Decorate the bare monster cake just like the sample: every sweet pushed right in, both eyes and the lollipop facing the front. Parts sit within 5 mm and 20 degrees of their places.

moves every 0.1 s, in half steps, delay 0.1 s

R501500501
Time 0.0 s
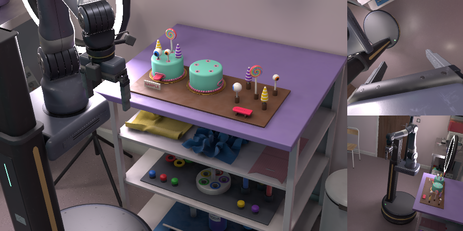C534 R451682543500600501583500444110e411606614

B499497500
B496488500
B492475500
B488464500
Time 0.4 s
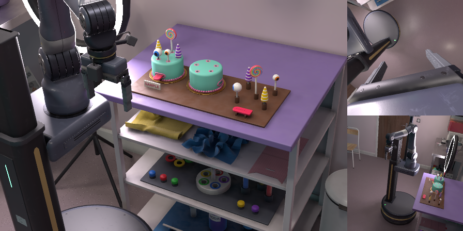C534 R454682539501600500583500444110e414607610

B485454500
R501500499 B483448500
B482443501
B481440501
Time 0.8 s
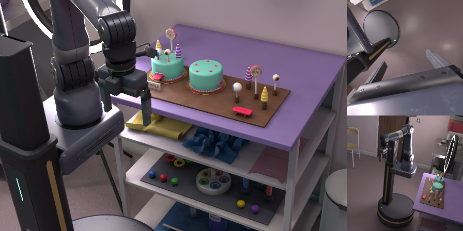C534 R468682520500600501583500444110e428606591

B481440500
B481444500
B483450500
B486458500
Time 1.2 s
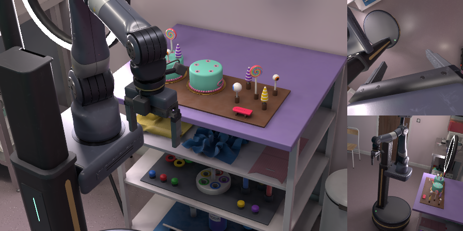C534 R485682499500600501583500444110e444606570

B490468500
B494479501
B497491500
hold
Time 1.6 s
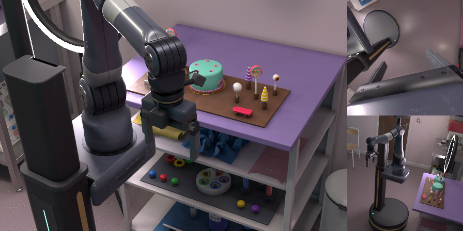C534 R491682491500600501583500444110e451606562

hold
hold
hold
R510504520500498500500
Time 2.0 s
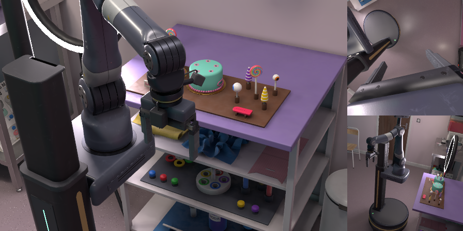C534 R491682491500600501583500444110e451606562

R522510542500496500493
R534516563500494500500
R542520578500494500489
R546522588500494500500
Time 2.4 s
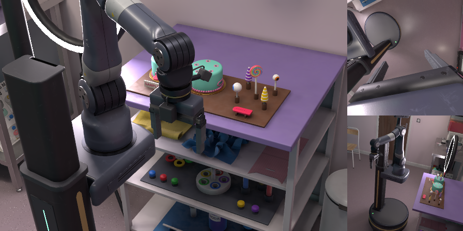C534 R497686504500600501585500448098e449605568

R548524591500492500495
R550524592500490500500
R550524592501492499495
R548524591501492499500
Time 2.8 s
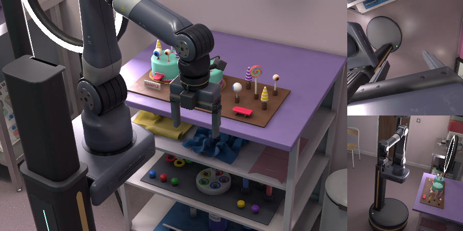C534 R508691524500600500588500453088e447605574

R550524589501492499496
R548524591501492499500
R550526592500492500495
R550526592500492500500
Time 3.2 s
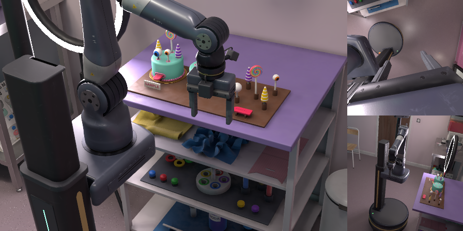C534 R518697543500600500591500459079e448605576

R551526591501492499495
R550526589501492499500
R548524591501492499495
R551524594501492499500
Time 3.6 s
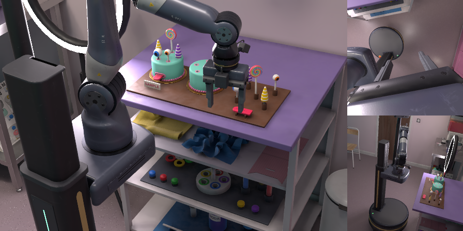C534 R528702563500600500593500464069e455606576

R551524591501492499495
R551526591501492499500
R548526591501492499495
R550526592500492500500
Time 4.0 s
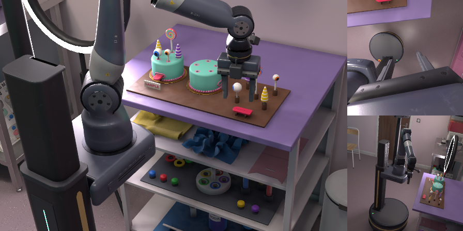C534 R539708583500600500595500470059e466608580

R551526591500492500495
R550526589501490499500
R549524588501492499495
R548526591501492499500
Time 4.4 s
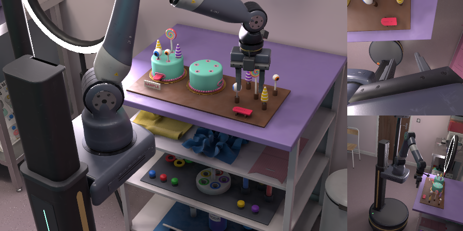C534 R549713603500600499597500476049e479613587

R548526591501492499495
R548526591501492499500
R547524589500492500496
R546524585500492500500
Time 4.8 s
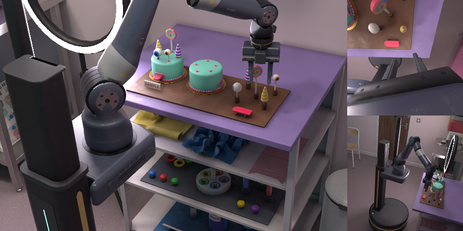C534 R560719624500600499598500482040e491621598

R541524576501492499500
R524524548
R509522519501498499500
R504516504
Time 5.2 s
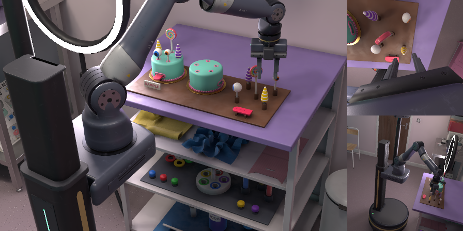C534 R566725635500600499599500486040e498629604

R501508501
hold
R499500499500498500500
R499500499
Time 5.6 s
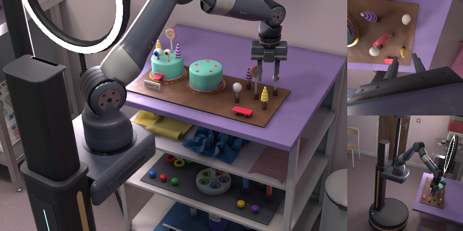C534 R566726635500600500599500487040e498629605

hold
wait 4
R497498497
hold
hold
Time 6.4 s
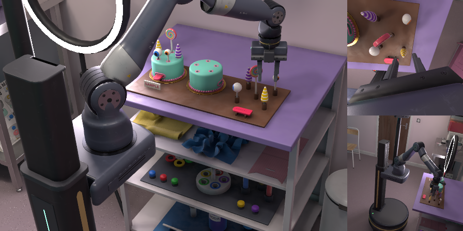C534 R566726635500600500599500487040e498629604

hold
R490514495
R485534492501502501500
R489560494
R497578497
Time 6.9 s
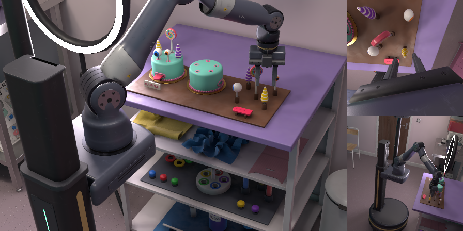C534 R564734634499600500599501486040e500631605

R499564499
R499538499
R497516500
R497508500
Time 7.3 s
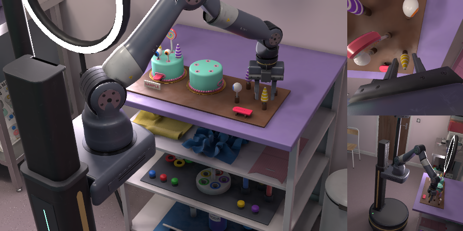C534 R564744634499600500599501486040e503635606

hold
hold
R499498499500500500478
hold
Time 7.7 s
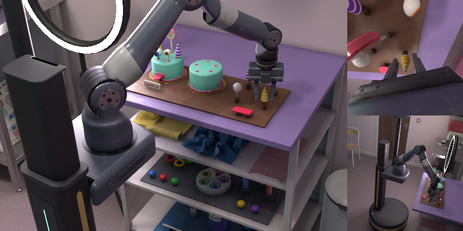C534 R564744634499600500599501486038e504635607

hold
hold
hold
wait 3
R500482500
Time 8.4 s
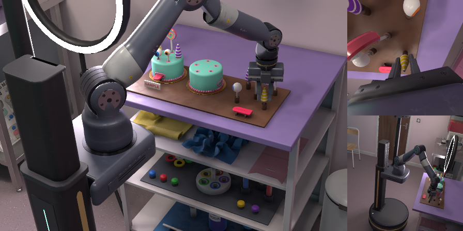C534 R564744634499600500599501486023e504635607

R499462499
R494434502501502499500
R484416509501506499500
R463420522500510500500
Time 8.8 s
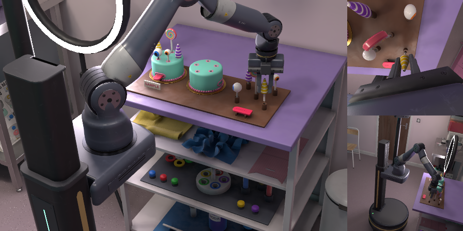C534 R563731635500600501599500484023e498629605

R442438538499512501500
R428462548500510500500
R420480552500510500500
R417490555500510500500
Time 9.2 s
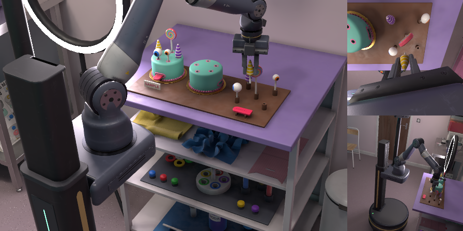C534 R548722645500600500597500476023e486621607

R417494555501508501500
R417494555501508501500
R416494556500510500500
R417496555500510500500
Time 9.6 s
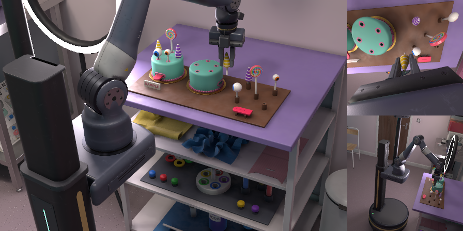C534 R530721657500600500595500469023e477618610

R419494553501508501500
R422494551501508501500
R428496548501508501500
R453504531
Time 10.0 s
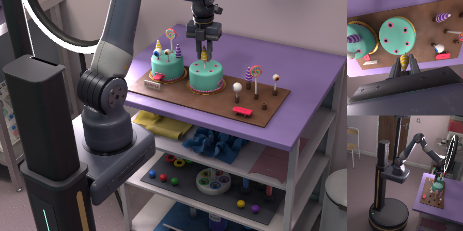C534 R512720668500600500593500463023e469616613

R481512512500502500500
R494514502500502500500
R497508500
R499504499
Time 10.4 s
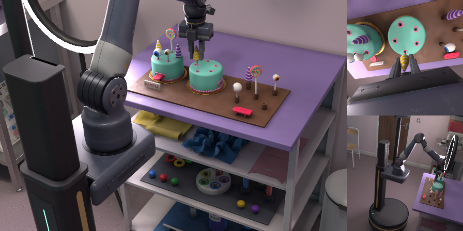C534 R510723670500600500592500462023e469616615

hold
hold
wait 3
R500504497501500504500
R502510496502500506500
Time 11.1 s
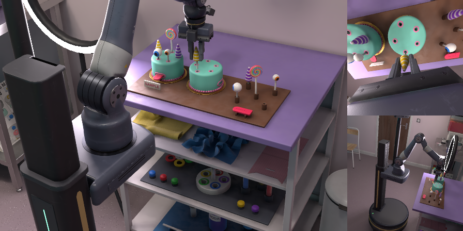C534 R510724670499600500592501462023e469617615

R502514496501500504500
R500516497
R499522499
R499526499
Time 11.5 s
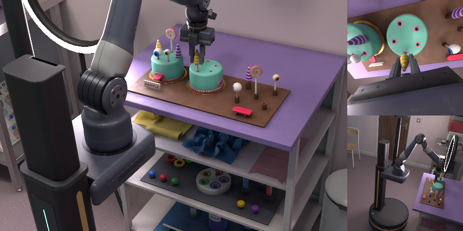C534 R510728670497600501592503462023e471618617

R499528499
R499526499
R499518499
R500510497
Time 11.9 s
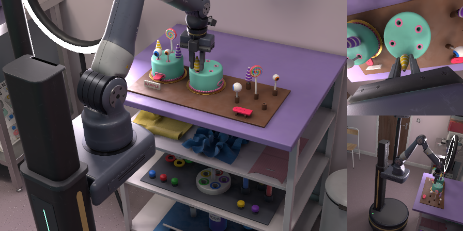C534 R510733670497600501592503462023e473620619

R500504497
hold
hold
R500500500500500500516
hold
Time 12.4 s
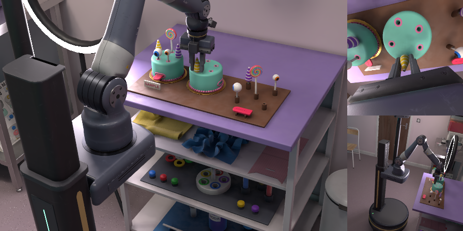C534 R510734670497600501592503462023e473620619

hold
hold
hold
hold
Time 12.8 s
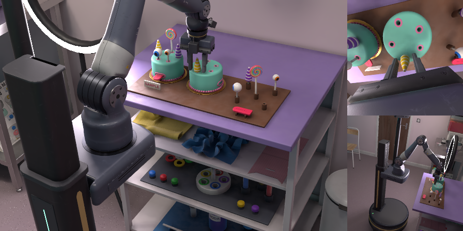C534 R510734670497600501592503462039e473620619

R500488497
R500470497
R506446498
R517422498
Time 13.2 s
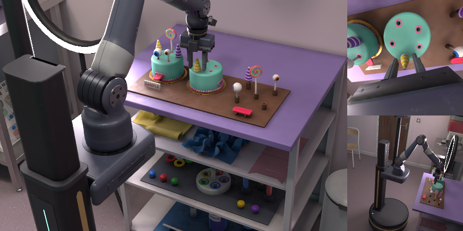C534 R510730670497600500592503462039e471618617

R540422497500502497500
R567444494
R587474492499500499500
R595506493
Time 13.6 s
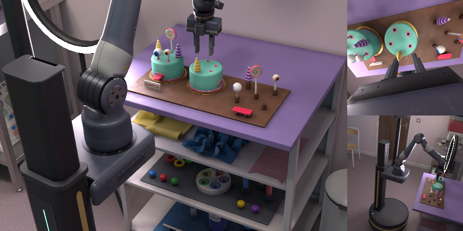C534 R521715669498600501592502461039e474618614

R598524493
R597532494500500497500
R594534494
R591536494
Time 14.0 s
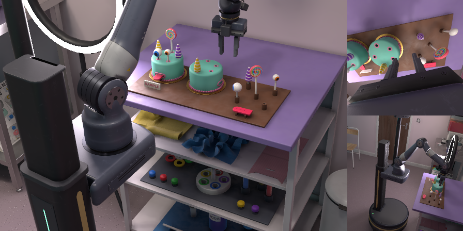C534 R542721669499600500592501461039e488628619

R571532493
R536528495
R510520499
R501512499
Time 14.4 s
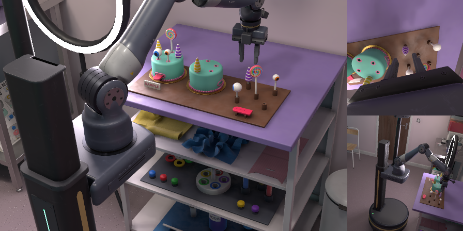C534 R555728668499600500592501461039e495635621

R500506500
hold
hold
hold
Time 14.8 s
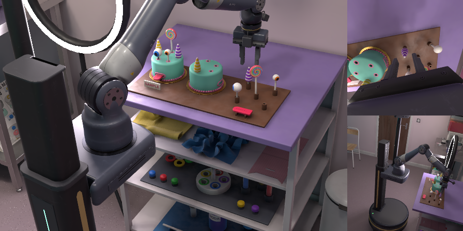C534 R555729668499600500592501461039e496636621

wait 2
R499514499
R497532500
R497552500
R499562499
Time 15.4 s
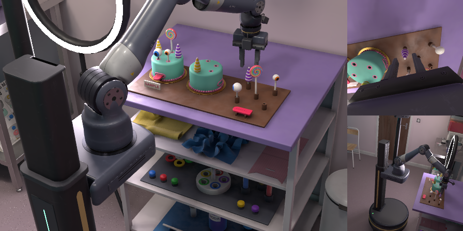C534 R555734669499600500592501461039e497638622

R499550499
R499528499
R499512499
R499508499
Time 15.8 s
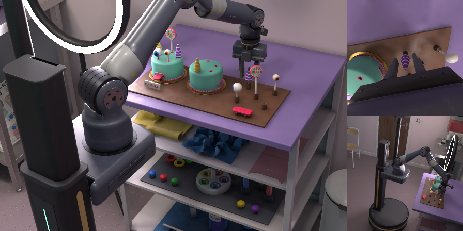C534 R555744669499600500592501461039e499642624

hold
hold
R499498499500500500479
hold
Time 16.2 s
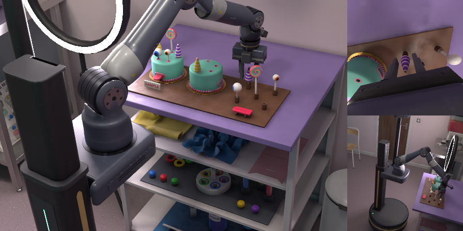C534 R555744669499600500592501461039e499642624

hold
hold
hold
hold
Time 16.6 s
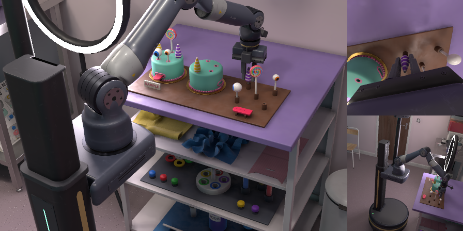C534 R555744669499600500592501461024e499642624

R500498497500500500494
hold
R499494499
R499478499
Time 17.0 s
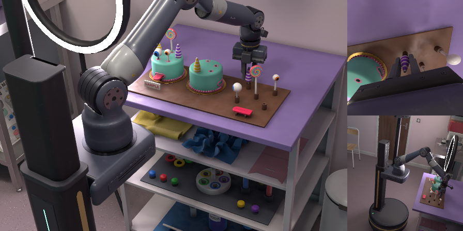C534 R555744669499600500592501461023e499642624

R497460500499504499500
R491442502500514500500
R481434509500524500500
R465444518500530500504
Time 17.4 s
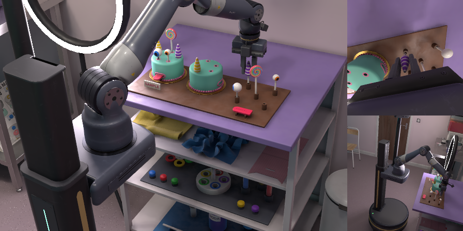C534 R554735669499600500589501455024e496636622

R450458528500532500500
R440466535500534500500
R435470539500534500500
R433472538500534500504
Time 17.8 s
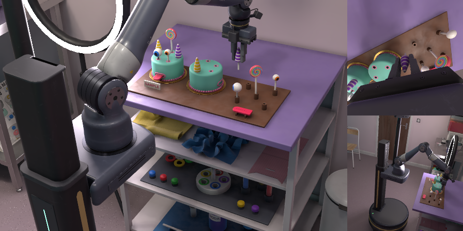C534 R543726676500600500575500434024e487631624

R433472538501534501500
R431472537503532500500
R436476536501532499500
R443486532500532500500
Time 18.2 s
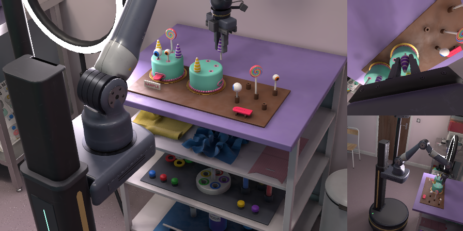C534 R528720684500600500556500417023e479626625

R457500524501528501500
R478512511501520501500
R493520501500512500500
R499516499500506500500
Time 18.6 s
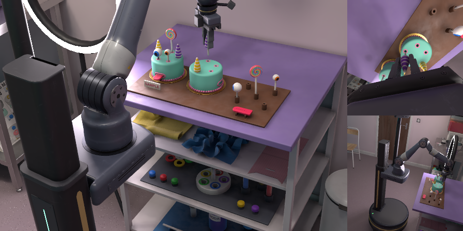C534 R521721689500600500540500408023e476627627

R500508497
R500504497
hold
hold
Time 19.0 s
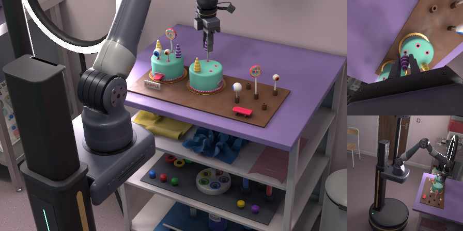C534 R520723689500600500538500408023e477627628

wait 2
R500504497503502500500
R500510497504502502500
R500512497
R500516497
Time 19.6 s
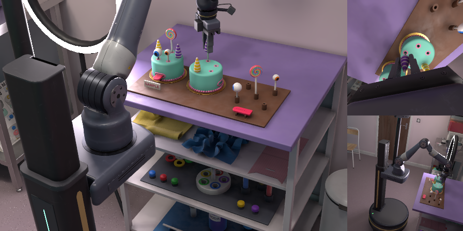C534 R521725689499600502537502407023e477628628

R500522497
R500526497
R499528499
R499526499
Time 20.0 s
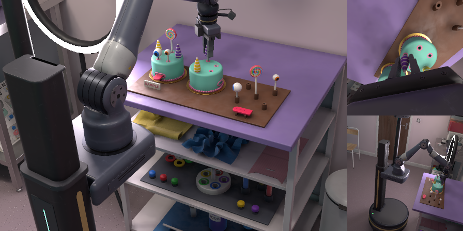C534 R521730689499600502537502407023e479629629

R499518499
R500508497
hold
hold
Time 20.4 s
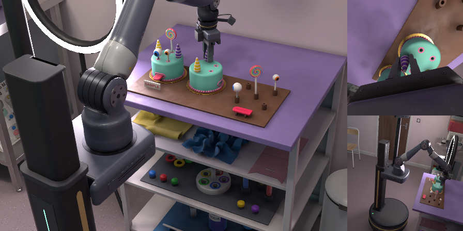C534 R521734689499600502538502407024e479631630

hold
R499500499500500500515
hold
hold
hold
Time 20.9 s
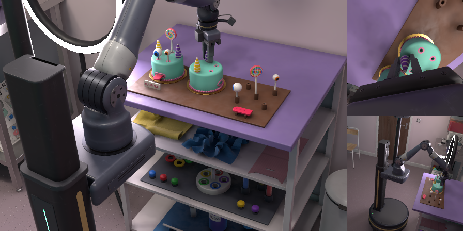C534 R521734689499600502537502407037e479631630

hold
hold
R500488497500502500500
R500472497500506500500
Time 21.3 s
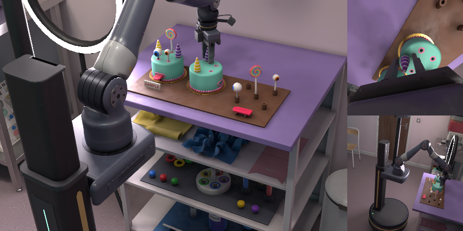C534 R521734689499600502537502407038e479630630

R502448493500514500500
R505422485500522500500
R510418469500528500500
R515430454500532500500
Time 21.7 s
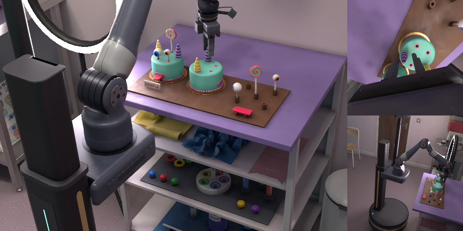C534 R521721687499600502525502403038e476625624

R521452439499534501500
R526478426499534501500
R529502415500532500500
R532520410500530500500
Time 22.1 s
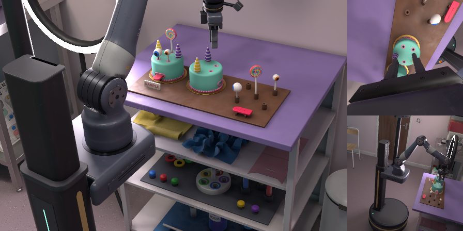C534 R527713673499600502500502400038e476619614

R531534411499526501503
R532542413499524501500
R531542411499524499500
R529542413499524499500
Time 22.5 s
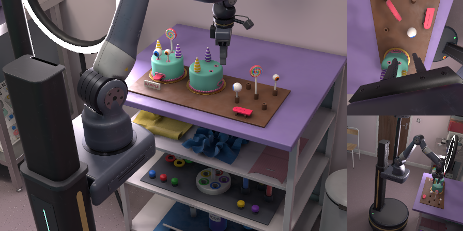C534 R534721653499600501480501402041e479618608

R529544413499524499500
R531544414500524500500
R527550425500522500500
R520562442497522500500
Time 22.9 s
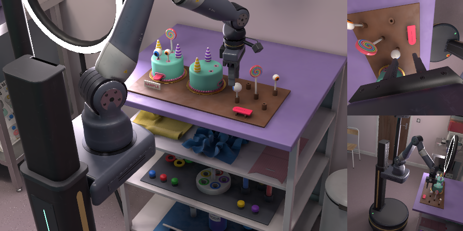C534 R541731635499600502462501408041e486620602

R511558467497518500500
R504544486500512500500
R499528496
R499514499499502499500
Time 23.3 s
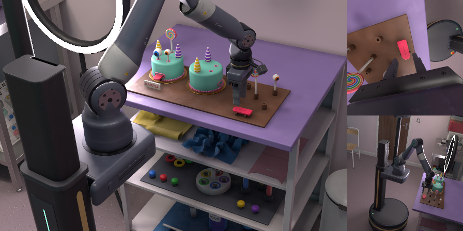C534 R543743629499600501451500413041e492624603

R499508501
hold
hold
hold
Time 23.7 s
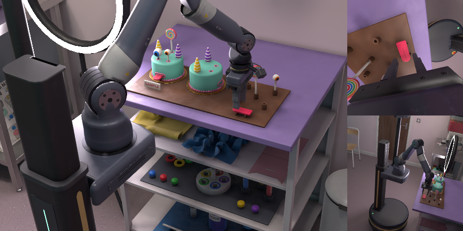C534 R543744629499600500451500413041e492624604

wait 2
R497510500
R496522498501502501500
R497524500
R499518499
R499512499
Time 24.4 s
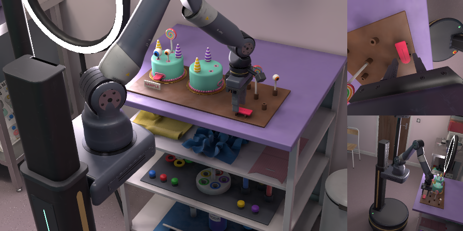C534 R543748629499600500450500413041e495626605

R499508499
hold
hold
R500500500501500499497
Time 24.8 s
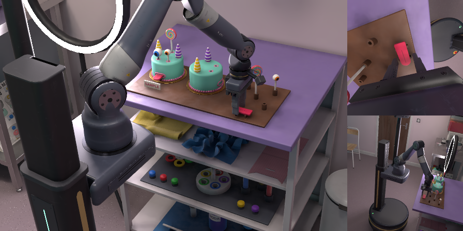C534 R543750629499600501450500413041e495627605

hold
R499498499500500500497
hold
R499498499500500500497
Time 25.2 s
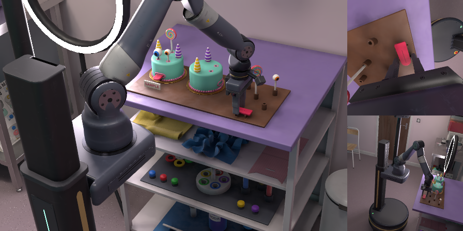C534 R543750629499600501450500413035e495627605

hold
R499500499500500500497
hold
R500500500500500500497
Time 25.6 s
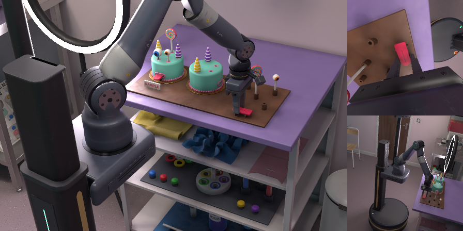C534 R543750629499600501450500413029e495627605

hold
R499498499500500500497
hold
hold
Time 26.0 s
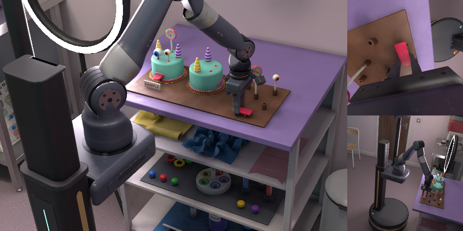C534 R543750629499600501450500413027e495627605

hold
R500478500
R500454500
R500424500
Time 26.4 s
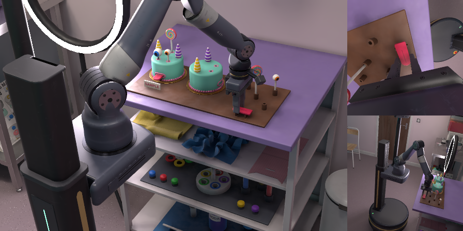C534 R543747629499600501450500413027e493624604

R499406501500496500500
R498412504500484500500
R499436508500474500500
R501456513500468500500
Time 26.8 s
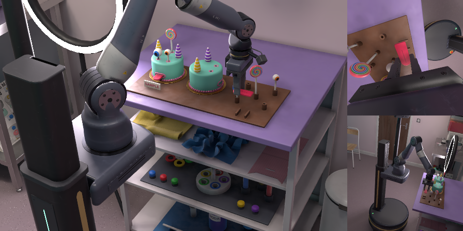C534 R542729630499600501458501409027e484618600

R499470514500464500500
R499480514500464500500
R499484514500464500500
R501488513500462500500
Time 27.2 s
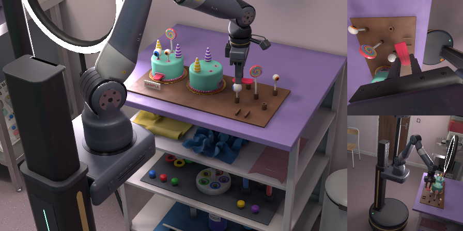C534 R543723633499600501483501401027e482617600

R501490513500462500500
R499492514500462500500
R499492514500462500500
R498494513500464500500
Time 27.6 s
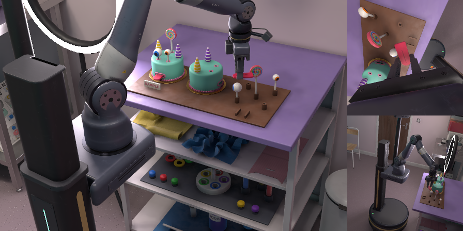C534 R543721636499600501512501401027e482617601

R498496513500464500500
R499496514500464500500
R501496513500464500500
R501498513500462500500
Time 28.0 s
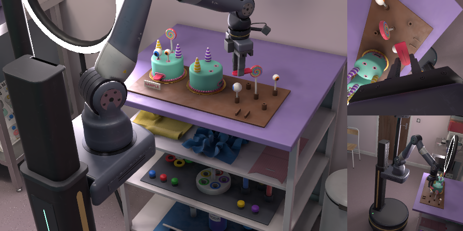C534 R543720639499600500539501408027e482617603

R499498514500462500500
R499498514501464499500
R499498511501464499500
R498500513500462500500
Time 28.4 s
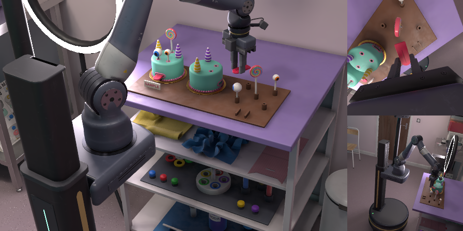C534 R543720642499600501564501423027e482618604

R499500514500462500500
R499500514500464500500
R499500514500464500500
R501502513500464500500
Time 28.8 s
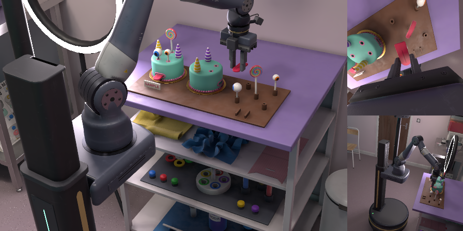C534 R543720646499600500583501444027e483619606

R501502513500462500500
R498500513500462500500
R498500513501464499500
R501502513501464499500
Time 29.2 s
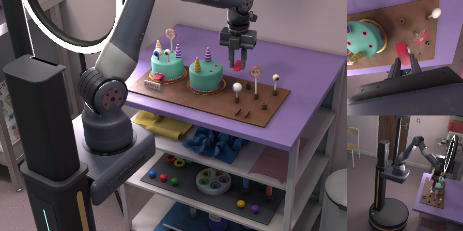C534 R542720649499600500596501471027e483620607

R501502513500464500500
R499504514499462499500
R499504514499462499500
R499502514500462500500
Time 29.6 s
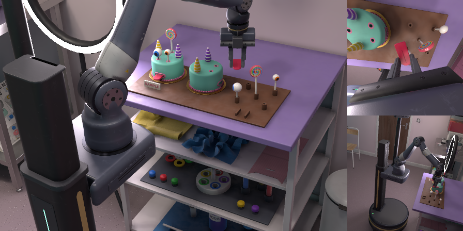C534 R543721652500600500600500499027e484621610

R499502511500464500500
R499504511500464500500
R499506514500462500500
R499506514500464500500
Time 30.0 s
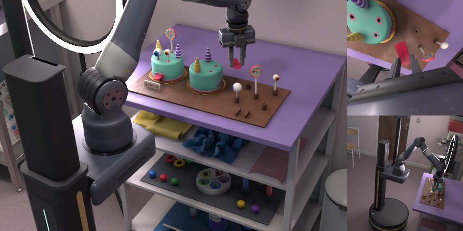C534 R543722655500600500596500527027e485622612

R501506513501464499500
R499506511501462499500
R498506513500462500500
R499508514500464500500
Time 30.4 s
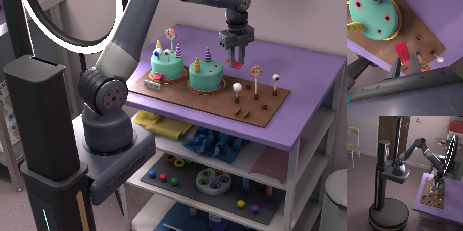C534 R543724658500600500585500553027e485624613

R499512514500464500500
R499512511500462500500
R499514511500462500500
R499524511500464500500
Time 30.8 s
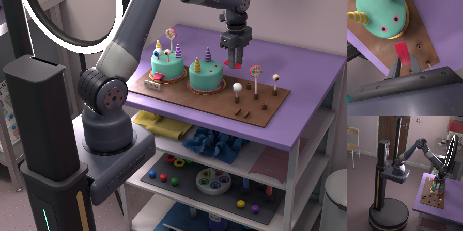C534 R543726661500600500566500575027e487626616

R499534511500468500500
R499560508500480500500
R497582503500490500500
R499572499
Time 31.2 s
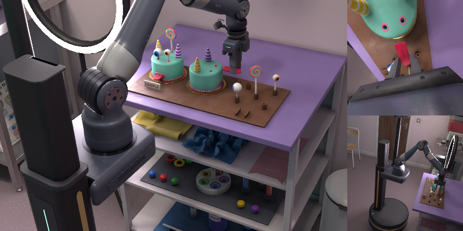C534 R543737664500600500550500587027e491632620

R499544499
R499524499
R499512499
hold
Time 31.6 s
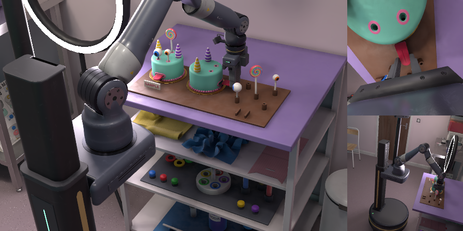C534 R543747664500600500549500587027e493635622

hold
hold
R499500499
hold
hold
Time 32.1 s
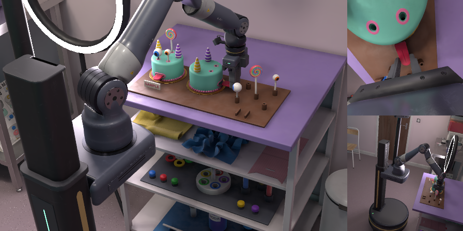C534 R543747664500600500549500587027e494635622

hold
R496498501
R490498504
R490500504
R491500502
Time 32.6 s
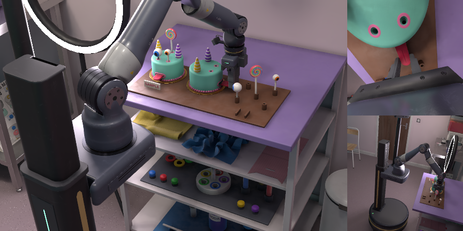C534 R541747665500600500549500587027e493635623

R493498504
R493496504
R493498504
R491498502
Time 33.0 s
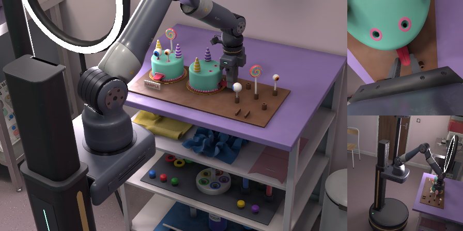C534 R540747665500600500549500587027e492634623

hold
hold
hold
R501498499
R504496496
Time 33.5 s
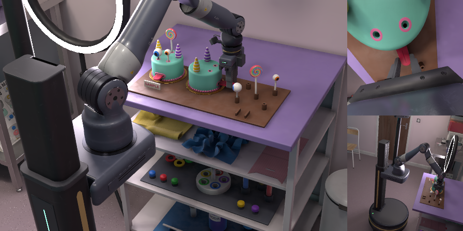C534 R540747665500600500549500587027e492634623

R502496496
R496498501
R493498504
R491498502
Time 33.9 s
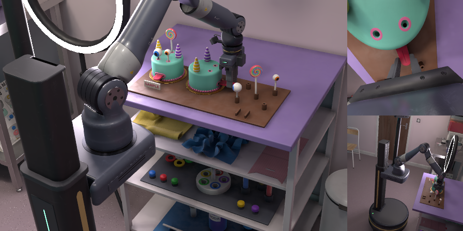C534 R540747666500600500549500587027e492634623

R493498501
R496498501
hold
hold
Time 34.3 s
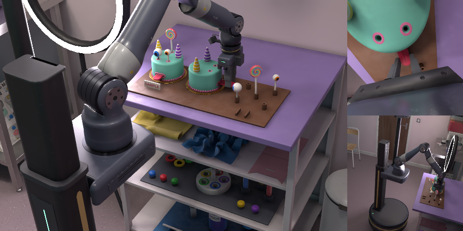C534 R539747666500600500549500587027e491634623

R490500504
R482498510
R478498511
R477498510
R481500509
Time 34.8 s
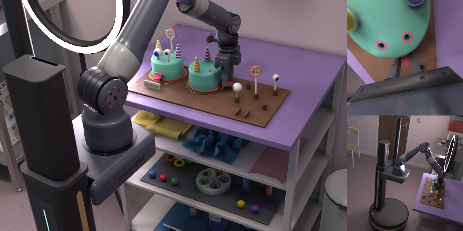C534 R535747668500600500549500587027e489633625

R487500506
R491498502501500501500
hold
R497498500
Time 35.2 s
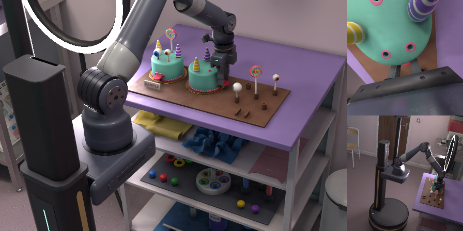C534 R533747669500600500549500587027e489633625

hold
hold
R497498500500500500514
hold
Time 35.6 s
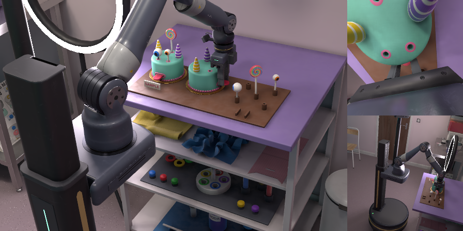C534 R533747669500600500549500587028e488633625

hold
hold
R500496497
R500484497500492500500
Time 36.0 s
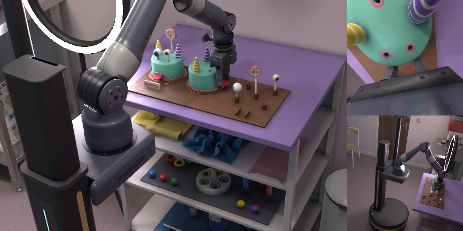C534 R533747670500600500549500587041e488633625

R500468494500484500500
R504454486500474500500
R508450476500468500503
R515454465500466500500
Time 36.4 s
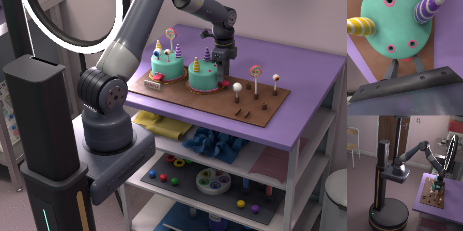C534 R533740668500600500536500593041e486628621

R518462454500466500500
R520470445500466500500
R525474438500466500500
R525478435500466500500
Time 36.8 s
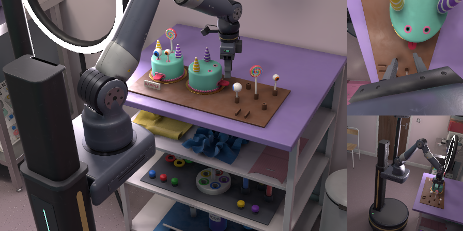C534 R538732658500600500510500599044e485624613

R523484439500468500500
R515498460500478500500
R505510485499488499500
R502514496499492499500
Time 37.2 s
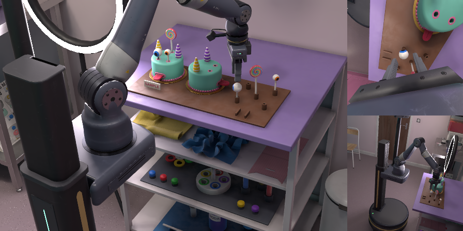C534 R542730647500600501490499600044e486622609

R500510497
hold
hold
hold
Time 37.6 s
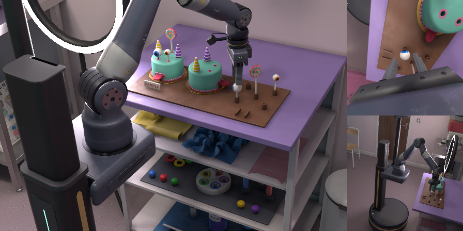C534 R542732647500600500488500599044e487623609

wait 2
R501518499
R501538499
R500542497
R499530499
R499518499
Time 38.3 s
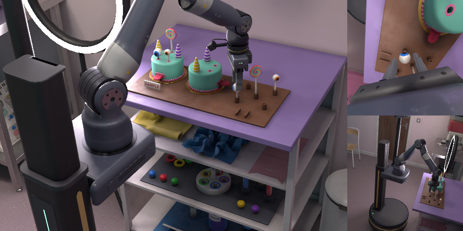C534 R543739647500600500488500599044e490626611

R499510499
hold
hold
R499498499500498500481
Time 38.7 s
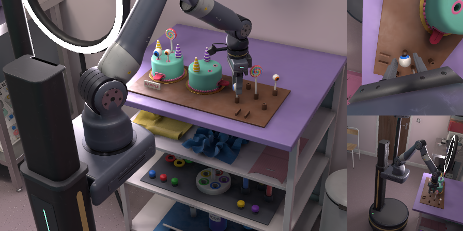C534 R543741647500600500488500599044e491627612

hold
hold
hold
hold
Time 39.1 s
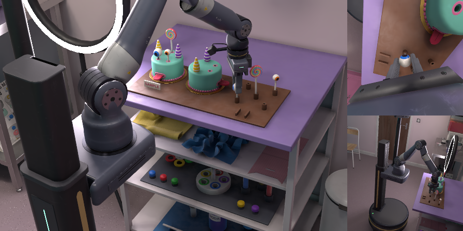C534 R543741647500600500487500599031e491627612

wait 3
R499480499
R499462499501504499500
R499462499501514499500
R499474499500526500500
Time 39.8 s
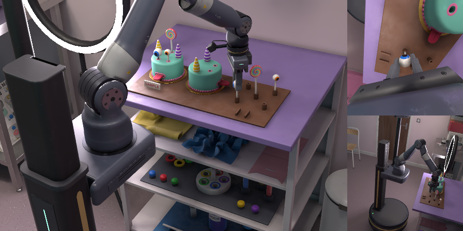C534 R543736647501600501490499599031e488624610

R500478500499532501500
R497484500499534501500
R499486501500538500500
R497486503501536499500
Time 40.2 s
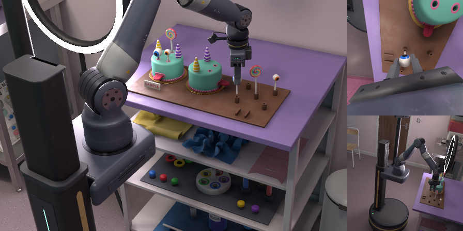C534 R542732647500600500514500599031e487623609

R497486503501536499500
R494488502500536500500
R496488504500536500500
R496488504500538500500
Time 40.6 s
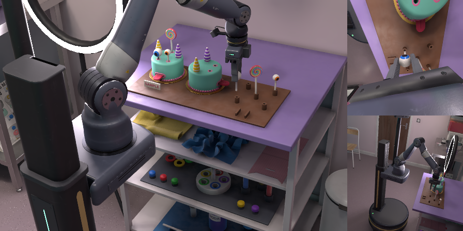C534 R542730648501600500541500591031e485622609

R493490504500538500500
R493490504501536501500
R493490507501536501500
R493490507500536500500
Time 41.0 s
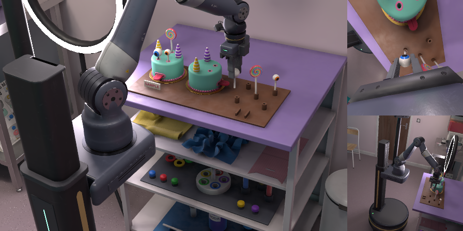C534 R541727649500600500565500576031e484621609

R491492508500536500500
R491492508500536500500
R491492508500536500500
R491494508500538500500
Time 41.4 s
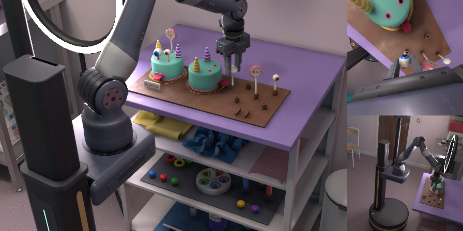C534 R539726651500600500584500555031e483620610

R490494509500536500500
R490494509500536500500
R490494509500536500500
R490494509501536501500
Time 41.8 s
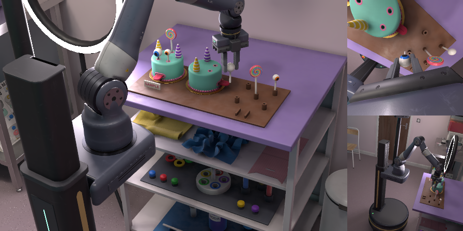C534 R537725653500600499596500529031e481620610

R490494509501538501500
R490494509500538500500
R488494511500536500500
R488494511501536499500
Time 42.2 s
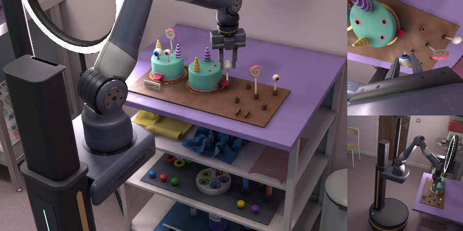C534 R535724656500600500600500501031e480620611

R490494509501536499500
R490494509500536500500
R490494509500538500500
R490494509500538500500
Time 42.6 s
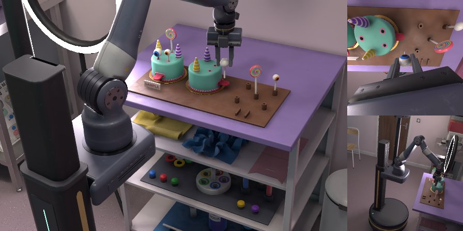C534 R532723658500600500596500474031e479619611

R490494509501536501500
R490494509501536501500
R490494509500536500500
R490494509500538500500
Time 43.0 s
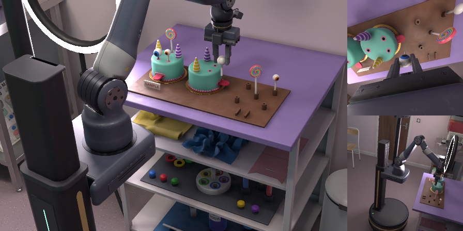C534 R530722660499600500585501448031e478619612

R490494509500536500500
R491494511500536500500
R491494511500536500500
R490494509500536500500
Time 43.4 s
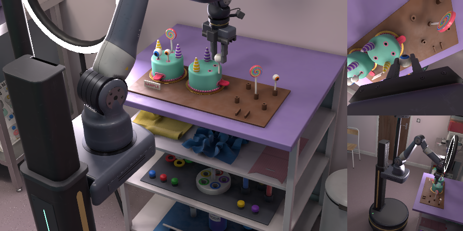C534 R528721663499600500567500426031e477619613

R490494509503538500500
R490494509503536500500
R490494509500536500500
R490494509500536500500
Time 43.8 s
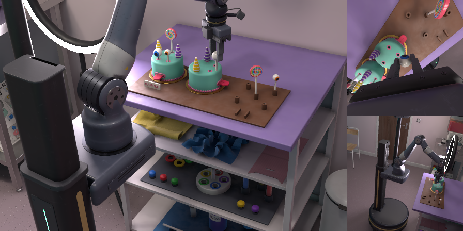C534 R526719665499600501544501410031e475618613

R490494509500536500500
R490494509500536500500
R490494509500536500500
R490494509501538501500
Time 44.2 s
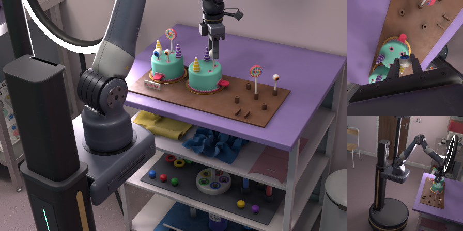C534 R524718668500600500518500402031e474618614

R490494509501538501500
R491496508500536500500
R493500507500536500500
R494504505500534500500
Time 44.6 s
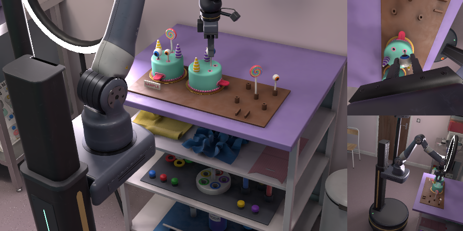C534 R522718670499600500489500401031e473618615

R496508501500528500500
R499510499500520500500
R500508497501512499500
R499504499501506499500
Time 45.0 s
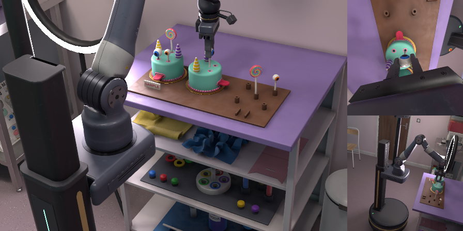C534 R521720670499600501470500404031e474619615

R499500499500504500500
hold
R501500499
hold
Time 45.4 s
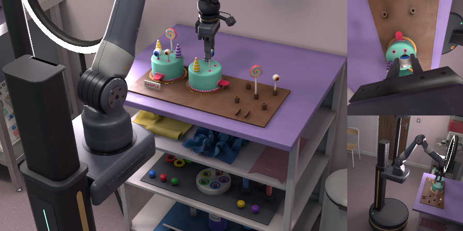C534 R521720670500600501468500405031e474619616

hold
hold
R499504499
R499510499
R500512497
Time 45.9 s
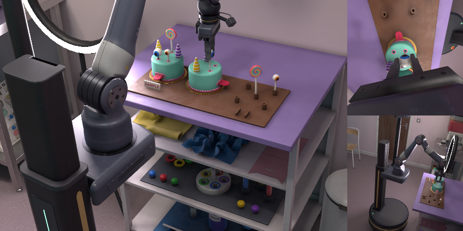C534 R521721670499600501468500405031e474619616

R500514497
R499520499
R499528499
R499530499
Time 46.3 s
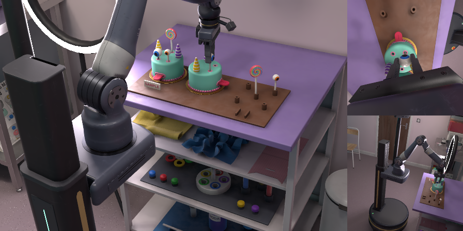C534 R521726670500600501468500405031e476621618

R500526497
R501518499
R499510499
R499502499
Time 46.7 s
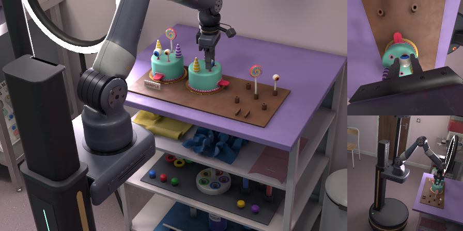C534 R521731670499600501468500405031e477622619

hold
hold
R499500499500500500515
hold
hold
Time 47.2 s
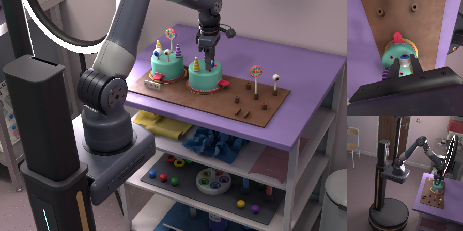C534 R521731670500600501468500405040e477622619

R501498499
R503488497500496500500
R506470498500488500500
R525458492500480500500
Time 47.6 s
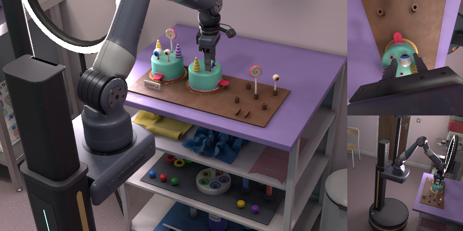C534 R522729670500600500471500404046e477621618

R555458483500470500500
R582462475500464500497
R597472470500462500500
R602480471500462500497
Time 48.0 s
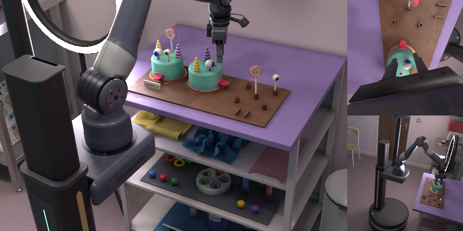C534 R535721667499600501494501400043e483623616

R605482471499462499500
R604482469499462499500
R603482468500462500500
R597490470500462500497
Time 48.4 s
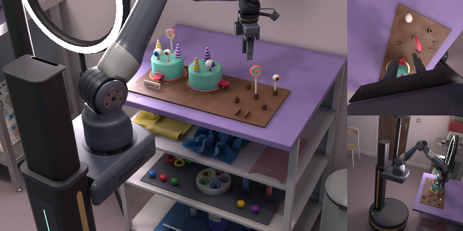C534 R558716661499600500523500403041e496632615

R585502475499464499500
R563526481500464497500
R538556488501464499500
R519566494500470500500
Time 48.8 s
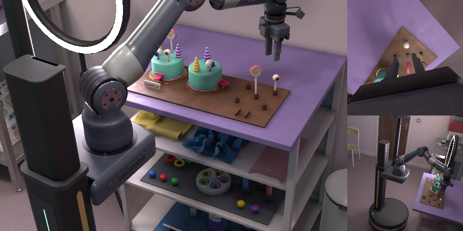C534 R575720656499600500549501413038e506643615

R506552498499480499500
R499532499500490497500
R497516500501496499500
R499506499
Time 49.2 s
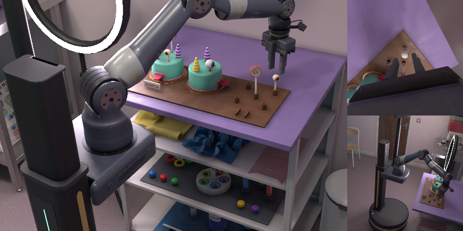C534 R577730656500600500560500420038e508646616

hold
R499500499500500500500
hold
hold
hold
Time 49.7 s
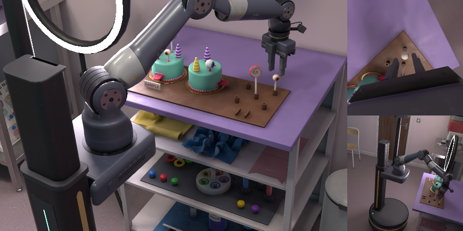C534 R577731656499600500560501420038e508646616

R499514499
R499528499
R499530499
R499522499
R499514499
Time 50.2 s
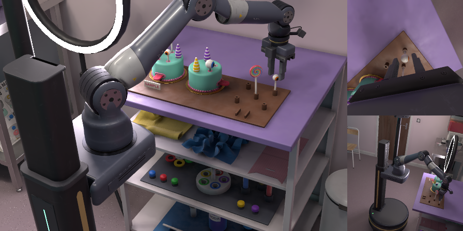C534 R577737656499600500560501420038e509648617

R499508499
hold
hold
R497498500500500500478
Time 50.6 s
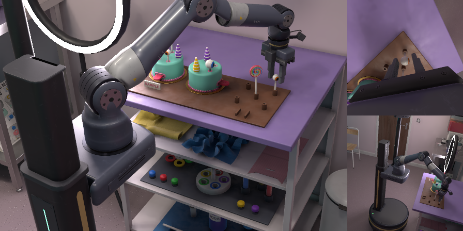C534 R577738656499600500560501420038e510649617

hold
hold
hold
hold
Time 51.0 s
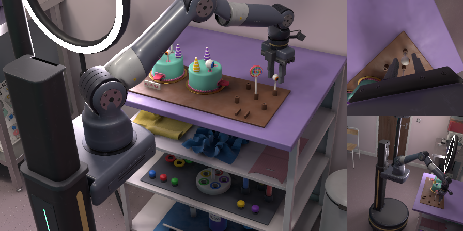C534 R577738656499600500560501420033e510649617

hold
hold
hold
hold
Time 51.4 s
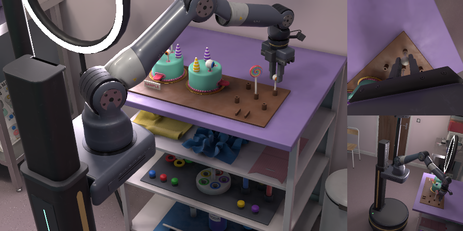C534 R577738656499600500560501420022e510649617

hold
hold
R499480499
R497462500500498500500
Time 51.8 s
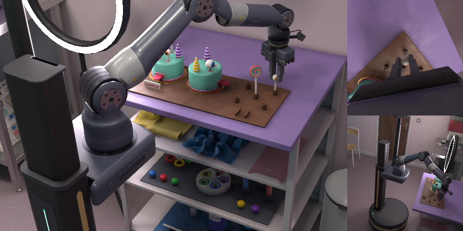C534 R577737656499600500560501420022e509648617

R489450502500490500500
R474448510500482500500
R449456524500476500500
R424466535500470500500
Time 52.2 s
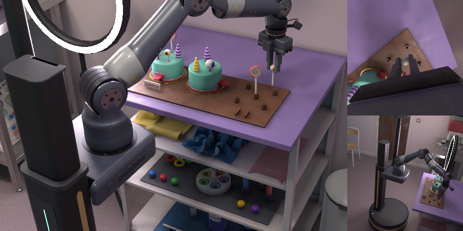C534 R571727659499600500570501428022e504641617

R414472539500468500500
R413474540500468500500
R413476540500468500500
R413474540501468501500
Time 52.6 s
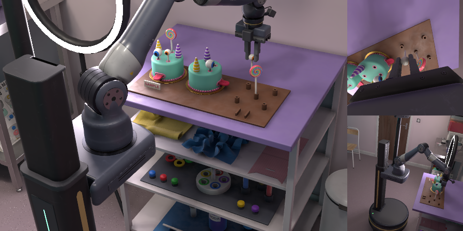C534 R552722668500600500585500447022e492631619

R413474540501468501500
R414474539499470501500
R418476538499470501500
R426478534500472500500
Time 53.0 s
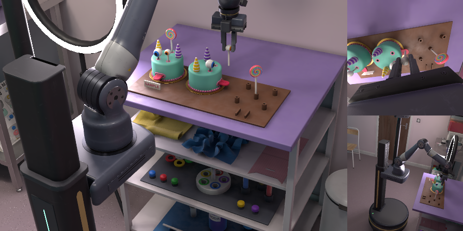C534 R533716677500600499595500469022e481625621

R453492520500482500500
R480508507501490501500
R493512501501494501500
R497508500
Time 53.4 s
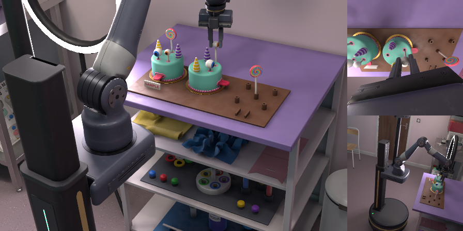C534 R527717680499600500598501479022e478624621

hold
hold
R500498497500498500500
hold
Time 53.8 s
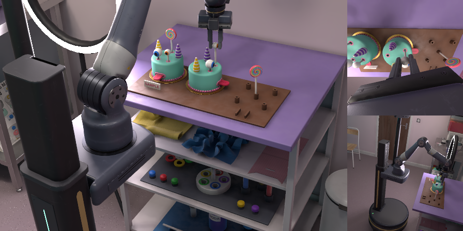C534 R527717680499600500598501480022e478624622

hold
R497504497
R498510494
R498512494
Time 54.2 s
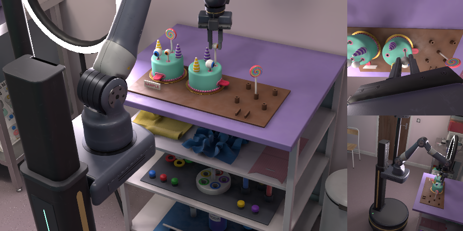C534 R526719679499600500598501480022e478624622

R499514496
R499520499
R499528499
R499528499
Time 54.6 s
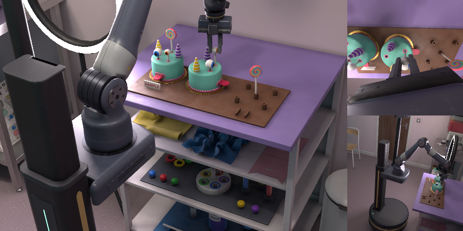C534 R526723679499600500598501480022e479625623

R500526497
R500518497
R500510500
hold
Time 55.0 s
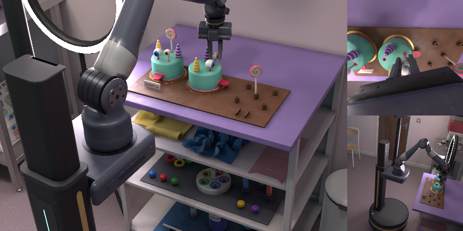C534 R526728679499600500598501480022e480627624

R499500499
hold
hold
R500498497500500500515
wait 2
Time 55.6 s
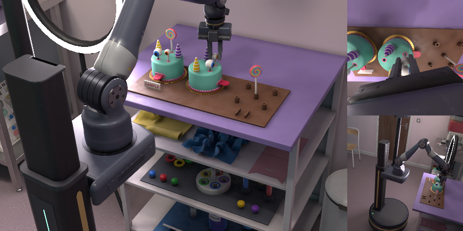C534 R526728679499600500598501480028e480627624

hold
R499496499500502500500
R500484497500510500500
R502470496501518499500
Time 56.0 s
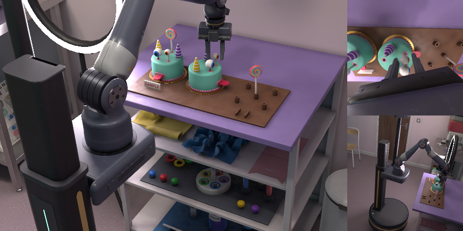C534 R526727679499600499598501479037e480626624

R505460493501526499500
R509458489500530500500
R516460485500534500500
R521464481500536500497
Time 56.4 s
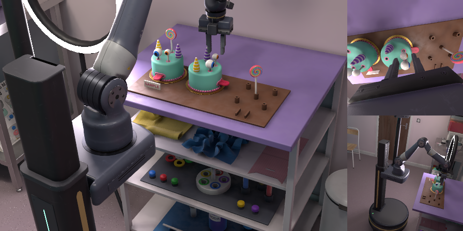C534 R528719678500600500591500459037e479623620

R524474476500534500500
R530482471500534500500
R535488467500534500500
R538492464500534500497
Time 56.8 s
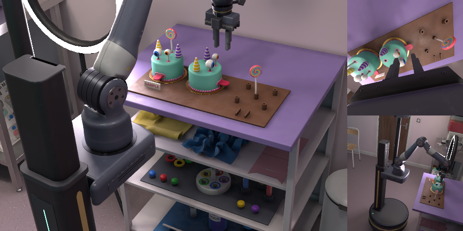C534 R534714672500600500577500437034e480623617

R542498460500534500500
R546502459500534500500
R546502459500534500500
R545502457500534500496
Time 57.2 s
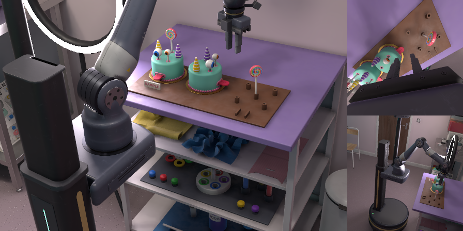C534 R544714664499600500558500419031e485624614

R545502457500534500500
R546502459500534500500
R544504459500534500500
R541506461500534500500
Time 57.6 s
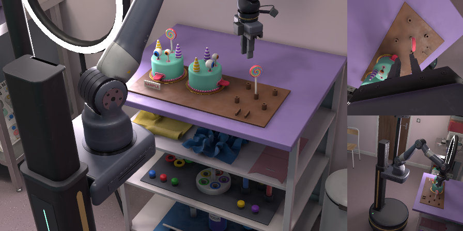C534 R554715656499600500535501406027e491626611

R526510475501524499500
R510516491500514497497
R502514496499508499500
R500508497
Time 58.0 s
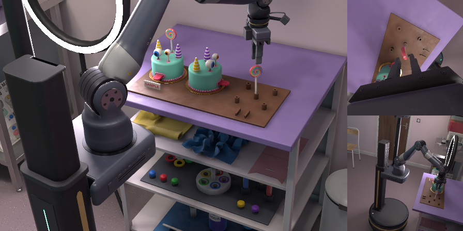C534 R559718651499600500519500402024e493628610

R500504497
hold
hold
hold
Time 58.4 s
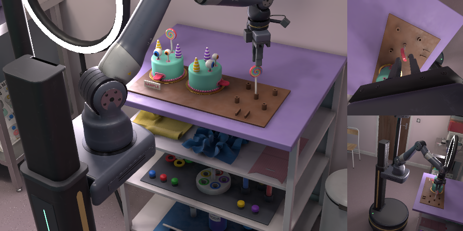C534 R559719651499600500519500402024e494628610

hold
R497508500
R497522500
R499538499
R499544499
R499534499
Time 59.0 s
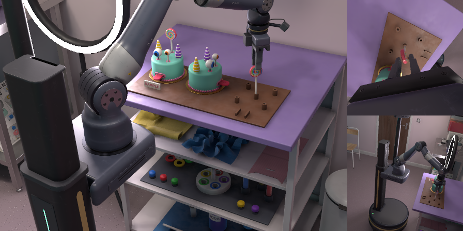C534 R559725651499600500519500402024e496630612

R499518499
R497510497
R499506499
R499502499
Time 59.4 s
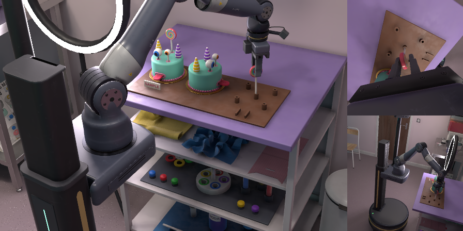C534 R559729651499600500519500402024e496631612

R499500499
R499498499500500500483
hold
hold
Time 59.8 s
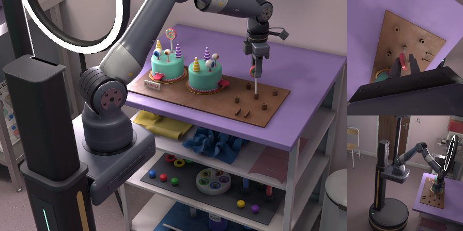C534 R559730651499600500519500402017e496631612

hold
hold
hold
R499500499500500500497
R499500499500500500497
R499500499500500500497
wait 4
R499480499
R497456500500498500500
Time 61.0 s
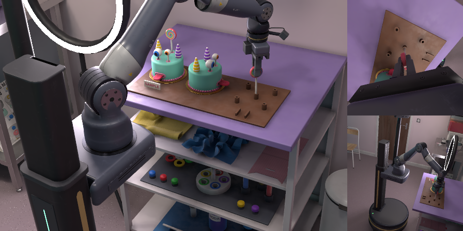C534 R559728651499600500519500402009e496631612

R488426505500488500500
R475410514500476500500
R453418528500468500500
R431436543499466501500
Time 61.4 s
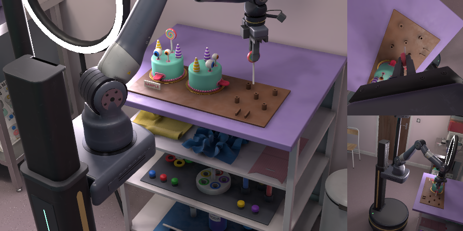C534 R554711655499600500534500406009e488624610

R418452552499468501500
R415460554500470500500
R413464553500470503500
R415462554500470503500
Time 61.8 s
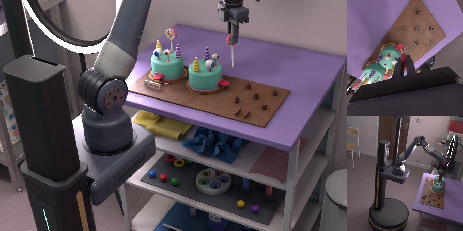C534 R535702666499600499555500417009e477619612

R413462556500470500500
R413466553500470500500
R418476552500468503500
R425492548500466503500
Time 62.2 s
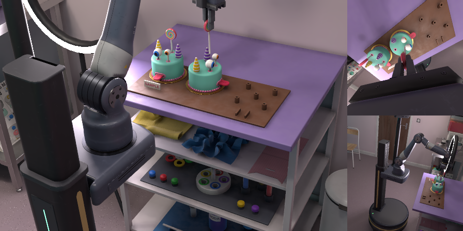C534 R516695678499600498573500432009e468616614

R447528534500468503500
R471558515501472501500
R490556504500480500500
R499540499500488500500
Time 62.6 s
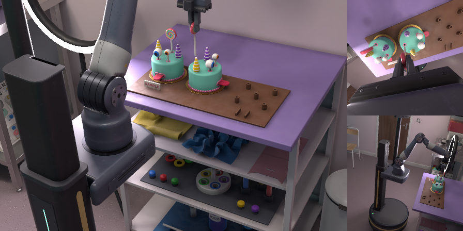C534 R508705683499600498586500449009e467617618

R500524497
R500512497
hold
hold
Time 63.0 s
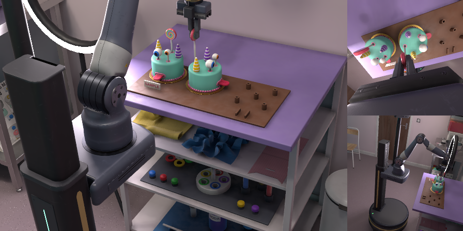C534 R509708683498600498587500451009e467618619

R500498497500498500500
hold
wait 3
R501506499499502501500
R501512499
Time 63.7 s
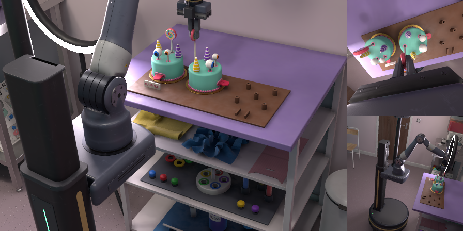C534 R509708683498600497587500451009e468618619

R501514499
R499514499
R499520499
R499526499
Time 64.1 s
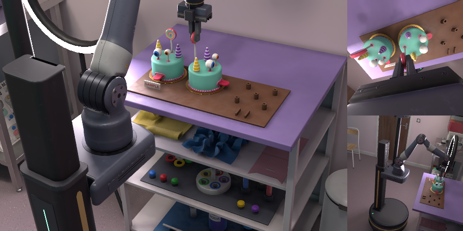C534 R509712683498600497587500451009e469619621

R500528497
R500526497
R500518497
R499510499
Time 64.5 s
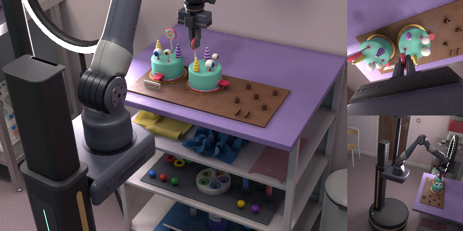C534 R509718683498600497587500451009e470621622

R499504499500500500500
hold
hold
R500498497500500500514
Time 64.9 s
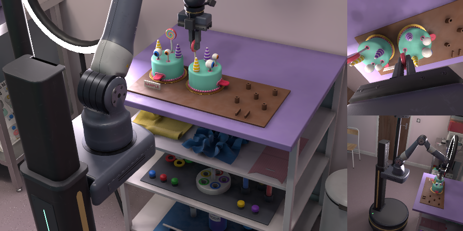C534 R509719683498600497587500451009e470621623

hold
hold
hold
R499488499
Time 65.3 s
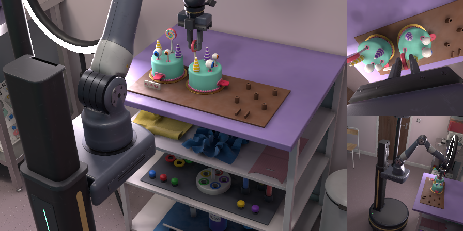C534 R509719683498600496587500451023e470621623

R499470499
R499442496
R496416493
R486418475500500500518
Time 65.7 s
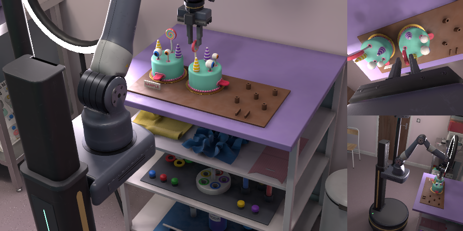C534 R509710682498600497587500451023e467618619

R468442448
R453470426500500500533
R445488417
R449496425499500501524
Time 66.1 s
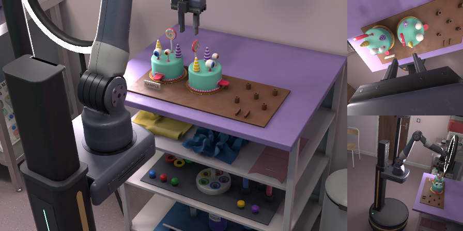C534 R501699670498600497587500451051e458610604

R465498445
R481500469
R491500484
R496500493
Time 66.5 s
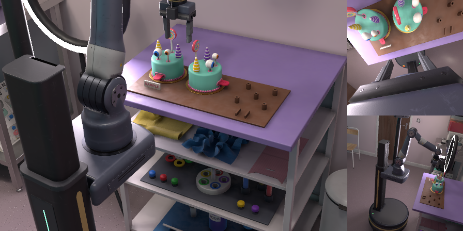C534 R494699660498600496587500451070e454607598

hold
hold
hold
hold
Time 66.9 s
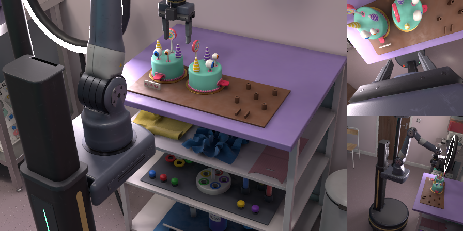C534 R494699660498600496587500451070e454607598

hold
hold
hold
R500500497
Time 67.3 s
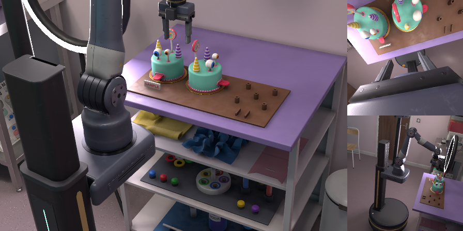C534 R494699660498600496587500451070e454607598

hold
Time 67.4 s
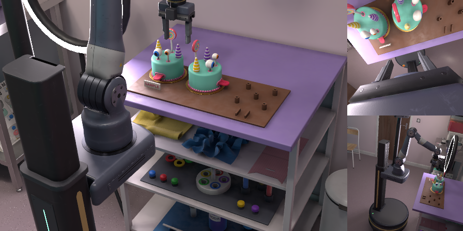C534 R494699660498600496587500451070e454607598

hold
hold
hold
hold
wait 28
done
